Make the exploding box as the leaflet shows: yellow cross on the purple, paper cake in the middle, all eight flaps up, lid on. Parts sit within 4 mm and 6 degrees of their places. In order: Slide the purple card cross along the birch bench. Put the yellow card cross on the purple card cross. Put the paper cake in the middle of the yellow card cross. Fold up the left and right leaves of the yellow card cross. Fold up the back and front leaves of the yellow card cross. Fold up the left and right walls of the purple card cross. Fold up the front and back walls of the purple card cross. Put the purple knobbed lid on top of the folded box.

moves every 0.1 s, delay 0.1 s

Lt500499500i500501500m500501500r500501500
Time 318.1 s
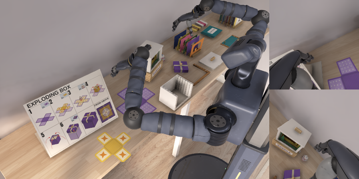C543 R576697589500600500415500552096t515488623i521606624m504606625r487607622l472604602e676663566 L489717508500600500585500448095t515512623i521394624m504394625r487393622l472396602e500699421

L501504500t500491501i500509501m500509500r500509500l500507504
L502510499500502500500i500508501m500512500r500512500l500509505
L503522499500504500500t500492501i500507501m500505500r500510500
L504535499500505500500t500495500i500504500m500505500
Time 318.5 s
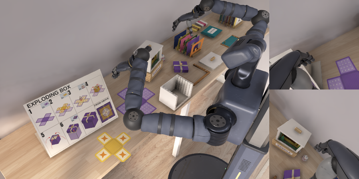C543 R576697589500600500415500552096t515488623i521606624m504606625r487607622l472604602e676663566 L489721508500600500584500446084t515503624i521403625m504404625r488405622l472404607e499702420

L506544498500506500500t500492501i500504500m500501500
L506548498500507500500t500498500i500502500m500503500
L507549498501508500500e502524485
L507549498501508500500
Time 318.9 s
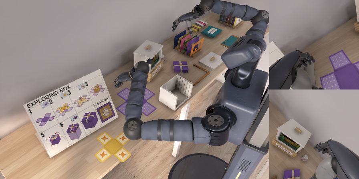C543 R576697589500600500415500552096t515488623i521606624m504606625r487607622l472604602e676663566 L491739508500600500579500439076t515498625i521407626m504406625r488406622l472405607e500711416

L507547498500507500500
L506545498500506500500
L505537499501505500500
L504525499501504500500
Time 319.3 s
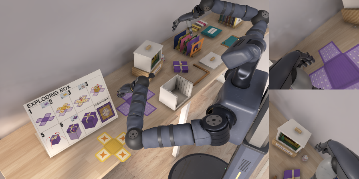C543 R576697589500600500415500552096t515488623i521606624m504606625r487607622l472604602e676663566 L494759507500600500572500431077t515499624i521407626m504406625r488406622l472405607e501721410

L502513499
hold
hold
L500500500
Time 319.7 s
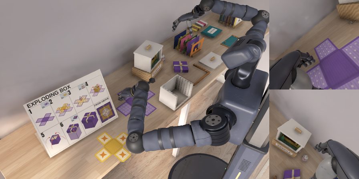C543 R576697589500600500415500552096t515488623i521606624m504606625r487607622l472604602e676663566 L495764507500600501570501429077t515499624i521407626m504407625r488406622l472405607e502725409

hold
L500501500
L500505500
L500510500
L500513500
L499513500
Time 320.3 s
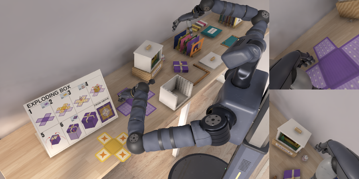C543 R576697589500600500415500552096t515488623i521606624m504606625r487607622l472604602e676663566 L495767507500600501570501429077t515499624i521407626m504407625r488406622l472405607e503726408

L499511500
L500507500
L500504500
hold
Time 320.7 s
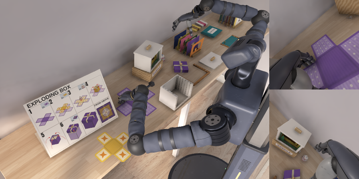C543 R576697589500600500415500552096t515488623i521606624m504606625r487607622l472604602e676663566 L495771507500600501570501429077t515499624i521407626m504407625r488406622l472405607e503728408

hold
L500503499
L500505499e499497499
L500505499e499497500
L500505500t500501500e500500501
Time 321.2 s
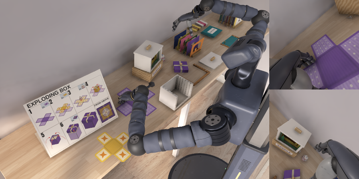C543 R576696589500600500415500552096t515488623i521606624m504606625r487607622l472604602e676663566 L495771507499600501570502429077t515499624i521407626m504407625r488406622l472405607e503727408

Le501503501
R499500500 Lt500501500m500499501
hold
Lt500496500i500503500m500504501r500504500l501503501
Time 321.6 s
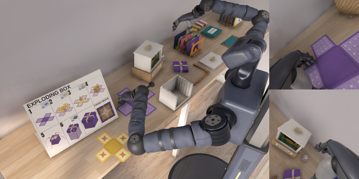C543 R576697589500600500415500552096t515488623i521606624m504606625r487607622l472604602e676663566 L495771507499600501570502429077t515500624i521407626m504407625r488406622l472405607e503728408

Lt500495500i500509500m500505501r500505500l501508502
Li500504500m500505500r500505500
Lt500495500i500504500m500505500r500505500
Lt500495500i500503500m500505500r500504500
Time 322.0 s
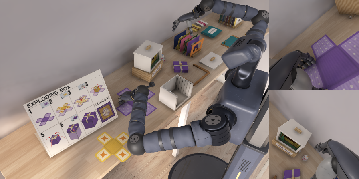C543 R576696589500600500415500552096t515488623i521606624m504606625r487607622l472604602e676663566 L495771507499600502570502429071t515497624i521413626m504409625r488412622l473413609e503728408

Lt500494500m500505500
Lt500494500m500505500
Lm500505500
Lt500495501i500502500m500501501
Lt501490500i500505500m500502500
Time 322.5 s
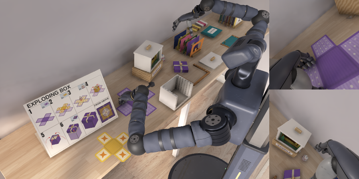C543 R576696589500600500415500552096t515488623i521606624m504606625r487607622l472604602e676663566 L495771507499600502570502429066t515494624i521413626m504413625r488415622l473413609e503728408

Lt501486500i500507500m500503500
hold
Li500506499m500503500r500505500l500505500
Lt501491500i500505500
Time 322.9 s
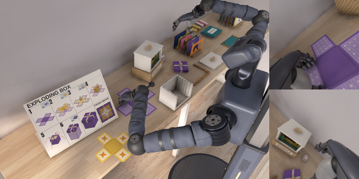C543 R577696589500600500415500552096t515488623i521606624m504606625r487607622l472604602e676663566 L495771507500600501570501429059t515490625i521417625m504415625r488416622l473414609e503728408

Lt500494500i500502500m500501500
Lt500495500i500499501m500500501
Lt500499500i500496500m500498500r500497500l500497500
Lt500505500i500491500m500494500r500491500l500492500
L499506499499500500500t500509500i500487500m500492500r500488500l500492499
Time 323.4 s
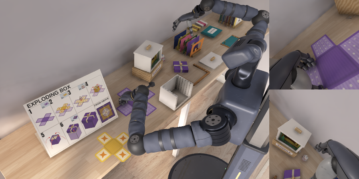C543 R577696589500600500415500552096t515488623i521606624m504606625r487607622l472604602e676663566 L495771507499600501570501429058t515490625i521419625m504414625r488418622l473415609e503728408

Lt500510500i500489500m500493501r500490500l500492498
Lt500511500i500494500m500495501r500495500
Lt500510499i500498500m500495501
Lt500506499i500501500m500495501
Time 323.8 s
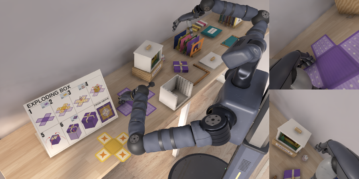C543 R577696589500600500415500552096t515488623i521606624m504606625r487607622l472604602e676663566 L495771507499600501570502429079t515501625i521406625m504408625r488406622l473406607e503728408

L500504500t500502499i500501500
L500500500t500498500m500495501
L500495500t500497500
L499489500500500499500
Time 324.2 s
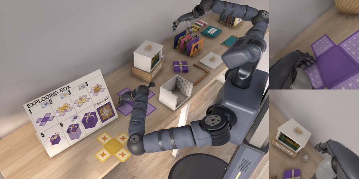C543 R576697589500600500415500552096t515488623i521606624m504606625r487607622l472604602e676663566 L495771507499600501570501429081t515502624i521407625m504404626r488406622l473405607e503727408

L500484500m500501500
L501484500m500503500
L501488501t500499500
L500493501
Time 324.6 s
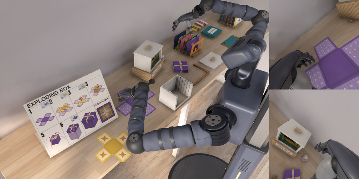C543 R576696589500600500415500552096t515488623i521606624m504606625r487607622l472604602e676663566 L495765507499600501570501429079t515500624i521407625m504405626r488406622l473405607e502725408

hold
hold
hold
L499505500499501500500
L499511500
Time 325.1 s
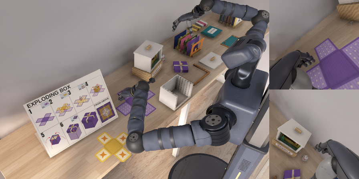C543 R576696589500600500415500552096t515488623i521606624m504606625r487607622l472604602e676663566 L495764507499600501570501429078t515500624i521407625m504406626r488406622l473405607e502725409

L499514500500501500500
L498513500
L499511500500501500500
L500508500
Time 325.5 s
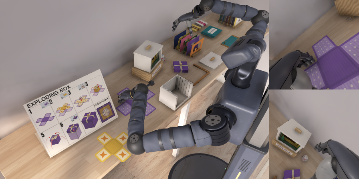C543 R576697589500600500415500552096t515488623i521606624m504606625r487607622l472604602e676663566 L494769507500600500569501428078t515500624i521407625m504406626r488406622l473405607e503727408

L500505500
hold
hold
L500503500
L500505500m500500499
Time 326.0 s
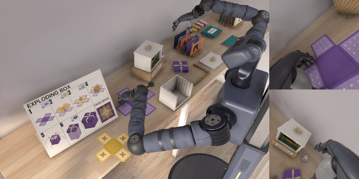C543 R576697589500600500415500552096t515488623i521606624m504606625r487607622l472604602e676663566 L494771507499600501569501427078t515500624i521407625m504407625r488406622l473405607e503728408

hold
L501505500
hold
Lt500500501
Lt500493501i500504500m500505501r500503500l500504501
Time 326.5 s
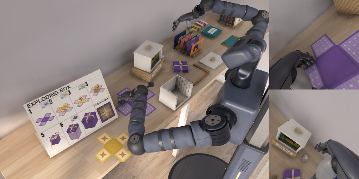C543 R576696589500600500415500552096t515488623i521606624m504606625r487607622l472604602e676663566 L494771507499600500569501428078t515500624i521407625m504406624r488406622l473405607e503728408

L500505499t500494500i500505500m500506501r500504500l500504502
L500505499t500495500i500505500r500504500l500503501
Lt500495500i500505500r500504500l500504501
Lt500494500i500505500m500505500r500505500
Li501500500m500505500
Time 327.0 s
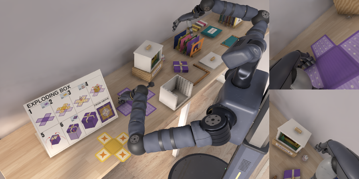C543 R576696589500600500415500552096t515488623i521606624m504606625r487607622l472604602e676663566 L494771507499600501569501427072t515498624i521412625m504409625r488411622l473410609e503728408

Lt500494500i500499500m500505500l500501500
Lt501496500i500501500m500501500r500504500l500503500
Lt501492501i500504500m500502500r500503500
Lt501488500i500507500m500503500
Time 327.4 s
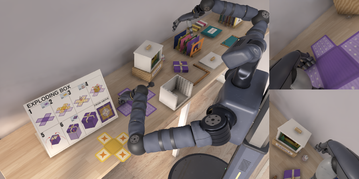C543 R577696589500600500415500552096t515488623i521606624m504606625r487607622l472604602e676663566 L494771507499600501569501427068t515496624i521413625m504410625r488415622l473414609e503728408

Lt501487500
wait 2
L501501499500499500500
L503498497500498500500
L510496492500493500500e499498497
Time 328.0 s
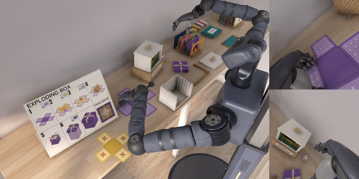C543 R576697589500600500415500552096t515488623i521606624m504606625r487607622l472604602e676663566 L494771507499600500569501428067t514494624i521413625m504410625r488417622l473416609e503728408

L518495486500488500500
L522495482500485500500
L522497482500484500500
L516500487500489500500
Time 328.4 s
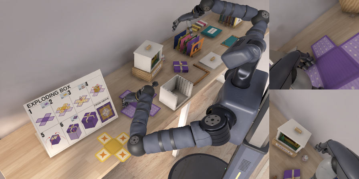C543 R576696589500600500415500552096t515488623i521606624m504606625r487607622l472604602e676663566 L502769501499600501581501442067t514494624i521413625m504410625r488417622l473416609e504730407

L509503493500494500500
hold
hold
L500500500
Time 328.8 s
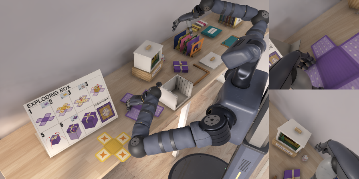C543 R576697589500600500415500552096t515488623i521606624m504606625r487607622l472604602e676663566 L505770498499600501586501449067t514494624i521413625m504410625r488417622l473416609e504731407

hold
Lt501488500
Lt501492500i500504500m500502500r500497500l500497500
Lt501500500i500498500m500499500r500493500l500493499
Lt500505500i500494500m500497500r500490500l500492498
Lt500506500i500494500m500496500r500492500l500496499
Lm500497500l500498499
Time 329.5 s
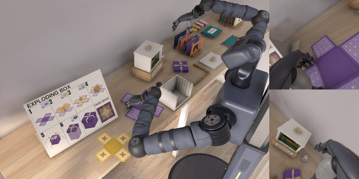C543 R576697589500600500415500552096t515488623i521606624m504606625r487607622l472604602e676663566 L505770498499600501586501449073t515497624i521409625m504408625r488409622l473408608e504731407

Lm500499500l500499500
hold
L500499500l500499500
L500493500l500499500
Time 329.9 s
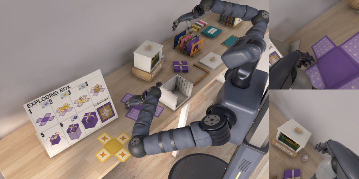C543 R576697589500600500415500552096t515488623i521606624m504606625r487607622l472604602e676663566 L505770498499600501586501449078t515500624i521407625m504406625r488406622l472406608e504731407

L501486500
L501483500
L500484500
L500490500
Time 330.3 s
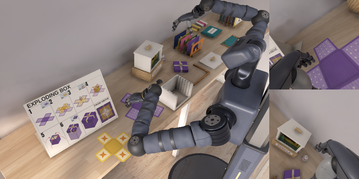C543 R576697589500600500415500552096t515488623i521606624m504606625r487607622l472604602e676663566 L505764498499600501586501449078t515500624i521407625m504406625r488406622l472407608e503728408

hold
hold
hold
R500497500e500496500 L500497500e499493501
R500491500e500491500 L500491500e499487501
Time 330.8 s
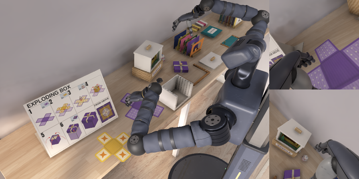C543 R576696589500600500415500552096t515488623i521606624m504606625r487607622l472604602e676663566 L506763498499600501586501449078t515500624i521407625m504406625r488406622l472407608e503728408

R500484500e500485500 L499485500e500483500
R500479499e500480500 L500480499e500481500
R500475499e500477499 L500475499e500478501
R500475500e500477499 L500475500e499478501
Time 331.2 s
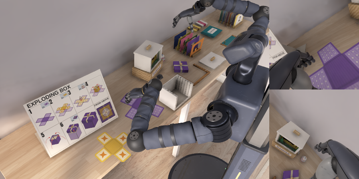C543 R576687589500600500415500552096t515488623i521606624m504606625r487607622l472604602e675654566 L505754498499600501586501449078t515500624i521407625m504406625r488406622l472407608e503719408

R500478500e500479500 L500478500e500479501
R500480500e500480500 L500480500e500479501
R500480500e500480500 L500480500e500480501
R501481500e500481500 L500481500e500481501
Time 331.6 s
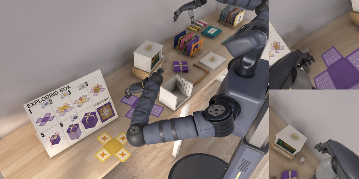C543 R576678589500600500415500552096t515488623i521606624m504606625r487607622l472604602e675645566 L505744498499600501586501449078t515500624i521407625m504406625r488406622l472407608e503710408

R500482500e501481500 L501482500e500481501
R500481500e500481500 L501481500e500481501
R500481500e500481501 L500481500e500481500
R500480500e500480500 L500480499e500480500
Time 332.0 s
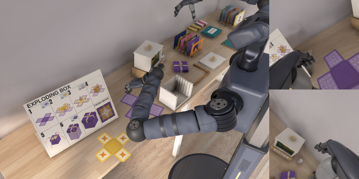C543 R576671589500600500415500552096t515488623i521606624m504606625r487607622l472604602e675639566 L506737498499600501586501449078t515500624i521407625m504406625r488406622l472407608e503703408

R500480500e500480500 L500481499e500481500
R500480500e500481500 L500480500e500481501
R500482499e500482501 L500481500e500481501
R500481500e500481500 L500481500e500480501
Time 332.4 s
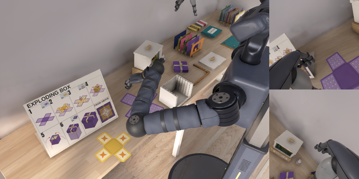C543 R576662589500600500415500552096t515488623i521606624m504606625r487607622l472604602e675630566 L506728498499600501586501449078t515500624i521407625m504406625r488406622l472407608e503695408

R500482500e501481500 L500483500e500482500
R500487500e501484501 L500487500e501484500
R500494499e501491502 L500494499e501490500
hold
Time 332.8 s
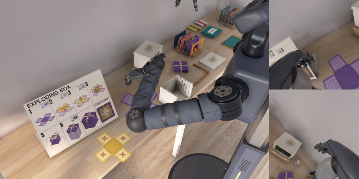C543 R576656589500600500415500552096t515488623i521606624m504606625r487607622l472604602e675623566 L506722498499600501586501449078t515500624i521407625m504406625r488406622l472407608e503687408

R500500500
hold
hold
L498501497500502500500t500497500i500502500m500502500r500501500l500502501
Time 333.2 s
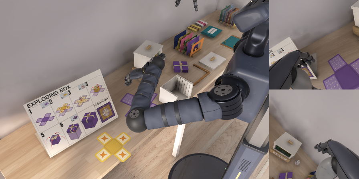C543 R576656589500600500415500552096t515488623i521606624m504606625r487607622l472604602e676622566 L505722498499600501586501449078t515500624i521407625m504406625r488406622l472407608e503686408

L495504493500506500500t500489500i500510500m500510500r500509500l500505502
L491508488500511500500t500494500i500502500m500502500r500506500l500503501
L488512483500514500500t501483500i500508500m500505500r500506500l500504501
L486514480500516500500t500495500i500505500m500505500r500504500l500503500
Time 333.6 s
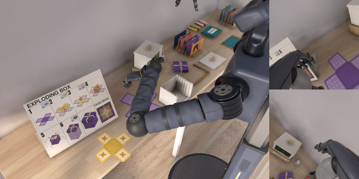C543 R576656589500600500415500552096t515488623i521606624m504606625r487607622l472604602e676622566 L502726493499600500577501437062t515490624i521413626m504412625r488413622l473413610e503686398

L486515480500518500500t500498500i500504500m500505500r500504500l500501499
L487514481500518500500t500499500i500502500m500501500l499500499
L487514482500518500500t500502500i500501500m500502500l499499499
L487514482500518500500l499498498
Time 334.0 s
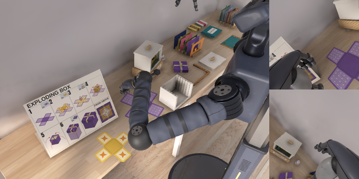C543 R576656589500600500415500552096t515488623i521606624m504606625r487607622l472604602e676622566 L497731486499600500561501420054t515486624i521418626m504416625r488417622l473418611e505685387

L487514482500518500500
L488513482500518499500
L487513482500518499500
L487512483500518500500
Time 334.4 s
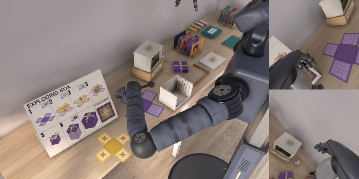C543 R576656589500600500415500552096t515488623i521606624m504606625r487607622l472604602e676622566 L491737479500600500537500407055t515488624i521418626m504418625r488417622l473416609e507682377

L487513483500518501500
L488513483500518500500e502494492
L488513483500518500500
L487512483500518500500
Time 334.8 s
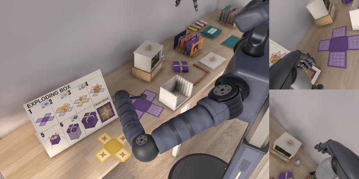C543 R576656589500600500415500552096t515488623i521606624m504606625r487607622l472604602e676622566 L485743471500600500511500401055t515488624i521418626m504418625r488417622l472416609e508680373

L487513482500518500500
L488513483500518500500
L488513483500518500500
L487513483500518501500
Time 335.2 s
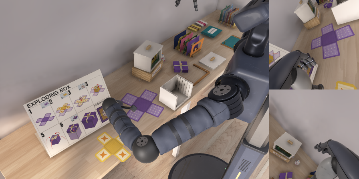C543 R576656589500600500415500552096t515488623i521606624m504606625r487607622l472604602e676622566 L479749463501600500482500402055t515488624i521418626m504418625r488417622l472416609e509683373

L487514482500518501500
L488514482500518500500
L487514482500519500500
L486514482500518500500
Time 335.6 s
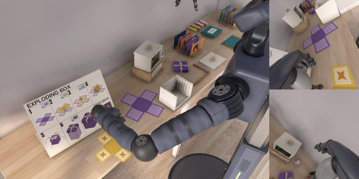C543 R576656589500600500415500552096t515488623i521606624m504606625r487607622l472604602e676622566 L473755455500600501456501410055t515488624i521418626m504418625r488417622l472416609e508686378

L486515481499518500500
L487514481499518501500
L487513483500516501500
L490510486500512500500
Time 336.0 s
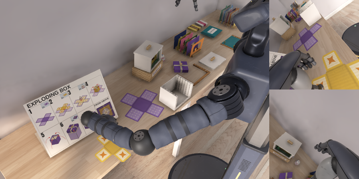C543 R576656589500600500415500552096t515488623i521606624m504606625r487607622l472604602e676622566 L468761448500600500437500423055t515488624i521418626m504418625r488417622l472416609e507689384

L494507491500508500500
L497503496
L499501499499501500500
hold
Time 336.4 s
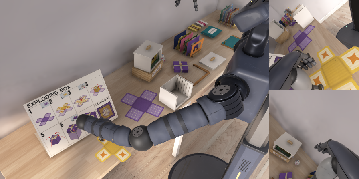C543 R576656589500600500415500552096t515488623i521606624m504606625r487607622l472604602e676622566 L465763445501600501429501429055t515488624i521418626m504418625r488417622l472416609e506690389

hold
L499504500
L497510499
L497513499
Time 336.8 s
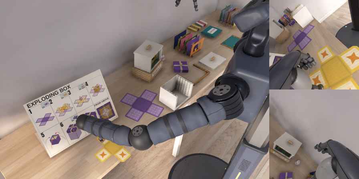C543 R576656589500600500415500552096t515488623i521606624m504606625r487607622l472604602e676622566 L465765445501600500429500429055t515488624i521418626m504418625r488417622l472416609e506690390

L497513500
L499511500e499502509
L500508500500501500500e499500506
L500504500
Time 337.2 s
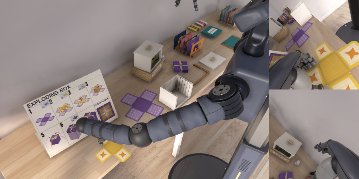C543 R576656589500600500415500552096t515488623i521606624m504606625r487607622l472604602e676622566 L464770445501600500429500429055t515488624i521418626m504418625r488417622l472416609e506692395

hold
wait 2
L500501500
hold
hold
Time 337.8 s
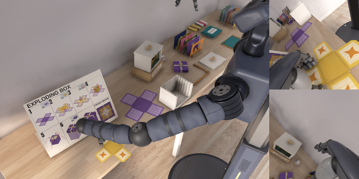C543 R576656589500600500415500552096t515488623i521606624m504606625r487607622l472604602e676622566 L464771445501600500429500430055t515488624i521418626m504418625r488417622l472416609e506692396

L500500500
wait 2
Lt500495500i500505500m500505500r500505500l500506500
hold
Lt500495500i500505500m500505500r500505500l500506500
Lt500496500i500505500m500505500r500505500l500504500
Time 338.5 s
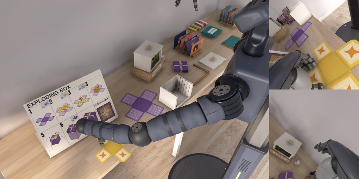C543 R576656589500600500415500552096t515488623i521606624m504606625r487607622l472604602e676622566 L464771445501600500429500430046t515484624i521423626m504422625r488422622l472422609e506692396

Lt500498500i500501500m500501500r500506500l500504500
Lt500494499i500502499m500501499
Lt500491499i500504499m500503499r500501500l500501500
Lt500491499i500505500l500499500
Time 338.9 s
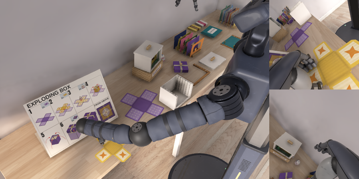C543 R576656589500600500415500552096t515488623i521606624m504606625r487607622l472604602e676622566 L464771445501600500429500430039t515480624i521426625m504424625r488427622l472425609e506692396

Lt500493499i500505500m500504500
Lt500504501i500498501m500500501
hold
Lt500513501i500489500m500492500r500493500l500493500
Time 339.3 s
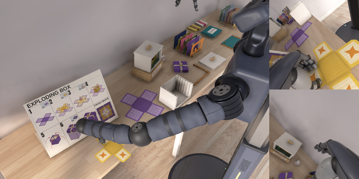C543 R576656589500600500415500552096t515488623i521606624m504606625r487607622l472604602e676622566 L464771445501600500429500430031t515475624i521429625m504428625r488427622l472425609e506692396

Lt500513500i500487500m500491500r500491500l500492500
Lt500513500i500491500l500493500
Lt500506500i500497500
Lt500501500i500501500
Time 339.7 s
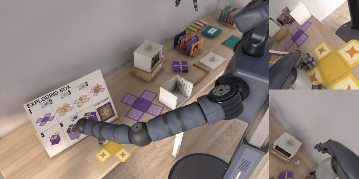C543 R576656589500600500415500552096t515488623i521606624m504606625r487607622l472604602e676622566 L464771445501600500429500430057t515490624i521417626m504419625r488418622l472416609e506692396

Lt500498500
L500497500
L500493500
L500489499
L500486499
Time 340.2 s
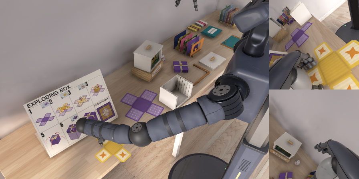C543 R576656589500600500415500552096t515488623i521606624m504606625r487607622l472604602e676622566 L464769445501600500429500430055t515489624i521418626m504418625r488418622l472416609e506692395

L500486499500499500500
L501489499
L500494498500499500500
L500497499
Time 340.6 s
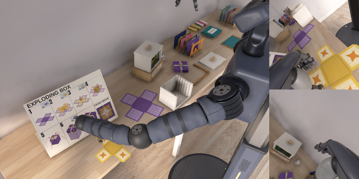C543 R576656589500600500415500552096t515488623i521606624m504606625r487607622l472604602e676622566 L464764445501600500429500429055t515489624i521418626m504418625r488418622l472416609e505689391

hold
L500500500
hold
L500503500
L500508500
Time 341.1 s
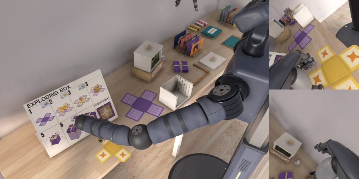C543 R576656589500600500415500552096t515488623i521606624m504606625r487607622l472604602e676622566 L464763445501600500430500429055t515489624i521418626m504418625r488418622l472416609e505689390

L500512501
L500514501
L500512500
L500509500
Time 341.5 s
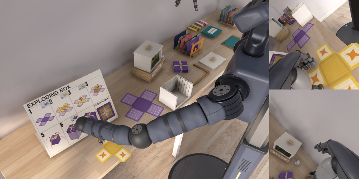C543 R576656589500600500415500552096t515488623i521606624m504606625r487607622l472604602e676622566 L464769445501600500430500429055t515489624i521418626m504418625r488418622l472416609e506692394

L500506500
hold
hold
hold
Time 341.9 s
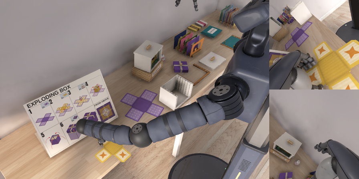C543 R576656589500600500415500552096t515488623i521606624m504606625r487607622l472604602e676622566 L464771445501600500430500429055t515489624i521418626m504418625r488418622l472416609e506693395

L500501500
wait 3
Lt500495500i500505500m500505500r500505500l500505500
hold
Lt500495500i500505500m500505500r500505500l500505500
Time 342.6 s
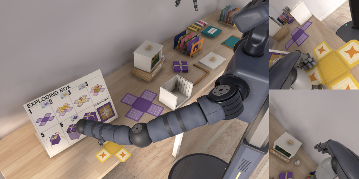C543 R576656589500600500415500552096t515488623i521606624m504606625r487607622l472604602e676622566 L464771445501600500430500429050t515486624i521421626m504421625r488420622l472419609e506693395

Lt500496500i500506500m500505500r500505500l500505500
Lt500497500i500502500m500501500r500505500l500505500
Lt500493499i500502499m500502499
Lt500488498i500504499m500503499
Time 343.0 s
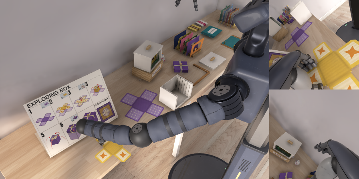C543 R576656589500600500415500552096t515488623i521606624m504606625r487607622l472604602e676622566 L464771445501600500430500429046t515485625i521425626m504423626r488427622l472425609e506693395

hold
hold
hold
R507500498t500508501i500492501m500492500r500492500l500494503 L500495500t501489499
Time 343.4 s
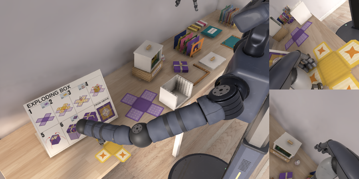C543 R576656589500600500415500552096t515488623i521606624m504606625r487607622l472604602e676622566 L464771445501600500430500429046t515484624i521424625m504422625r488427622l472425609e506693395

R516500496t500512501i500488501m500488500r500488500l500491505 L501490500500499500500
R528499494500499500500t500513501i500487501m500488500r500488500 L503487503500496500500
R536500493t500512500i500489500m500488500r500488500l501494503 L506487506500493500500
R531504494500498500500t500512500i500489500m500488500r500488500l501491503e511554511 L507490508500492500500
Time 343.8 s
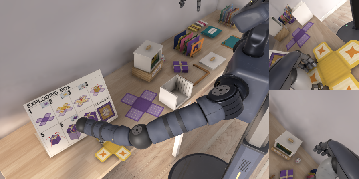C543 R585656587500600500414500551077t515501625i521592626m504594625r488594622l472596607e683635567 L465767446501600500432500426046t515484624i521424625m504422626r488427622l472425609e506691390

R519507494500497499500t500512500i500490500m500488500r500488500l501489502e510527502 L507494509500492500500
R514509497t500504500i500499500m500499500r500495500e522481479 L506497510500492500500
R516508498t501516498i500493499m500497499r500495500l499494499e530469469 L506496508501492500500
R516514499500500500500t500499500i500499500m500499500e523486477 L509493510501489500500e503495485
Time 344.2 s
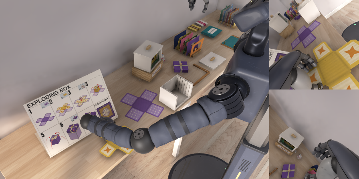C543 R592658585500600500413500549055t515512625i521582626m504582625r488582622l473584610e688639565 L467765449500600499441500420046t515484624i521424625m504422626r488427622l472425609e507690386

R511524503500499501500t501512498i500492499m500493499r500498500e515500487 L513490515501485500500e503493482
R501535511500498500500t499496500i500499500m500497500 L515490521500482500500
R489541516500498500500t500507499i500495500 L515491522500481500500
R481542516500498500500t499494501i500502501 L514491521500481500500
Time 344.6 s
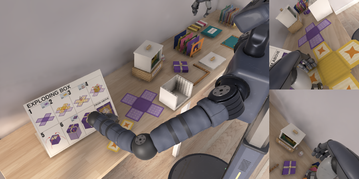C543 R596670587500600500412500547043t515520624i521577625m504578625r488579622l472581609e694637560 L474761456500600500462500407046t515484624i521424625m504422626r488427622l472426609e509688377

R479540514500498500500i500502500 L514491519500481500500
R480540514500498500500 L514492519500481500500
R480540515 L515494520500481500500
R480540516500499500500 L516495521500481500500
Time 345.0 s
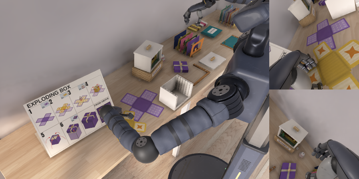C543 R588686593500600500411500545047t515516624i521578625m504579625r488579622l472581609e689642566 L479757464500600500486500401046t515484624i521424625m504422626r488427622l472426609e509685374

R480540516501498500500 L516497521500481500500
R479540515 L515499520501481500500
R479540515501498500500 L515501520501481499500
R480540515 L516503520500481499500e498508512
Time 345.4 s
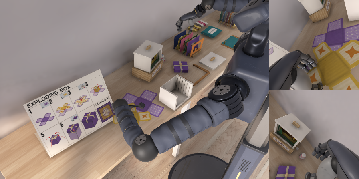C543 R579706601500600500410500543048t515515624i521578625m504579625r488579622l472581609e678658575 L487756474499600500517500401046t515484624i521424625m504422626r488427622l472426609e508686376

R480540516500499501500 L515504521500481500500e500513514
R480540516500498501500 L514505521500481500500
R480540515 L514507520500481500500
R480540514501499500500 L514509520500481501500
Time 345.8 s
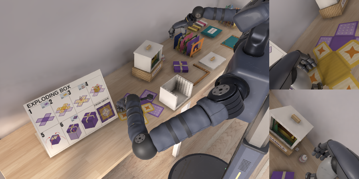C543 R570723608500600499408500540048t515515624i521578625m504579625r488579622l472581609e668673577 L493758482500600500544500410046t515484624i521424625m504422626r488427622l472426609e509693383

R480540515501498500500 L515510520500481501500
R480540515 L515510520501481500500
R480540515500499500500 L515509520501481500500
R481538514500499500500 L514510519500481500500
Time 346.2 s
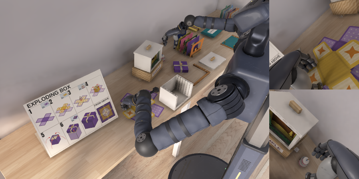C543 R562741615500600500408500538048t515515624i521578625m504579625r488579622l472581609e656686577 L500762491500600501567501426046t515484624i521424625m504422626r488427622l472426609e513704393

R481535514501498500500 L514510519499482500500e508519532
R485529511 L512508516500485500500
R490520508 L509505512500490500500
R495510504 L505503506500494500500
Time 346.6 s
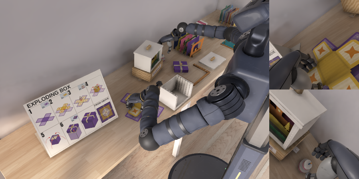C543 R554755620500600500407501536048t515515624i521578625m504579625r488579622l472581609e646694576 L506766498500600500583501444046t515484624i521424625m504422626r488427622l472426609e517711404

R498503501
hold
hold
L500500500
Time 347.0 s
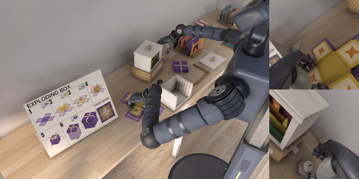C543 R553756621500600500407500536048t515515624i521578625m504579625r488579622l472581609e645695575 L506767499499600500585501447046t515484624i521424625m504422626r488427622l472426609e517711405

L500504502500501500500
L499508502500502500500
L499509502
L499508501
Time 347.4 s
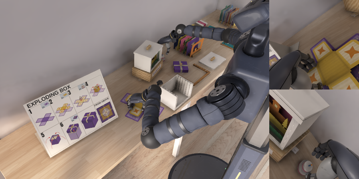C543 R553756621500600500407500536048t515515624i521578625m504579625r488579622l472581609e645695575 L506769500499600500584501446046t515484624i521424625m504422626r488427622l472426609e518712406

hold
hold
hold
Lt501491499i500504499m500504499
Lt501496500i500501500m500501500r500496500l500496500
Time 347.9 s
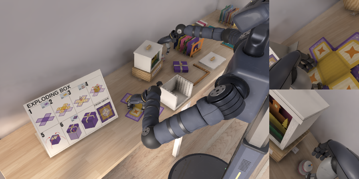C543 R553756621500600500407500536048t515515624i521578625m504579625r488579622l472581609e645695575 L506770500499600500584501446046t515484624i521424625m504422626r488427622l472426609e518712406

Lt500501500i500496500m500498500r500492500l500492500
Lt500504500i500495500m500497500r500492500l500492500
hold
hold
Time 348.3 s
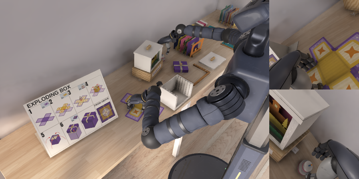C543 R553756621500600500407500536048t515515624i521578625m504579625r488579622l472581609e645695575 L506770500500600500584501446051t515486624i521420625m504419626r488420622l472417609e518712406

hold
hold
L500497500
L500490500
L500484500
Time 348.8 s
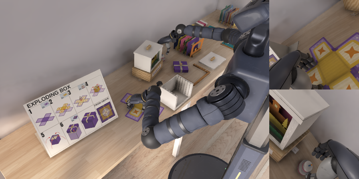C543 R553756621500600500407500536048t515515624i521578625m504579625r488579622l472581609e645695575 L506769500500600500584501446054t515488624i521419625m504419626r488419622l472417609e518712406

L500482500
L500487500
L500494500
hold
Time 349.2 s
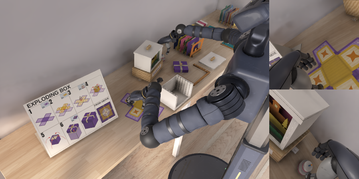C543 R553756621500600500407500536048t515515624i521578625m504579625r488579622l472581609e645695575 L506763500499600500584501446054t515488624i521419625m504419626r488419622l472417609e517711406

hold
hold
R500504500
R499510500
R499516500
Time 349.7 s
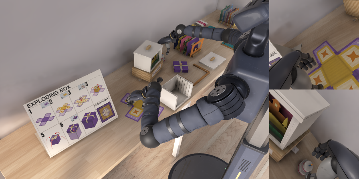C543 R553758621500600500407500536048t515515624i521578625m504579625r488579622l472581609e645695575 L506763500499600500584501446054t515488624i521419625m504419626r488419622l472417609e517711406

R500518500
R500516500
R500512500
R500506500
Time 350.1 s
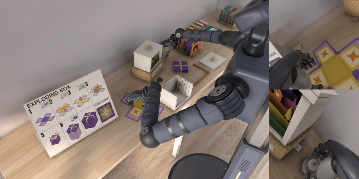C543 R553765621500600500407500536048t515515624i521578625m504579625r488579622l472581609e642698574 L506763500500600500584501446054t515488624i521419625m504419626r488419622l472417609e517711406

hold
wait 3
Rt500509500i500492500m500492500r500491500l500490500
Rt500512500i500488500m500489500r500488500l500487500
Rt500512500i500488500m500489500r500488500l501487500
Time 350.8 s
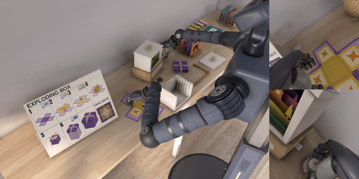C543 R553766621500600500407500536039t515520625i521574625m504574625r488574622l472575609e642699574 L506763500500600500584501446054t515488624i521419625m504419626r488419622l472417609e517711406

Rt501501500i500498500m500499500r500495500l501497500
Rt501504499i500499500m500500499r500497500l500498500
Ri500499499
R500496500t500506499i500497499m500498500r500497500l500498500 L500497497
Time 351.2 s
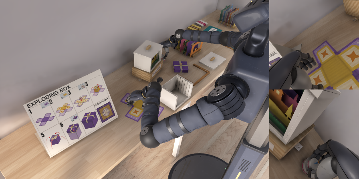C543 R553766621500600500407500536027t515527624i521567625m504570624r488565622l472567609e642699574 L506763500500600500584501446054t515488624i521419625m504419626r488419622l472417609e517711406

R500488500t500504499m500497500e504492504 L498493492e496494494
R500477498t500502499i500499500m500498500 L494486485e493489486
R500467496 L490479475
R500459493 L488472469
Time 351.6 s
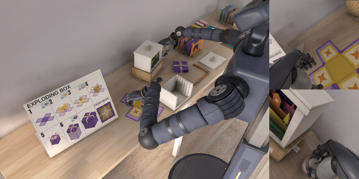C543 R553759621500600500407500536027t515527624i521567625m504569625r488563622l472566609e644696575 L504759496499600500584501446054t515488624i521419625m504419626r488419622l472417609e515708403

R500451490 L487469465
R500447487 L487468465
R500446487 L486469465
R500446487t500503500i500498500 L486469466499500500500e496474467
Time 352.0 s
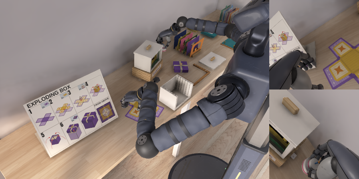C543 R553735616500600501407500536027t515527624i521567625m504569625r488563622l472566609e650686578 L497744479499600501584501446054t515488624i521419625m504419626r488419622l472417609e512698384

R500446487499499500500t500504500m500498500 L487470467e498473468
R500446486 L490476473
R499447484t500505499i500497499m500497499l500499500 L493484481
R496453477500500500500m500496499r500499500l500498500 L496491490
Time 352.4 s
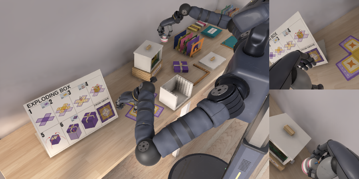C543 R553712609500600500407500536026t515527624i521567625m504569625r488563622l472565609e651680581 L493734468499600500584500446054t515488624i521419625m504419626r488419622l472417609e511689373

R491460468 L498496496
R487471459
R485484452
R483494449e481503500
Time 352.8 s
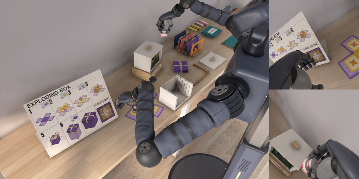C543 R548699593500600500407500536025t515527624i521566625m504568625r488562622l472564609e646678581 L492733467499600500584500446054t515488624i521419625m504419626r488419622l472417609e511688372

R482498448e478503500
R482502448e474508498
R482507448e471512495
R482514450
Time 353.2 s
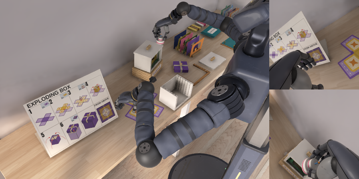C543 R540699573500600500407500536025t515527624i521566625m504568625r488562622l472564609e638680581 L492733467499600500584500446054t515488624i521419625m504419626r488419622l472417609e511689372

R483521453
R483529457
R484535461
R485539464
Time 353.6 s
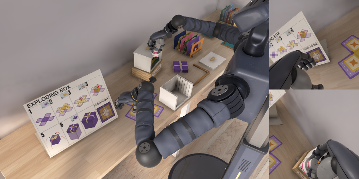C543 R532709554500600500407500536025t515527624i521566625m504568625r488562622l472564609e626687578 L492733467499600500584500446054t515488624i521419625m504419626r488419622l472417609e511688372

R486540466
R486540466
R486541465
R485541466e483521481
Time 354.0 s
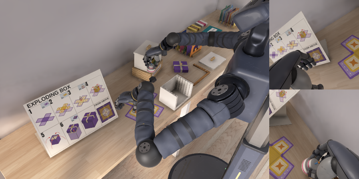C543 R525729537500600500407500536025t515527624i521566625m504568625r488562622l472564609e616700569 L492733467499600500584500446054t515488624i521419625m504419626r488419622l472417609e511688372

R485541466e483520480
R486540466
R486540466
R486540467
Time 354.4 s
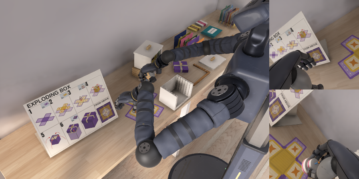C543 R518746523500600500407500536025t515527624i521566625m504568625r488562622l472564609e608709559 L492733467499600500584500446054t515488624i521419625m504419626r488419622l472417609e511688372

R487539467
R489533472
R492523480
R496513489
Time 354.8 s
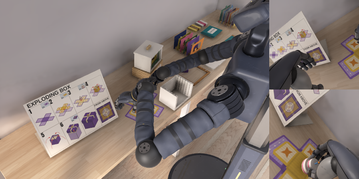C543 R513759512500600500407500536025t515527624i521566625m504568625r488562622l472564609e604715550 L492733467499600500584500446054t515488624i521419625m504419626r488419622l472417609e511688372

R498504496
hold
hold
hold
hold
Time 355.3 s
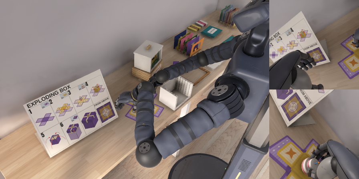C543 R512761510500600500407500536025t515527624i521566625m504568625r488562622l472564609e602717547 L492733467499600500584500446054t515488624i521419625m504419626r488419622l472417609e511688372

R501505500e500498501
R501509500
R500509500
R500507500
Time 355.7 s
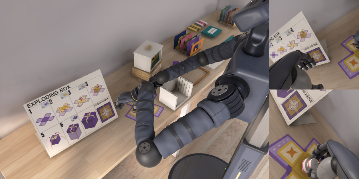C543 R512764510500600500407500536025t515527624i521566625m504568625r488562622l472564609e603716548 L492733467499600500584500446054t515488624i521419625m504419626r488419622l472417609e511688372

R500504500
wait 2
Rt500503500i500499500m500498500
Rt500499500i500499500m500499500
Rt500498500i500502500m500502500r500502500l500502500
Rt500497500i500503500m500503500r500503500l500503500
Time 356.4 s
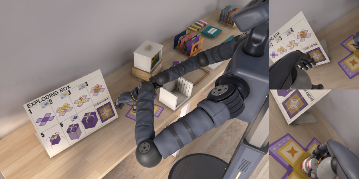C543 R512765510500600500407500536026t515526624i521566625m504568625r488562622l472564609e603717547 L492733467499600500584500446054t515488624i521419625m504419626r488419622l472417609e511688372

Rt500497500i500505500m500504500r500505500l500505500
Rt500494500i500507500m500506500r500510500l500511500
Rr500510500l500511500
Rt500496500i500504500r500508500l500508500
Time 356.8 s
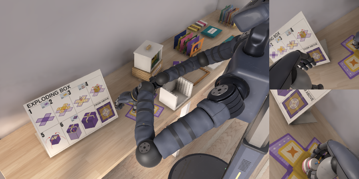C543 R512765510500600500407500536035t515522624i521571625m504573625r488568622l472570609e603717547 L492733467499600500584500446054t515488624i521419625m504419626r488419622l472417609e511688372

hold
hold
R500497500
R500492500
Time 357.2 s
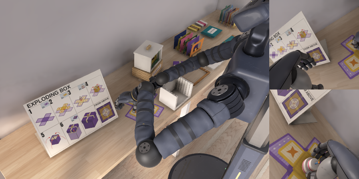C543 R512765510500600500407500536042t515518624i522575625m504576625r488576622l472578609e603717547 L492733467499600500584500446054t515488624i521419625m504419626r488419622l472417609e511688372

R500484500
R500476500
R500475500
R500481499
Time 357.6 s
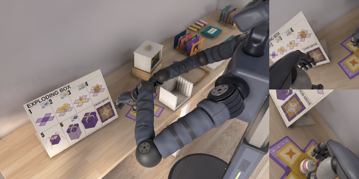C543 R512759510500600500407500536043t515518624i521575625m504576625r488576622l472578609e602715548 L492733467499600500584500446054t515488624i521419625m504419626r488419622l472417609e511688372

R500489500
R500495500
hold
hold
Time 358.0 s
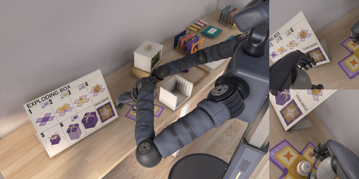C543 R512753510500600500407500536043t515518624i521575625m504576625r488576622l472578609e601714549 L492733467499600500584500446054t515488624i521419625m504419626r488419622l472417609e511688372

R500500506500499499500t500505500i500497500m500496500r500495500l500496500 L505504504501499501500t500494500i500504500m500505500r500504500l500504500
R500500514500497499500t500513500i500489500m500488500r500488500l500488500 L511509508501497501500t500486500i500512500m500512500r500512500l500512500
R500500525500495498500m500488500r500488500l500488500 L521517515501495502500i500512500m500513500r500512499l500512500
R499500533501492496500t500511500i499489500m500487500r500488500l501488500e507486521 L529523520502494503500t500488500i500512500m500513500r500513499l501512500
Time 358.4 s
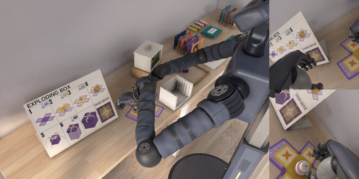C543 R512753513501600500406501533027t515526624i522568625m504568626r487568622l472570609e603712552 L495735469498600501586502449037t515479625i521427625m504427626r488427622l472425609e512693376

R496502537501490496500t500503500i499496500m500494500r500494500l501495500e505483521 L534526524502493503500t500489500i500512500m500512500r500512500l501512500
R492504536501489495500t500503500i500496500m500496500r500496500l500496500 L535528524502492503500t500491500i500508500m500506500r500505500l500505500
R485508528501489495500t500502499i500499500m501498499 L536529524502491504500t500496500i500506500m500505500r500505500l500505500
R479511518501488495500t501510497i500495499m501496499 L536529524503491504500t500499499i500502499m500502499e515532537
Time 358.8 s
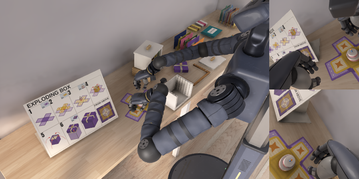C543 R511754527507600502402507521013t515532624i521562625m504560626r488560622l473562609e604707558 L508745478494600503590507457013t515467625i521439626m504439626r488438622l473437609e514703386

R473515505501488495500t500502500i500499500m500499500 L535528524503492503500t501495498i500504499m500504499
R468517496502488495500t501507498i500496499m500498499 L535528524502492503500t500499500i500501500m500501500
R468519488502490495500t499497502i500500501m500502501 L534528523502492503500
R471517486501492496500t500502500i500498500m500500499 L532526521502493503500t500501501
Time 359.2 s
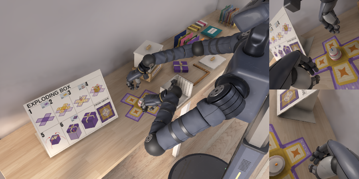C543 R499762531515599506401515501003t516539623i521558625m504557625r488559622l472561609e590703550 L525759489488599506595514471006t515464624i521442625m504442625r488441622l473439609e526720405

R478512488501494498500t499496502i500501501m500502501 L524519516502495503500e518515524
R486508493501496499500m500501500 L516511511501497502500e511507516
R493504497t500497500i500501500 L507505505
Rt500499500
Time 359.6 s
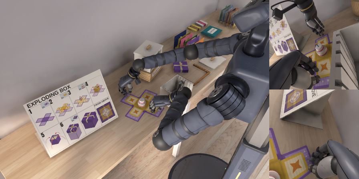C543 R491766527519598508402519494007t515536625i521558626m504558625r488559622l472561609e582701543 L534766495484598507596518477007t515465624i521442625m504442626r488441622l473439609e531724412

hold
hold
R502505500 L498505501
R503509499 L497510502
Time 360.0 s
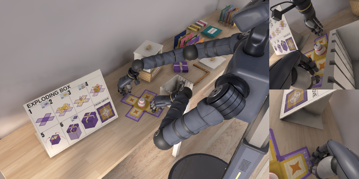C543 R490767527518598508402519494008t515535625i521558625m504558625r488559622l472561609e582702542 L534767495484598507596517477007t515465624i521442625m504442626r488441622l473439609e532725412

R503510499 L498510501
R502507499 L499506501
R503504498 L498503501
R504501498 L497501502
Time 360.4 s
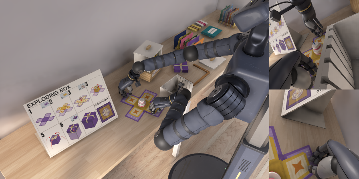C543 R491770526518598508402519494008t515535625i521558625m504558625r488559622l472561609e583703542 L534770496484598507596517477007t515465624i521442625m504442626r488441622l473439609e533725412

R505501498 L495501503
R505501498 L495501503
R503501498 L496501502
hold
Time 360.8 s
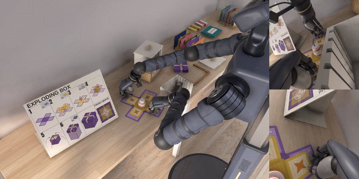C543 R493770525518598508402519494008t515535625i521558625m504558625r488559622l472561609e584704543 L532770497484598507596517477008t515465625i521442625m504442626r488441622l473439609e532725413

R500500499 L499500500
R500499499 L499499500
R500496500500499498500i501499500 L499497500501500502500t501498499
R500493500500500497500i501498500 L500494500501500503500
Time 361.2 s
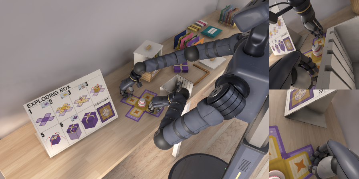C543 R493770525519598508402519494009t515535625i521560626m504558625r488559622l472561609e584703543 L532770497484598507596517477009t514467625i521442625m504442626r488441622l473439609e532725413

R500490499500500496500 L500490500501500505500t501496499
R500488498500500494500 L500487501501500506500
R501486497501500493500i499496499 L499486502502499507500e496497506
R502487497501500493500 L498487502502500507500t502495499
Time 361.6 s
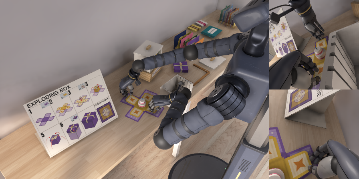C543 R493766525524597508403525494009t515535625i522560626m504558625r488559622l472561609e581701542 L532766497478597509594524477009t514467625i521442625m504442626r488441622l473439609e532725413

R502491498500500495500i499496499 L498491501501500506500
R502495499500500497500i500495499 L499495501t502495499
R501502500500500500500i500496499 L500502500500500499500t502495499
R499508502500499503500 L501508499499500496500
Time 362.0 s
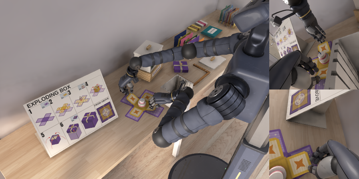C543 R494761524531595509405532494008t515535625i521558626m504558625r488559622l472561609e579698541 L531762497471595511593531478008t515465624i521442625m504442626r488441622l473439609e531724415

R499513503499500505500 L501512499499500494500
R498514503499500506500i500497498 L502512499499500494500
R496511504500500505500 L505510498499500496500t502495499
R494508504 L508507497499500498500
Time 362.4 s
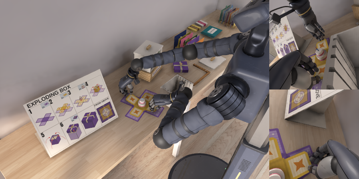C543 R493765525525596508404526494008t515535625i521558626m504558625r488559622l472561609e581701542 L532766497477597510594524478008t515465625i521442625m504442626r488441622l473439609e532724413

R496504503i501500500 L507503497t500498499
R498501501i500502501 L503501499t499502500
Ri500503501 Lt499504501
Lt499503501
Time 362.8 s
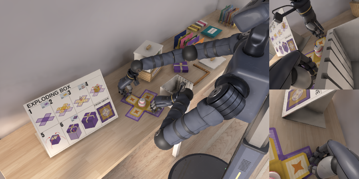C543 R491768526523597509403524494008t515535625i521557625m504558625r488559622l472561609e580701541 L534768496479597509595522478005t516462624i521442625m504442626r488441622l473439609e533725413

L500500500
R502499499 L498500501
R503499498 L497501503
R504500498 L496501504
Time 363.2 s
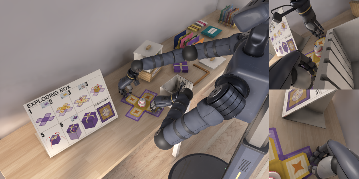C543 R492768526523597509403524494008t515535625i521558625m504558625r488559622l472561609e581701541 L534768496479597509595522478007t515464624i521442625m504442626r488441622l473439609e533725413

R504500498 L496500503
R503499499500499499500 L497498502
R502496499500500498500 L498495501501500502500
R502490498500500496500 L498490501501500505500
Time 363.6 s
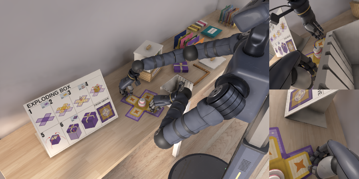C543 R493767525524597509403525493009t515535625i521559625m504558625r488559622l472561609e582702542 L532767498479597509595523478008t515465625i521442625m504442626r488441622l473439609e533725414

R503485497501500493500i500499500e491487499 L497486502501499507500e496496506
R505481495501500489500 L495481504502499511500e494495509
R508479493501500487500i500498500 L492479506503500514500e494495510
R512480490501500486500i500497500 L488480508503500515500t501497499e494494510
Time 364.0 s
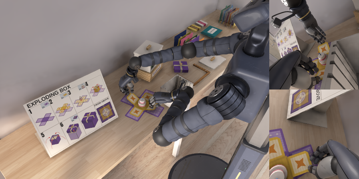C543 R495760524535593510407536494009t515535625i521560626m504558625r488559622l472561609e578697541 L530760499466593512591536479009t514467625i521442625m504442626r488441622l473439609e531724416

R515483489501500485500 L485483510503500515500
R518489488501500485500 L482489511503500516500
R519494488501500486500 L481494512503500515500e500499506
R515497490501500489500 L485498509503500511500e504503503
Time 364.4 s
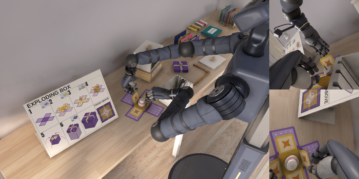C543 R503754519554583510417555494008t515535625i521557626m504558625r488559622l472561609e573693537 L523753504446583516580556481006t515463624i521442625m504442626r488441622l473439609e529721421

R509499493501500493500i500501500 L491500506502500507500e506504500
R505500496501500496500 L496500503501500504500t500501500e506505498
Ri500501500 L499500501e506505497
R497500503500500502500 L504500498499500498500e506506494
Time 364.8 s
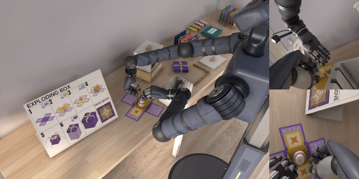C543 R506753516562578511422563495008t515535625i521558626m504558625r488559622l472561609e571692535 L519753506439577518575564483006t515464624i521442625m504442626r488441622l473439609e532723421

R492500506499499506500 L508499495499500494500e506506492
R488501509499500509500 L512501492498500491500
R485503510499500511500 L515503490498500489500
R485506510499500511500 L516507490498500488500
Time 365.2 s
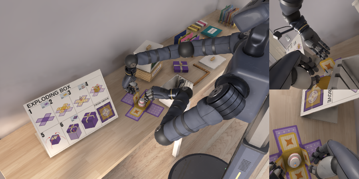C543 R502753519554583511417555495008t515535625i521558626m504558625r488559622l472561609e572692536 L523753504446583516581556481007t515464624i521442625m504442626r488441622l473439609e534725418

R486508510499500511500 L514508491498500489500
R488505509499500509500 L512505492498500491500
R489501507499500506500 L511501493498500494500
R489495506 L511494494499500497500
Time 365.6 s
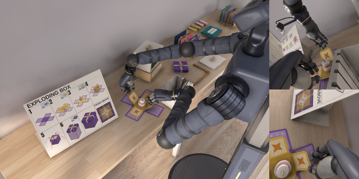C543 R496756523542590510410543494008t515535625i521558626m504558625r488559622l472561609e575694539 L529756500459590514588543480007t515464624i521442625m504442626r488441622l473439609e536727415

R490490505 L510490494
R494491503 L506492496
hold
R500500501
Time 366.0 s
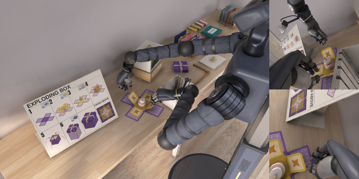C543 R493753525541591510409541493008t515535625i521558626m504558625r488559622l472561609e573692538 L533753497461591513589541479007t515464624i521442625m504442626r488441622l473439609e537728414

hold
hold
R503499500501503501500 L501500497500503500500
R506498501501506501500 L502500493499506499500
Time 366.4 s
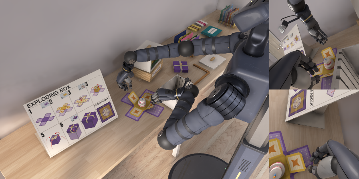C543 R493753525541591510409541494008t515535625i521558626m504558625r488559622l472561609e573691538 L533753497461591513589541479007t515464624i521442625m504442626r488441622l473439609e537728414

R511497503501510501500 L502500486498511499500
R514494504501515502500 L502499481498515499500
R517494505502517502500 L502499479498517498500
R518494505502518502500e514503518 L502500479497517498500
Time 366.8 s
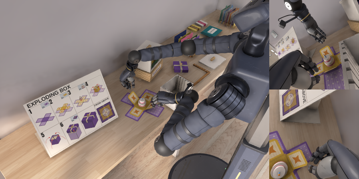C543 R498751526539592504408539511008t515535625i521558626m504558625r488559622l472561609e577694543 L534753491465592517584539462007t515464624i521442625m504442626r488441622l473439609e532725405

R518495505502518502500 L499501482497518498500
R517495505502518502500 L495502485498518498500
R517497505502518502500 L492504489498518498500
R517499505502518502500 L489504492497518498500
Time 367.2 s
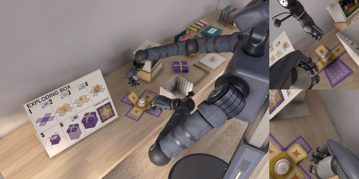C543 R506749528536593496415534540008t515535625i521558626m504558625r488559622l472561609e585696551 L532754484474594522570534437007t515464624i521442625m504442626r488441622l473439609e523714386

R517501504501518502500 L485505497497518498500
R516503504501518502500 L482506500498518498500
R515506504502518502500 L480507502498518498500e484471487
R515507504502518501500 L479507503497518498500
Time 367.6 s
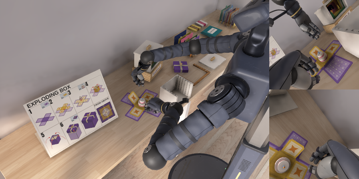C543 R513751530530595489427530562008t515535625i521558626m504558625r488559622l472561609e590700553 L525757483483596524551530419007t515464624i521442625m504442626r488441622l473439609e516702378

R514509504502517501500 L478507504497518498500
R514511504502517502500 L479507503498518498500
R514513504502518502500e509508500 L480507504498518498500
R514513503502518502500 L480507504498518498500
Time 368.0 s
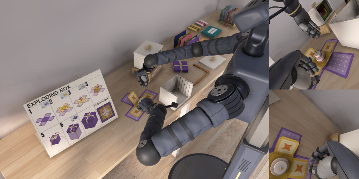C543 R518754531525596485443527578008t515535625i521558626m504558625r488559622l472561609e593704553 L518760485490597523531525409007t515464624i521442625m504442626r488441622l473439609e512694377

R513513503502518502500 L480507505498518498500
R513513503502518502500 L480507504497518497500
R513513503502517502500 L480507505497518497500
R514514504502517502500 L479507505498518498500
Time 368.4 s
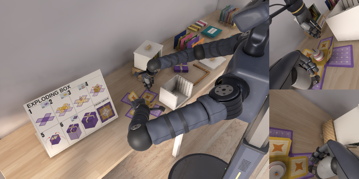C543 R524760532517597482465523591008t515535625i521558626m504558625r488559622l472561609e597708552 L509763487500598521506521402007t515464624i521442625m504442626r488441622l473439609e504681384

R514513504502517502500 L479507504498517498500
R513512503502517502500 L479506503497516499500
R510510502501513502500 L484504502497512499500
R506506501501508501500 L491503501498508499500
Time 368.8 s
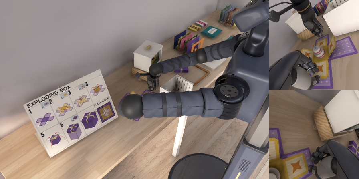C543 R529766533509598481490519598008t515535625i521558626m504558625r488559622l472561609e602714550 L500766489507598517481518403007t515464624i521442625m504442626r488441622l473439609e498662409

R503502500 L497502500e500501508
L500501499
R500500500500500500500
hold
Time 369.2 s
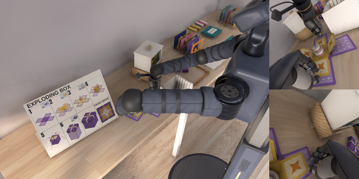C543 R530767533508598482493519598008t515535625i521558626m504558625r488559622l472561609e602715549 L499767488508598516478517404007t515464624i521442625m504442626r488441622l473439609e498662411

R500501500 L500501501
R499505499 L500505503
R498508498e497499498 L501510504500501500500
R498508498 L501510504e501512503
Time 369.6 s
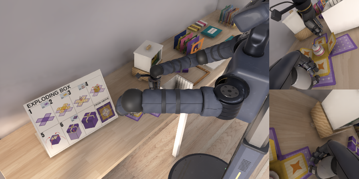C543 R530768533508598482493519598008t515535625i521558626m504558625r488559622l472561609e602715549 L499768489508598516478517404007t515464624i521442625m504442626r488441622l473439609e498663411

R498506499 L501506503e501509497
R499504498 L501503502
R499502496 L502501503
R498502495 L503501504t500501501
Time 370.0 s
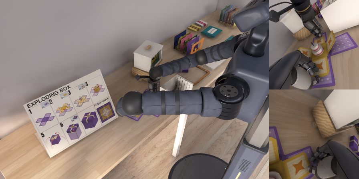C543 R529770532508598482493519598008t515535625i521558625m504558625r488559622l472561609e601715548 L499770491508598516478517404007t515464624i521442625m504442626r488441622l473439609e499667412

R497502495i500501500 L502501505e500505500
L501501503t500500501
R499501498
R499500499 L501501501
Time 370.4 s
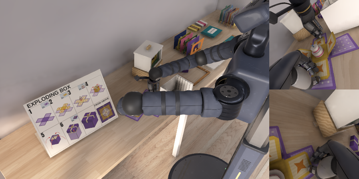C543 R528770531508598482493518598008t515535625i521558625m504558625r488559622l472561609e600715547 L500770492507599515478517404009t515466625i521442625m504442626r488441622l473439609e499667412

R499499499499500500500 L501499501501500499500
R499496500498500500500i501500500 L500497500502500499500t500498499
R500493500497500500500 L500495500503500499500t500497499
R500490500496500500500 L501491500504500499500t501496499
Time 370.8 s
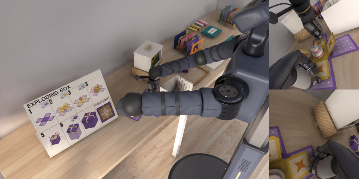C543 R528769531508598480493521598009t515535625i521560626m504558625r488559622l472561609e600715548 L500769492509598518478519404009t514467625i521442625m504442626r488441622l473439609e499667410

R499488499494500499500i500498499 L501488500506500499500t501496499
R498486499493500499500i500497499 L501486501508500499500
R497487498493500499500i500496499 L501486501508500499500
R498490498495499500500 L502490502506500499500t502495498
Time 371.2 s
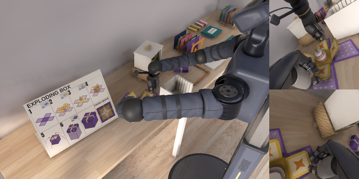C543 R527763530509595471494530595009t515535625i522560626m504558625r488559622l472561609e600714549 L500763493510596527478529407008t514466625i521442625m504442626r488441622l473439609e499668403

R499495498497500500500i499496499 L502495502503500499500
R501502500500500500500 L501502500499500499500
R501508501504500500500 L499508499495500500500
R502512502506500500500 L499512499494500501500
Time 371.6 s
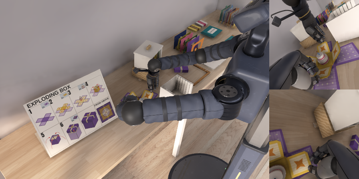C543 R527762530509595470493531595008t515535625i521559625m504558625r488559622l472561609e600713550 L501763492511595528478530407006t515464624i521442625m504442626r488441622l473439609e499669402

R503513502506500501500 L498513499494500502500
R504511504504500501500 L498510495495500501500t502497500
R504508506e504498504 L497506492
R503504505501500500500e503497504 L498503493t501499500
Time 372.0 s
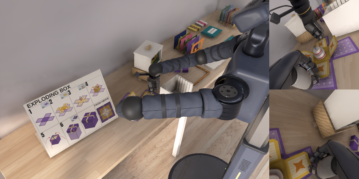C543 R528767532508597477493524597008t515535625i521557625m504558625r488559622l472561609e601715549 L500767491509597521478522405005t516462624i521442625m504442626r488441622l473439609e498668407

Ri500501500 Lt499502501
Ri500502501
R500500501
Lt499501500
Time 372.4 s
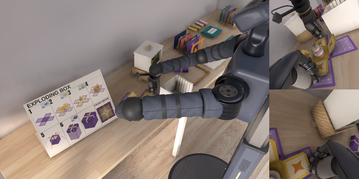C543 R529768533508597477493523597008t515535625i521558626m504558625r488559622l472561609e602714550 L499768489509597520478522405007t515464625i521442625m504442626r488441622l473439609e499668406

hold
R500499499 L500500501
R499499497 L501500504
R498500496 L502500505
R498501496 L503500505
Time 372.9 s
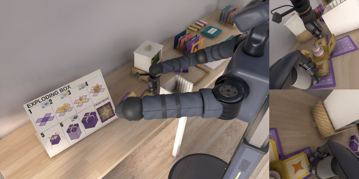C543 R529768532508597477493523597008t515535625i521558626m504558625r488559622l472561609e602714549 L499768490509597520478522405007t515465624i521442625m504442626r488441622l473439609e499668407

R498499496499500500500 L503499504501500500500
R499497497498500500500 L502497502502500500500
R499493498497500500500 L501493501503500499500
R498488498495500499500 L502488502506500499500t501499500
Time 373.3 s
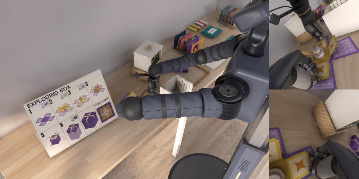C543 R528767531508597475493525597009t515535625i521559626m504558625r488559622l472561609e601714549 L500767492509597522478524405008t514466625i521442625m504442626r488441622l473439609e499668406

R496483496491500499500i501498499 L504484505509500498500
R494479493488500499500 L506480507512500497500t501497499
R492479489486500499500 L507479510515500497500t502496499
R490482485485499499500 L509482514516500497500t502495499
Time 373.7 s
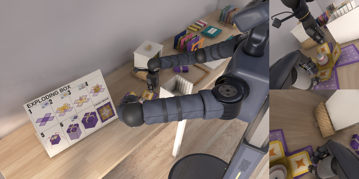C543 R526759528509592462494538592009t515535625i521559625m504558625r488559622l472561609e599712549 L502759494512593536479538410010t514467625i521442625m504442626r488441622l473439609e500672398

R489487483485500499500i500498499 L511487517515500496500t502495499
R487492481485500498500 L512492519515500496500
R488496483487500499500e490497493 L510497517514500497500
R492498488491500500500i500501501e493496498 L507500512510500498500t501500500
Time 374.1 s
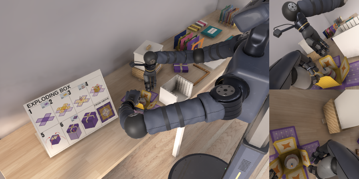C543 R521753520511581443495558581008t515535625i521557624m504558625r488559622l472561609e594711546 L507753502517582555481558420005t516462624i521442625m504442626r488441622l473439609e502683395

R496500493495500500500e496496501 L504500507506499499500t500501500
Re497495503 L503500504t499502500
R501500501501500500500 L501500499499500500500
R504500506504500500500 L497499495496501501500
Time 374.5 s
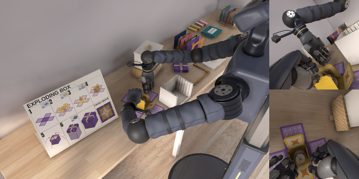C543 R519753517511578438494563578008t515535625i521558625m504558625r488559622l472561609e594710547 L509753505518577561483564425006t516464624i521442625m504442626r488441622l473439609e504686395

R507500511507500500500 L494500490493500502500
R510502515510500501500 L491502486490500502500
R511505516512500501500 L490505484488500502500
R511508515512500501500 L491507485487500503500
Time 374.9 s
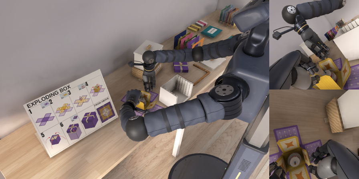C543 R522754522511583446494555583008t515535625i521558625m504558625r488559622l472561609e595709549 L506754501517583553481556419007t515464624i521442625m504442626r488441622l473439609e502681395

R509506513509500501500 L492507487489500502500
R508503511507500501500 L492503489493500501500
R507497510504500500500 L493497489496500501500
R506491510 L494491489
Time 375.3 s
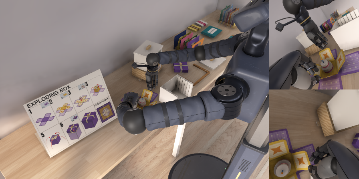C543 R526756528509590458494542590008t515535625i521558625m504558625r488559622l472561609e599710552 L502756495514590540480543412007t515464624i521442625m504442626r488441622l473439609e500672396

R507495516504501500500e506494511 L489495487496501501500
R508508525509501501500 L480508484490502502500
R505520528512501501500 L474518487487502503500
R498526522511501501500 L476524496487501503500e498500524
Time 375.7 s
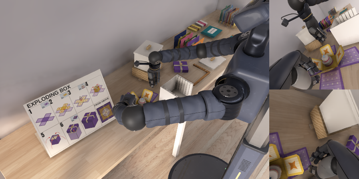C543 R529756535509593465494535593008t515535625i521558625m504558625r488559622l472561609e602708556 L497756488512594533478535409007t515464624i521442625m504442626r488441622l473439609e499666397

R493524514510500501500 L482524502489500502500e500509521
R493518506508500501500 L490520503492499502500e500510518
R496511501506500500500 L495511502495500502500e500504513
L499505501e500503506
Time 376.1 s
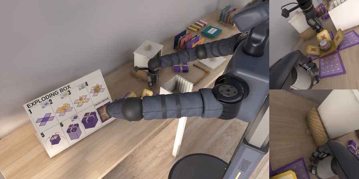C543 R527766543508598480495520598008t515535625i521558625m504558625r488559622l472561609e601710554 L488766488508598517476518405007t515464624i521442625m504442626r488441622l473439609e499668407

hold
L501500500
hold
R499502499 L501502501
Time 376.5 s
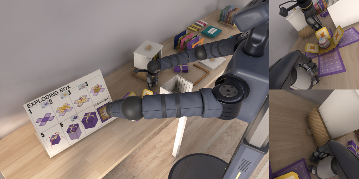C543 R527767543508598482495519598008t515535625i521558625m504558625r488559622l472561609e601710554 L488767488508598516476517405007t515464624i521442625m504442626r488441622l473439609e499668408

R498507498 L501508502
R499509498500501500500 L501510503
R499508498 L501508503e502509500
R499505498 L501505502e501508500
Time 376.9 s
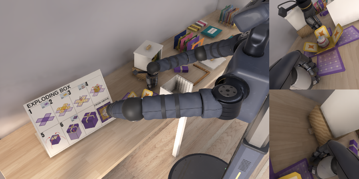C543 R526770542508598481496519598008t515535625i521558625m504558625r488559622l472561609e600711552 L488770489508598516476517405007t515464624i521442625m504442626r488441622l473439609e499672409

R499503497 L502502502e501503499
R498502495 L503501503t500501501e500502502
R497502495i500501500 L503501505t500501501e500501503
R497502496 L502501504e500501503
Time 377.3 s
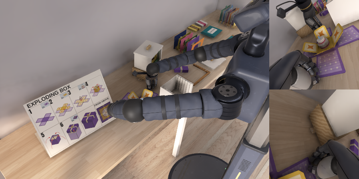C543 R526770541508598482496519598008t515535625i521557625m504558625r488559622l472561609e599711551 L489770490508598516476517405008t515465625i521442625m504442626r488441622l473439609e499672409

Le500501502
R499500498i500502500 L501501502
R499499499 L501500501
R499497499498500500500 L501498501501500499500t501498499
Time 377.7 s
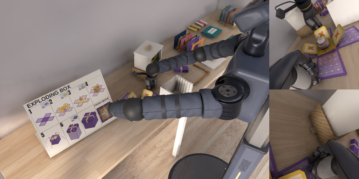C543 R525770540508598482496519598009t515535625i521559625m504558625r488559622l472561609e599711551 L490770491508599515476517404009t514467625i521442625m504442626r488441622l473439609e499672410

R500494500i500499500 L501495500502500499500t501497499
R500490500497500500500 L501491500503500499500
R499486499495500500500i500497500 L501486500505500499500t501496499
R498484499493499500500 L501483501507500499500
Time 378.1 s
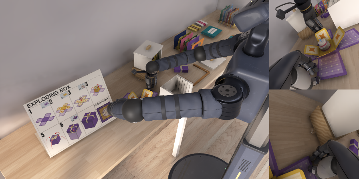C543 R525766540508597477496523597010t515535625i521561626m504558625r488559622l472561609e599710552 L490766491509598520476521405009t514467625i521442625m504442626r488441622l473439609e499671406

R497483498492499500500i500496499 L502482503508500498500t501495499
R497485497494500500500i500495499 L502486503507500498500
R498491497496500499500 L502491503505500499500t502495499
R499499498i500496499 L501499501501500499500t502495499
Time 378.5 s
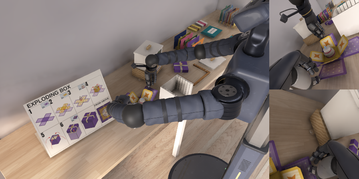C543 R524760539508595469496531595009t515535625i521560626m504558625r488559622l472561609e599708554 L490761492511595528476530408008t514466625i521442625m504442626r488441622l473439609e499671402

R501507500502500500500i500495499 L500507499497500500500
R502513502505500501500 L499513499495500501500
R503516502506500501500e501502499 L499516499494500501500
R504515503505500500500i500496498 L498514496495500501500t502494498
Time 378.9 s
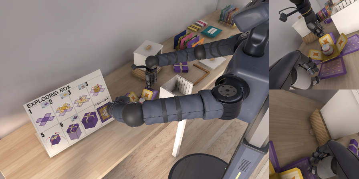C543 R525763540508596473496527596009t515535625i521559626m504558625r488559622l472561609e599709553 L490763491510596524476526406009t515466625i521442625m504442626r488441622l473439609e499671403

R504511505503500500500 L497510492496500501500
R504507505 L497506492
R503503504i500501500 Lt500501500
Ri500503501 L500501498t499503501
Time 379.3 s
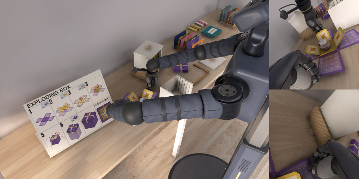C543 R526767542508597476496524597007t515535625i521555624m504558625r488559622l472561609e600710553 L489767489509598520476522405003t516461623i521442625m504442626r488441622l473439609e499672405

Lt499504501
hold
R500500499 L501500501
R499501496501499500500 L502501502
R498501494 L503501503
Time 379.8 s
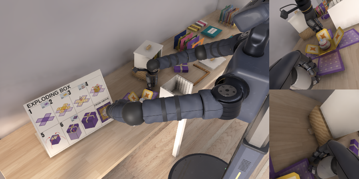C543 R526767542508597477496524597008t515535625i521558625m504558625r488559622l472561609e601710554 L489767488509598520476522405007t515464624i521442625m504442626r488441622l473439609e499672405

R497501495 L503501503
R498499496499500500500 L503499503
R499496497498500500500 L502497503501500500500
R499491498497500500500 L502491503504500499500
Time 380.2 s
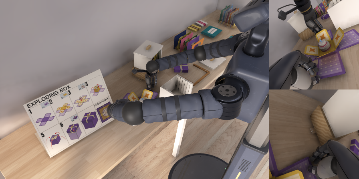C543 R525768540508597477495523597008t515535625i521558625m504558625r488559622l472561609e600710552 L490768490509598520476522405008t515465624i521442625m504442626r488441622l473439609e499672405

R497485497495500500500 L502485503506500498500t500498500
R495480495492500500500 L503480504508500498500
R494477492489500499500 L505477507511500498500t501496500
R492477489488500499500 L508477511513500497500t501495499
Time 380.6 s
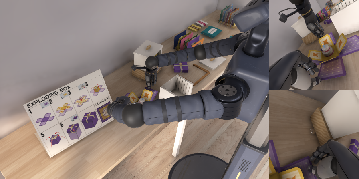C543 R524762539508595470495531595009t515535625i521560626m504558625r488559622l472561609e599708553 L491762491511596527476529407010t514468625i521442625m504442626r488441622l473439609e499672401

R490479485487500499500i500497499 L510478515513500497500
R488483483487500499500 L512483518513500497500t502494499
R486487481487500499500 L513488520514500496500t502496499
R485492479488499499500 L513493521514500496500
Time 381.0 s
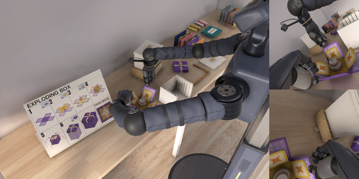C543 R519751531509587451496550587008t515535625i521557625m504558625r488559622l472561609e594706551 L496751499516587547478549416005t515462624i521442625m504442626r488441622l473439609e501678395

R485496477488499499500e486495491 L514497522513500497500
R487499480490500499500e488493494 L513500520511499498500t500501500
R491501486494501500500i500501501e491493497 L510501515507499498500t500502500
R494501491497500500500e495494499 L506502509503500499500t499502501
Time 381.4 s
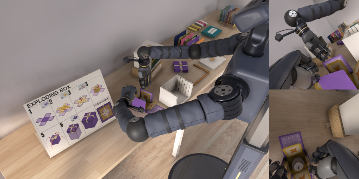C543 R514750523511578439496562578008t515535625i521557625m504558625r488559622l472561609e589704548 L501749507519578560481563425005t516462624i521442625m504442626r488441622l473439609e504687396

R497501495e497495501 L503501505
R501500501e500495505 L499500499t500501500
R506498509502501501500e505495511 L495497492498500501500t500501500
R510498516506500501500e510496514 L491497485494500502500
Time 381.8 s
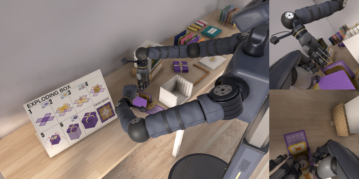C543 R512750520511577437496564577008t515535625i521558626m504558625r488559622l472561609e587702549 L503750509520576562482565426007t515464625i521442625m504442626r488441622l473439609e504689398

R514500521510500501500e512498514 L488500480490500502500
R516503523512500501500e513499513 L486504478487500502500
R515508521512500500500e513500512 L486508478487500503500
R513508518510500500500 L488507481489500503500
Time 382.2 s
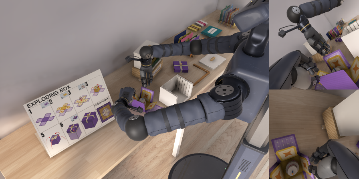C543 R518750529509584447495553584008t515535625i521558626m504558625r488559622l472561609e593701555 L498750501517584552480554419007t515465624i521442625m504442626r488441622l473439609e502680395

R510504515508500500500 L490504485492500502500
R508498512 L492497488495500501500
R507491511502500500500 L494491489
R505490508 L496490492
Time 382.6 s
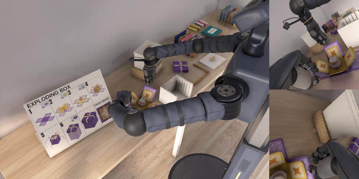C543 R523752536509590457496543590008t515535625i521558626m504558625r488559622l472561609e597701558 L493752494514590541478543413007t515465624i521442625m504442626r488441622l473439609e500673394

R502494504
L500499499
hold
hold
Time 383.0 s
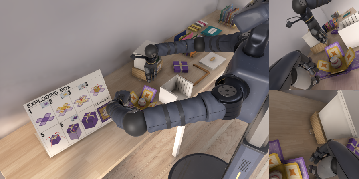C543 R524749538509590458496543590008t515535625i521558626m504558625r488559622l472561609e598700560 L492749492514590541478543412007t515465624i521442625m504442626r488441622l473439609e500671392

R497499499500497501500 L503499499499498500500
R494498497500494501500 L507499496499494499500
R488496495501490502500 L513500493499489499500
R483494493502485502500 L518500490498485499500
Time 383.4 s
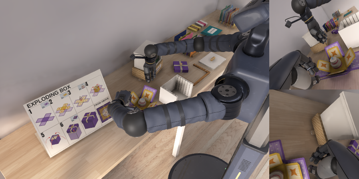C543 R522749537511590458489543590008t515535625i521558626m504558625r488559622l472561609e596699559 L493749491512591540484542411007t515465624i521442625m504442626r488441622l473439609e501671388

R480493492503483502500 L520499489497483498500
R479494492503482502500 L521500489497482498500
R479495493502482503500 L521500489497482498500
R480496493502482503500 L521500489497483498500
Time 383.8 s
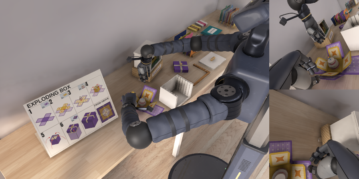C543 R513747535518592466466539586008t515535625i521558626m504558625r488559622l472561609e589695556 L502749486505592539508538408007t515465624i521442625m504442626r488441622l473439609e505675376

R481497492502483503500 L521500489497483498500
R481499492502483503500 L522500490497482499500
R481502493502482503500e490493494 L522500492497482499500
R482505494502482503500 L522500494497482498500
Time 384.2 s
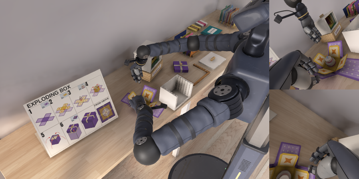C543 R505746532523594474443534574008t515535625i521558626m504558625r488559622l472561609e585693553 L511749481497594535533534412007t515465624i521442625m504442626r488441622l473439609e512684368

R483507494502482503500 L522500496497482498500
R484509494502483503500 L522501498497482499500
R485511493502483503500 L521504500497482499500
R485513493502482503500 L519506501497482498500
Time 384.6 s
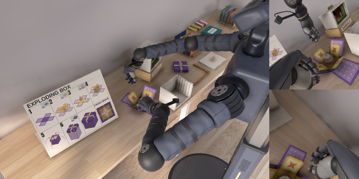C543 R498749530525595483424530557008t515535625i521558626m504558625r488559622l472561609e581692550 L520750479491595529556529423007t515465624i521442625m504442626r488441622l473439609e514694371

R486515494502482503500 L517509503497482498500
R486516495502483503500 L516513505497482499500e506529530
R486516494502483503500 L514516506496482499500
R486516494502482503500 L513518507496482498500
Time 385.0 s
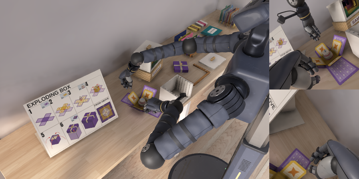C543 R492755528525597492411526539008t515535625i521558626m504558625r488559622l472561609e579693546 L526753480487596523574525437007t515465624i521442625m504442626r488441622l473439609e516703380

R487516494502482503500 L512519508497482498500
R487515494503482503500 L512518508497482499500
R487515494502483503500 L512517508497483499500
R487515495502484502500 L511517507497484498500e517520529
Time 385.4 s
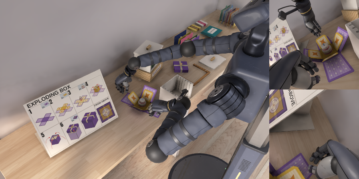C543 R485763525521598503403521511008t515535625i521558626m504558625r488559622l472561609e575695538 L532762483484598514590520461007t515465624i521442625m504442626r488441622l473439609e526719396

R490512496502488502500 L508513505497488499500
R494507497501492502500 L505508504498492499500
R497503499 L503503502
R499500500500499500500 L502501500500499500500
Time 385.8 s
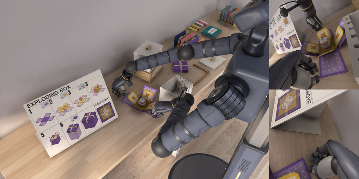C543 R481767524519598508402519496008t515535625i521558626m504558625r488559622l472561609e573695534 L535767485484598508595517475007t515465624i521442625m504442626r488441622l473439609e530723402

hold
hold
R502504498 L498505501
R503509497e501500501 L497511502
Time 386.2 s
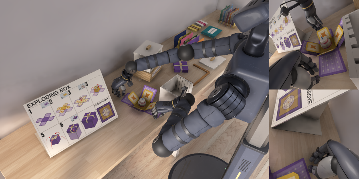C543 R481767524519598508402519496008t515535625i521558626m504558625r488559622l472561609e573695533 L536767485484598508595517475007t515465624i521442625m504442626r488441622l473439609e530724403

R503510498e500499501 L498510501
R502506499e499498501 L498506501
R503503498 L498503501
R504502498i500501500 L496502502
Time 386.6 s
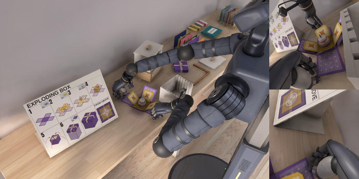C543 R482770523518598508402519496008t515535625i521557626m504558625r488559622l472561609e572695533 L535770485484598508595517475007t515465624i521442625m504442626r488441622l473439609e531724403

R505502498 L495502503
R504502498 L494502503
R503502499
Ri500501500 L497501501
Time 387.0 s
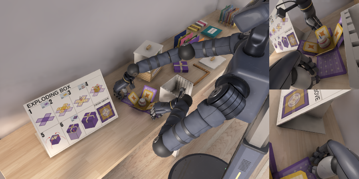C543 R484770522518598508402519496008t515535625i521558625m504558625r488559622l472561609e574695535 L534770486484598508595517475008t514465624i521442625m504442626r488441622l473439609e530724403

R501500499 L498500500
R500499499i501500500 L499499500500499501500t501498499
R500496499500499498500 L499497500500499502500
R500492499500499497500 L500494501501500503500t502496499
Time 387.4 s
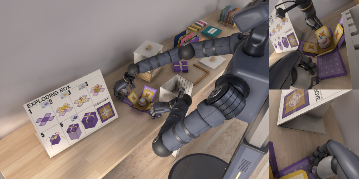C543 R484770522519598508402519496009t515535625i521560626m504558625r488559622l472561609e574695536 L533770486484598508595518476010t514467625i521442625m504442626r488441622l473439609e530724403

R500488499500500496500i500498499 L500488501501500504500
R501485498501500494500i500496499 L499484501501500506500t502495499
R502483497501500493500 L498483502502500508500t501495499e495496506
R503484497500500493500i499495498 L497484502502500508500t501494499
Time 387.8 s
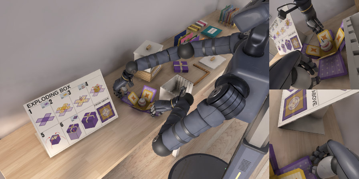C543 R484764522526596509404526495010t515535625i522561626m504558625r488559622l472561609e571691534 L533765487477597510594525476010t515467625i521442625m504442626r488441622l473439609e529723405

R503488497500500495500i499494498 L497487502501500506500
R502494498500500497500 L498493501t502493499
R501503501500500500500i500495499 L499502500500500499500t502493499
R499510503500500503500 L501510499499500496500
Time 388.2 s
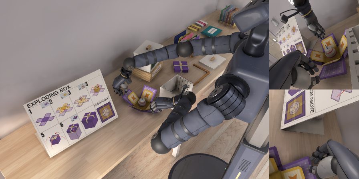C543 R485760521531595509405532496009t515535625i521559625m504558625r488559622l472561609e569689533 L532760487470595511592531476008t515465625i521442625m504442626r488441622l473439609e529722406

R498515504500500505500 L501515498499500494500t502494498
R498517504499500506500 L502516498499499494500
R496514504499500504500 L505512497499499496500
R494510504500500502500 L508507497
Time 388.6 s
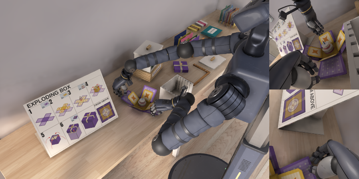C543 R484765522525596508403525496009t515535625i521559625m504558625r488559622l472561609e571692534 L533765486478597510594524476007t515465625i521442625m504442626r488441622l473439609e530723404

R495505503 L506504497
Ri500502500 Lt500502501
Ri500503501 Lt499504501
Lt499504501
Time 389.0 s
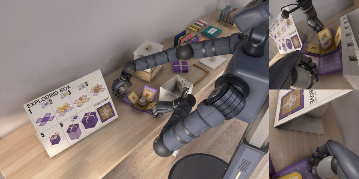C543 R482767523523597508403524496007t515535625i521555624m504558625r488559622l472561609e570693531 L535767485479597509594523476003t516460623i521442625m504442626r488441622l473439609e531724404

hold
hold
R502500499 L499500502
R504500499 L498501503
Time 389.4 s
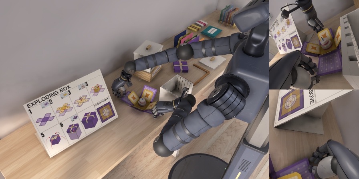C543 R482767523523597508403524496008t515535625i521558625m504558625r488559622l472561609e570693532 L535767485479597509594523476007t515464624i521442625m504442626r488441622l473439609e531724404

R505501498 L497501504
R505501499 L497500503
R503498498500500499500 L498498502
R502494498500500498500 L498494501500500502500
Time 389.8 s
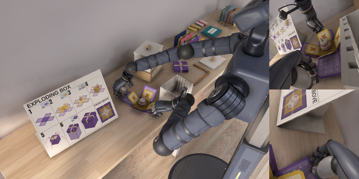C543 R484768523523597508403524496008t515535625i521558625m504558625r488559622l472561609e572694534 L534768487479597509594523476007t515465624i521442625m504442626r488441622l473439609e531724404

R502488497500500496500 L498488501501500504500e495496504
R504483496500500493500 L497483503502500507500e494495506
R507478494501499490500 L494478505503500510500e494496508
R510476492501500489500 L491476507503500512500e494496509
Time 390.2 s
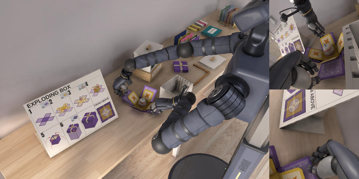C543 R486760521533594509406533496009t515535625i521560626m504558625r488559622l472561609e570689533 L532760488470595512592532477010t514467625i521442625m504442626r488441622l473439609e529723407

R513478491501500488500i501497499 L487477508503500513500t501496499
R515481489500500487500 L484480510503500513500e497497507
R518485487501500487500 L481485512502500513500t501496499e502502504
R520489486501500487500 L479490513503500513500t501497499e506505502
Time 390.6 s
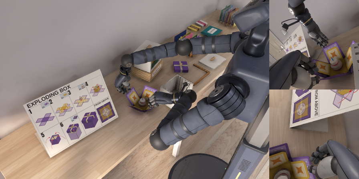C543 R493751516549587509413549496008t515535625i521557625m504558625r488559622l472561609e567685531 L525751493453587516584550479006t515464624i521442625m504442626r488441622l473439609e528722410

R522494486501500487500 L478495514503500513500e506505502
R522498486501500488500 L479499514503500513500t501500500e503502504
R517501488500500492500 L483501511502500509500
R512502492500500495500i499501500 L488501507501500505500t500501501
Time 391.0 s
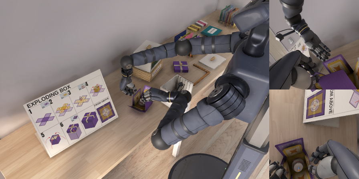C543 R501749511561578510422562497008t515535625i522557625m504558625r488559622l472561609e566684530 L517749498439577519575564481005t516463624i521442625m504442626r488441622l473439609e529723411

R507502496 L493501504t500502501
hold
R496499504500500502500 L505499497500500498500t499501500
R488498508500500504500 L512497493499500496500
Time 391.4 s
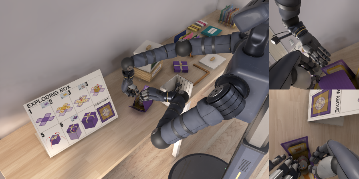C543 R504750509564577510423564497008t515535625i521558625m504558625r488559622l472561609e566685530 L515750500438576520573565481007t515464624i521442625m504442626r488441622l473439609e529722412

R482498512499500508500 L519499489498500492500e511509489
R478501514499500511500 L522502486497500489500e515512486
R478505516499500513500 L522506485497500487500e512509488
R480508514499500512500 L520508487497500488500e509506490
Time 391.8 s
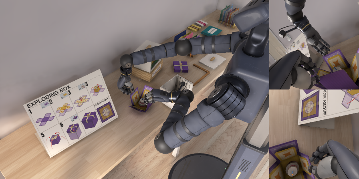C543 R495750515553584509416554496008t515535625i521558625m504558625r488559622l472561609e566684530 L523750494448584517581554479007t515465624i521442625m504442626r488441622l473439609e533726408

R484507512500500509500 L517506490498500491500e512508491
R486502509500500506500 L513501492499500494500e516510491
R488494506 L511494493e518511492
R490489505500500502500 L510490494500500499500e517509495
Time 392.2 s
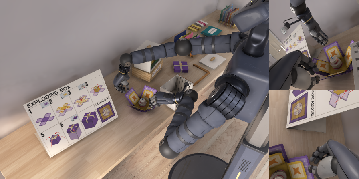C543 R488752520543590509410544496008t515535625i521558625m504558625r488559622l472561609e567685531 L530752490459590514587543478007t515465624i521442625m504442626r488441622l473439609e538729404

R495491503 L506492496e510505497
hold
L500500500
hold
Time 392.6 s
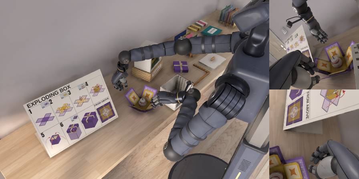C543 R486749521542590509410543496008t515535625i521558625m504558625r488559622l472561609e565683529 L532749489459590515587543478007t515465624i521442625m504442626r488441622l473439609e542731402

R501500500t500496499i500505500m500504500r500504500l500504500
R507498503499498500500t500488499i500513500m500513500r500512500l500512500e506497516
R515497507499496501500t500487500i500513500m500513500l500512500
R528495513498493502500r500509500l500509500
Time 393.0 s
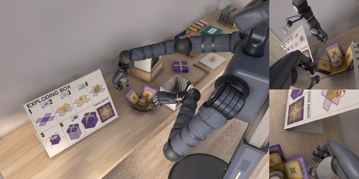C543 R488749521542590510410542494024t515528624i521567625m504567625r487567622l472569609e566682532 L532749488459590515587543478007t515465624i521442625m504442626r488441622l473439609e542731402

R538493516497490503500
R545490518496489503500
R549489519495488503500
R550489520495487503500e548500546
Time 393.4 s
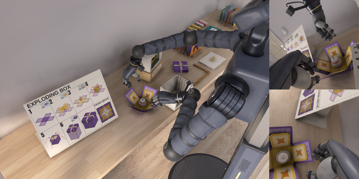C543 R504746528536593512410537479036t515522624i521572625m504572625r487573622l472575609e581685553 L532749489459590515587543478007t515465624i521442625m504442626r488441622l473439609e542731402

R550490520496487503500e549498540
R550490520496488503500e550496535
R550490520496488503500
R550490521496487503500
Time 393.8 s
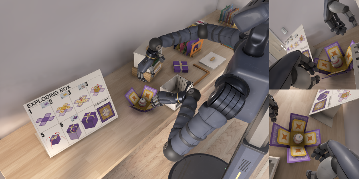C543 R526742536528595512413531461036t515521624i521572625m504572625r487573622l472575609e602684571 L532749488459590515587543478007t515465624i521442625m504442626r488441622l473439609e542732402

R550490522496487503500
R548492524495487503500
R546496528495486503500
R542502533496486503500
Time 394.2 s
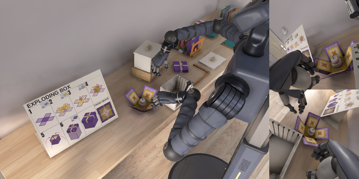C543 R549738547519597511423522440036t515521624i521572625m504572625r487573622l472575609e632680581 L532749488459590515587543478007t515465624i521442625m504442626r488441622l473439609e542732402

R538507537496487504500
R534511541495487504500
R529514543496487503500
R526517544496487503500e519495499
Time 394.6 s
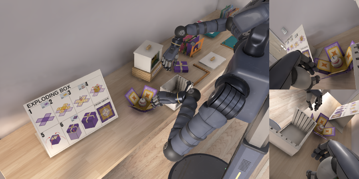C543 R563741561512599508433514427036t515521624i521572625m504572625r487573622l472575609e647678581 L532749488459590515587543478007t515465624i521442625m504442626r488441622l473439609e542732402

R525518545496487504500
R526518545497487504500
R526518544497487503500
R525517543497487503500
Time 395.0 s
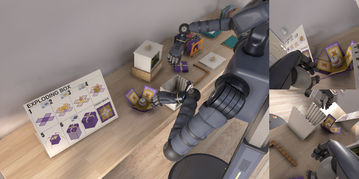C543 R576750582505600504450506414036t515521624i521572625m504572625r487573622l472575609e654678580 L532749488459590515587543478007t515465624i521442625m504442626r488441622l473439609e543731402

R523517542497487504500
R518513533498490503500
R512508521499494501500
R506504510500497500500
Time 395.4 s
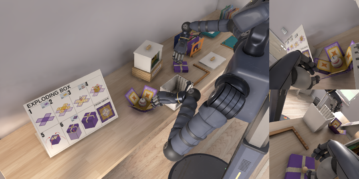C543 R583755595500600500461500408036t515521624i521572625m504572625r487573622l472575609e652681580 L532749489459590515587543478007t515465624i521442625m504442626r488441622l473439609e543731402

R503501504500498500500
R501500500
hold
R499501500
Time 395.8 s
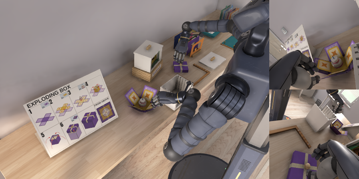C543 R585756597500600500464500407036t515521624i521572625m504572625r487573622l472575609e650681580 L532749488459590515587543478007t515465624i521442625m504442626r488441622l473439609e543731402

R500507500
R500514501
R500518501
R500517500e494505499
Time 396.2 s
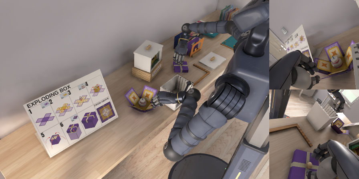C543 R585760597500600500464500407036t515521624i521572625m504572625r487573622l472575609e649683580 L532749488459590515587543478007t515465624i521442625m504442626r488441622l473439609e543731402

R500512499e496502500
hold
hold
hold
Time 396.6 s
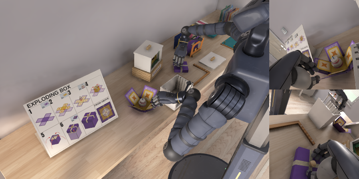C543 R585764597500600500464500407036t515521624i521572625m504572625r487573622l472575609e647685580 L532749488459590515587543478007t515465624i521442625m504442626r488441622l473439609e542732402

Rt500504500i500499500m500498500r500496500l501498500 Lt500502500i500497500m500497500r500498500l500498500
Rt500506500i500496500m500496500r500494500l501495500 Lt500511500i500489500m500489500r500491500l500489500
Rt500506500m500496500r500494500l500495500 Lt500519500i500481500m500481500r500483500l500486500
Rt500505500i500497500m500496500r500494500l500496500 Lt500524500i500477500m500478500r500478500l498478500
Rt500504500i500496500m500496500r500494500l500495500 Lt500526500i500475500m500477500r500475500l498475497
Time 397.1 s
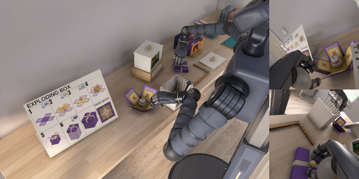C543 R585764597500600500464500407026t515527624i521569625m504568625r487566622l472570609e647684580 L532749488459590515587543478036t515479625i521427625m504427626r488428622l472427610e542732402

Rt500504500m500496500r500494499l500495500 Lt501523500i500474500m500476500r500478501l499476494
Rt500504500i500496500m500496500r500494499l500495500 Lt501518499i500482499m500478499r500477500l501482493
Rt500504500i500496500m500496500r500494500l500494500 Lt500513498r500485499
Rt500504500m500495500l500494500 Li500496499
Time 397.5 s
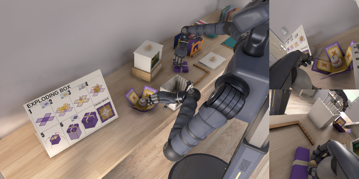C543 R585764597500600500464500407018t515532624i521565625m504564625r487560621l472564609e647684580 L532749488459590515587543478090t515505625i521398625m503400626r487401623l471399604e542732402

Rt500505500i500496500m500495500r500495500l500494500 Lt500504499
Rt500500499i500501500m500498500r500495500l500494500
Rt500506498i500498499m500500499r500502500l500501500
Rt501513495i500495498m500498498
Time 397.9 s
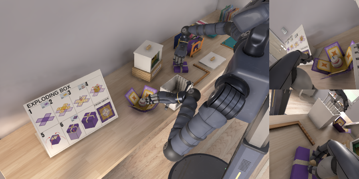C543 R585764597500600500464500407013t515533625i521563625m504560626r487553622l472556610e647684580 L532749488459590515587543478095t515512623i521396625m503394625r487393621l472396602e542732402

Rt501518494i500492498m500496498
Rt501516495
R500494500t501514495i499491497 L499500498
R500486500m500495498 L497500497502499499500e506502493
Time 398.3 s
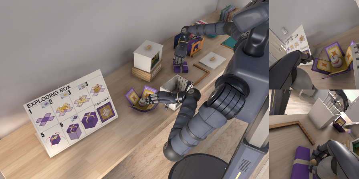C543 R585764597500600500464500407010t515537624i521563625m504561625r487557622l472560610e647684580 L532749488459590515587543478095t515512623i521396625m503394625r487393621l472396602e542732402

R499477495500503499500 L496499496503499498500e509503491
R499471488500507498500 L497499495503499498500e508503490
R498468481499512497500 L496500492503498498500e505501489
R497469475498515496500t501511496m501495498 L494500490504498498500
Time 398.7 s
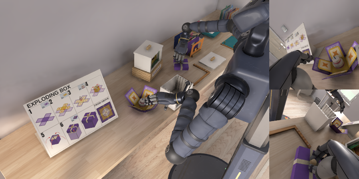C543 R584756595502600500459501409010t515537624i520563625m503561625r487557622l472560610e652680580 L531749487461591517589542480095t515512623i521396625m503394625r487393621l472396602e545733399

R496470472498517496500t501508497i500493498m501496498 L492500489506498497500
R496470471498517496500 L490500489507497497500
R496470471498517495500m500497499 L490500487506497496500
R495471472498518495500i500494498 L491500487506497496500
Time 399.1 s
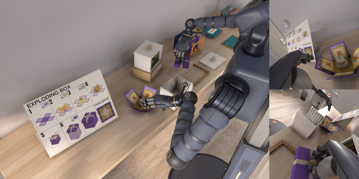C543 R583742584507600497439502421011t515536624i521562625m504561625r487557622l472560610e662672580 L528749483464591523591539487095t515512623i521396625m503394625r487393621l472396602e545732392

R492474472498518495500 L491499488507497496500
R489477472498518495500t501510497m501496499 L491500488507497496500
R485481472498517495500t501511497i499493498 L490500487507497496500
R481485472498517496500t501510497i499494498 L490501487506497496500e496492481
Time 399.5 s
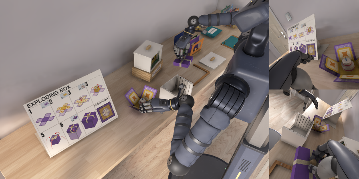C543 R580731571513599492421505439010t515536623i521562625m504561625r487557622l472560610e667668579 L524749478469590530594534494095t515512623i521396625m503394625r487393621l472396602e545729384

R477490472498518495500t501511497i499493498m500496498 L491501489506497496500e496492483
R474493473498518495500 L491501491507497497500e498492484
R471496474498517495500t501512496i500492498 L492501491507497496500e500493484
R468498474498517496500 L492501491506497496500e500493485
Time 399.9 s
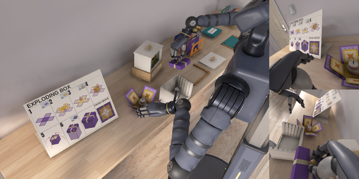C543 R568726558517597484407511464010t515536624i521562625m504561625r487557622l472560610e659670581 L519750473473588539596528502095t515512623i521396625m503394625r487393621l472396602e543725375

R468500474499518495500m500495498 L494502493506498496500e501495488
R468500474499518495500t501512496 L495503496507497496500e502497491
R468500475498518496500 L497504499507497496500e502498494
R468500475498518496500 L497504499507497496500
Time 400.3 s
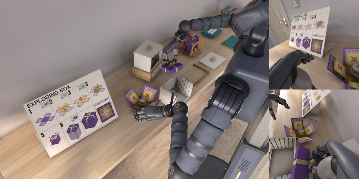C543 R556726548519596479402517486010t515537624i521562625m504561625r487557622l472560610e648674582 L517750471477586545597522508095t515512623i521396625m503394625r487393621l472396602e544724371

R469501475499518495500e458506497 L498505501507497496500
R468500474499518495500 L500506504506497496500
R468501476498518495500 L501507506506497496500
R469503478498517495500 L501507507507497496500
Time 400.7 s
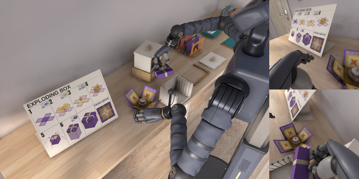C543 R540726536519593470404524514010t515537624i521562625m503561625r487557622l472560610e626678581 L517753472480582553598514515095t515512623i521396625m503394625r487393621l472396602e546724370

R470507483499517496500 L502507509507497497500
R470511488499518496500 L503507510506497497500
R471515495498518495500 L503508510506498496500
R472519501498517495500 L503508510507498496500
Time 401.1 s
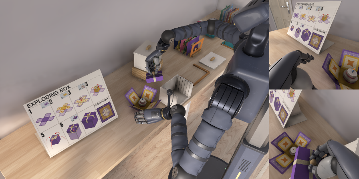C543 R527729530517591463413532537010t515537624i521562625m503561625r487557622l472560610e611682575 L518756476482578560598507520095t515512623i521396625m503394625r487393621l472396602e549727372

R473524507499517496500 L503507510506497497500
R475527511499517496500t501513496i499490497m501495498 L503506509505497497500
R476528514499517495500m501494498r500499500l500499500 L503505508505498497500
R477527514499516496500e480506486 L502504506504499498500
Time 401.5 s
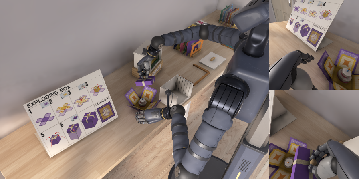C543 R515740533513589457428539557010t515536624i521562625m504561625r487557622l472560610e601687569 L519759481484573566597499524095t515512623i521396625m503394625r487393621l472396602e552729375

R482521511500513497500t501514495 L501504504502499499500
R488514508500509498500 L501503503502499499500e499500503
R494508504500505499500 L502502503
hold
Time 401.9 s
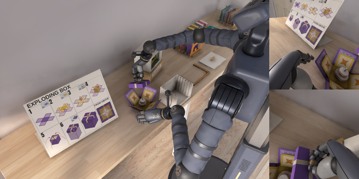C543 R508747537510588454440543567010t515536624i521562625m504560625r487556622l472559610e597688566 L519760483485571568597497525095t515512623i521396625m503394625r487393621l472396602e553730376

hold
hold
hold
hold
hold
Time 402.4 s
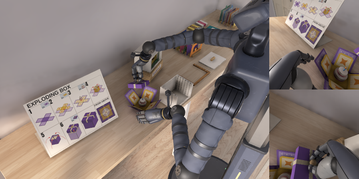C543 R508748537510588454441542568010t515536624i521562625m504560625r487556622l472559610e596688565 L520760483485571569597496525095t515512623i521396625m503394625r487393621l472396602e552730376

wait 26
Ri499490496
hold
hold
hold
hold
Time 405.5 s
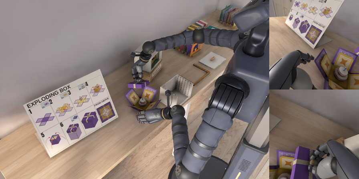C543 R508748537510588454441542568010t515536624i521562625m504560625r487556622l472559610e596688565 L520760483485571569597496525095t515512623i521396625m503394625r487393621l472396602e552730376

hold
hold
Rt502513496m501494497
hold
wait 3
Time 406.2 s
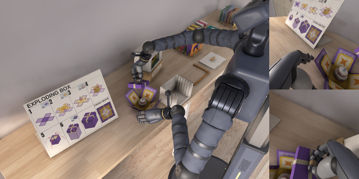C543 R508748537510588454441542568010t516536624i521561625m505560625r487556622l472559610e596688565 L520760483485571569597496525095t515512623i521396625m503394625r487393621l472396602e552730376

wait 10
Rt500514495m500496498
hold
hold
hold
hold
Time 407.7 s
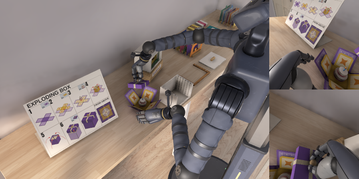C543 R508748537510588454441542568010t515536624i521561625m504560625r487556622l472559610e596688565 L520760483485571569597496525095t515512623i521396625m503394625r487393621l472396602e552730376

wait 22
Rt502514495m500495498
hold
hold
hold
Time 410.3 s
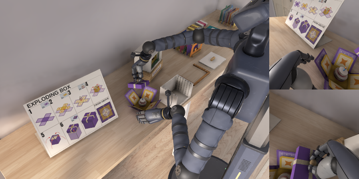C543 R508748537510588454441542568010t515536624i521561625m504560625r487556622l472559610e596688565 L520760483485571569597496525095t515512623i521396625m503394625r487393621l472396602e552730376

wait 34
Rt500514495
hold
hold
hold
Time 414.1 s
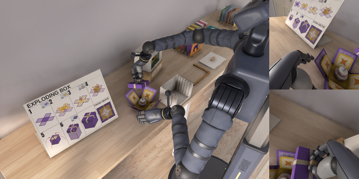C543 R508748537510588454441542568010t515536624i521561625m504560625r487556622l472559610e596688565 L520760483485571569597496525095t515512623i521396625m503394625r487393621l472396602e552730376

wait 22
Rt502514495
hold
hold
hold
hold
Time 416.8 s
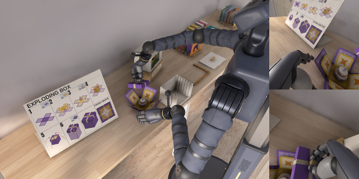C543 R508748537510588454441542568010t515536624i521561625m504560625r487556622l472559610e596688565 L520760483485571569597496525095t515512623i521396625m503394625r487393621l472396602e552730376

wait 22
R503501492499501500500 L498501506500500499500
R505503486498501499500 L496502511
R504503489 L497501509
L499500503
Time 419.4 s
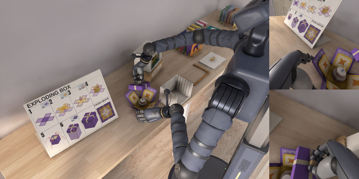C543 R509749534510587452441544568010t515536624i521561625m504560625r487556622l472559610e596689565 L519761486485571569597496525095t515512623i521396625m503394625r487393621l472396602e552731378

hold
hold
hold
hold
R502494494 L500497503t500495501i500502500m501503500r500502500l500501501
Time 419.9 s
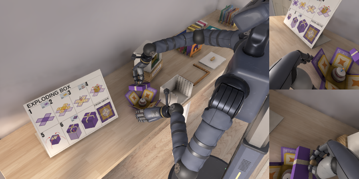C543 R509749533510587452442544568010t515536624i521561625m504560625r487556622l472559610e596690565 L519761486485571569597496525095t515512623i521396625m503394625r487393621l472396602e552731379

R503489487 L499494505t500485502i500510501m501511501r500510500l501507504
R504486482501500500500 L498492508501499500500t500484501i500511500m500513500r500512500l501508504
R505487479502500500500 L498492509t500487500i500509499m500512500r500512500l501508504
R505489477504500500500 L498494510500499499500t500490500i500509499m500512500r500512500l500508503
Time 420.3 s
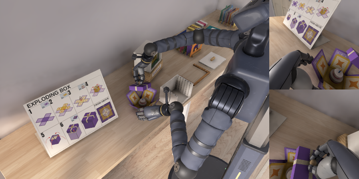C543 R510745528510588453442543569010t515536624i521561625m504560625r487556622l472559610e595688565 L518758489485571569596495526075t515497625i521407626m504406625r488404621l472403606e552732383

R505491478505500500500 L499495509500499499500t500487500i500512500m500512500r500512500l500508503
R504494480505500501500 L499497508500498499500t500486500i500513500m500512500r500512500l500510502
R504496483505500501500 L499498506500498499500t500489500i500512500m500512500r500512500l500514501
R503498485505499501500 L499498506501498499500t500491500i500511500m500511500r500512500l500511500
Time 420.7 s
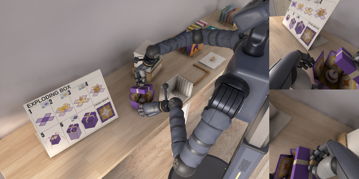C543 R512741519509591459441538572010t515536624i521561625m504560625r487556622l472559610e592688563 L517757492484571568596494528046t515482625i521421625m504421625r488419622l473415610e552733387

R503499488504499501500 L499499505t501496499i500503500m500501500r500507500l500508499
R502500492503500501500 L499500503500499499500t501489497i500506499m500502499r500505500l500506500
R502500494503500501500 L500500502t501489498i500506499m500503499l500504500
R501500496 L500500501500499499500t500496500i500504500m500503500
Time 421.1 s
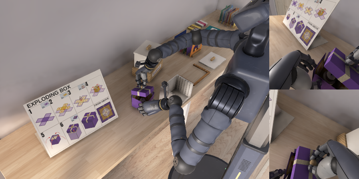C543 R513741515508593465441533574010t515536624i521561625m504560625r487556622l472559610e590688561 L517756494484571569595492530028t515472623i521430625m504427625r488429622l473427609e552734389

Lm500502500
Lt500500501i500502500m500502500r500506500l500506500
Lt500501500r499500500l500501500
Li500501500r500499500l500499500
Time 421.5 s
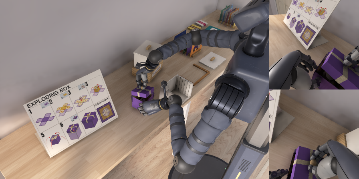C543 R513741514508594466440532574010t515536624i521561625m504560625r487556622l472559610e590688561 L517756494484571569595492531023t515470624i521433625m504431625r488433622l472431609e552734390

R499501497499501500500 L499500501500501500500t500499500i500501500m500502500r500504500l500504500
R499502494 L497501502t500501500i500499500m500500501r500499500l500498500
R500503494 L497501502i500501500m500501500r500505500l500505500
R501503496501500501500 L499501502t500503500i500499500m500499500r500498500l500498500
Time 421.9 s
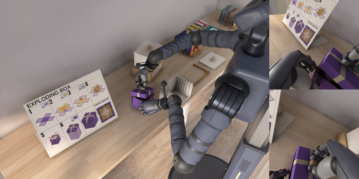C543 R513742513507593465441532574010t515536624i521561625m504560625r487556622l472559610e589688560 L517757495485571569595492530022t515470624i521433625m504432625r487434622l472432609e552734390

R501503497503500501500 L500501502r500497500l500497500
R501503497504500501500 L500501501t500501500i501500500m500501500r500503500l500503500e496499500
R500504496505500502500 L500501500i500501500m500501500
R501504495506500502500e494497496
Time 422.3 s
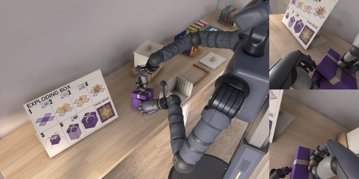C543 R513743511506595470440528575010t515536624i521561625m504560624r487556622l472559610e588689558 L516757495484571569595492530025t515473624i521433625m504432625r487435622l472433610e551734390

R501504495508500502500t500514495m501496499 L501501498
R501503495510500502500 L502500496r500499500l500499500
R502503494511500502500 L503499491t500502501i500498500m500498500r500493500l500493500
R502503494511500503500 L504498485
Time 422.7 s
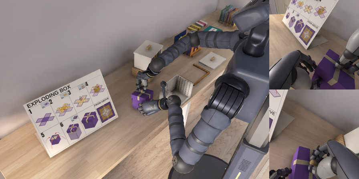C543 R513745510503598482440516578010t515536624i521561625m504560625r487556622l472559610e584688555 L517757494485571569595492530025t515473624i521433625m504433625r487437622l472435610e551734388

R501504495511500503500 L505496478i500498500
R501503497509500502500 L506493474t500501500
R500502499505500501500 L505491477
L504491483
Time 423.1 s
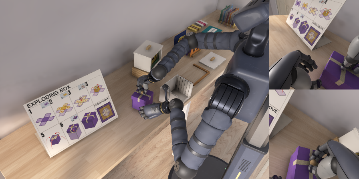C543 R514746509500600495439504580010t515536624i521561625m504561625r487556622l472559610e581689552 L518755486485571569595492530029t515475624i521431625m504431625r487431622l472429610e552732381

L503495491
hold
R500500501
Rt502514496m500495498
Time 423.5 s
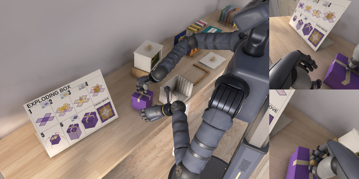C543 R513747509500600497439502580010t515536624i521561625m504561625r487556622l472559610e581689552 L519753481485571569595492530029t515476624i521431625m504431625r487431622l472429610e553730376

hold
R501500500
R501503499
R501505498
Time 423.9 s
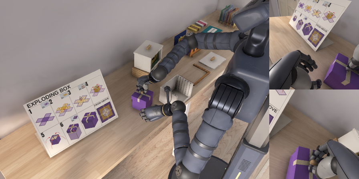C543 R514747509500600497440502580010t515536624i521561625m504560625r487556622l472559610e581689552 L519753481485571569595492530029t515476624i521431625m504431625r487431622l472429610e553730376

R501506498
R501505499
R500503499
R500502500
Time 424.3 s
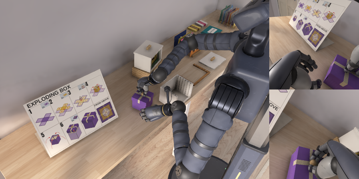C543 R514749508500600497440502580010t515536624i521561625m504560625r487556622l472559610e581690551 L519753481485571569595492530029t515476624i521431625m504431625r487431622l472429610e553730376

hold
hold
Rt501507498i499495499m500497499 L500497499e496498499
R500501500t500501500i500499500m500499500 L501494498
R500500500t500499500i500501500m500502500r500502500l500502500 L501491496
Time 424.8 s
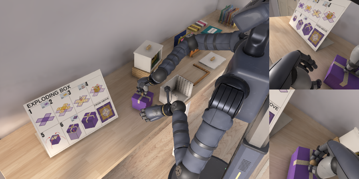C543 R514749508499600497439502580010t515536624i521562625m504560625r487556622l472559610e581690551 L519753481485571569595492530029t515476624i521431625m504431625r487431622l472429610e552730376

R501498500t500498500i500503500m500503500r500503500l500503500 L501490495
R501491500t500497500i500504500m500504500r500505500l500505500 L501487494
R500482500t500490500i500508500m500508500r500512500l501509500 L502484494
R500468500t500488499i500510500m500509500l500509500e495483504 L502485494
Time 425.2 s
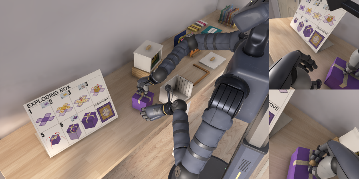C543 R514748508500600497439503580016t515533625i521565625m504563625r487559622l472562610e581690551 L520748479485571569595492530029t515476624i521431625m504431625r487431622l472429610e551729375

R500459500i500506500r500510500l501509500e494478505 L502489495
R500464500t500496500i500501500l500507500 L501491496
R500476500 L501493497
R500489500 L501496499
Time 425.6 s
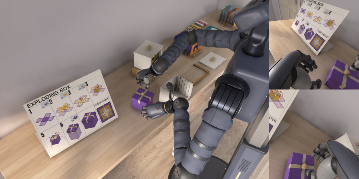C543 R514732508500600497440502580036t514521624i521572625m504572625r487572622l473574610e579682553 L521742477485571569595492530029t515476624i521431625m504431625r487431622l472429610e551728373

R500496500 L500499500
hold
hold
hold
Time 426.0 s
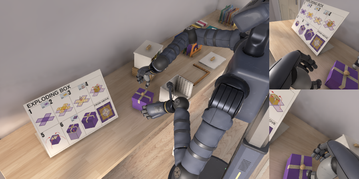C543 R514730508500600497440502580036t514522625i521572625m504572625r487573622l472575610e579681554 L521742476485571569595492530029t515476624i521431625m504431625r487431622l472429610e551728373

hold
hold
hold
hold
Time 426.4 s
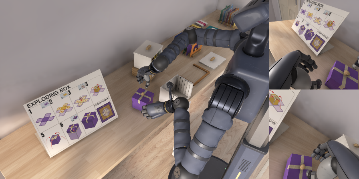C543 R514730508500600497440502580036t514522625i521572625m504572625r487573622l472575610e579681554 L521742476485571569595492530029t515476624i521431625m504431625r487431622l472429610e551728373

hold
hold
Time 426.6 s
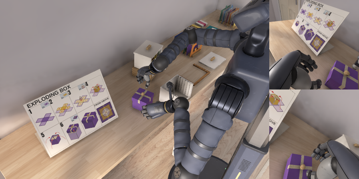C543 R514730508500600497440502580036t514522625i521572625m504572625r487573622l472575610e579681554 L521742476485571569595492530029t515476624i521431625m504431625r487431622l472429610e551728373

hold
hold
hold
R500500500
done
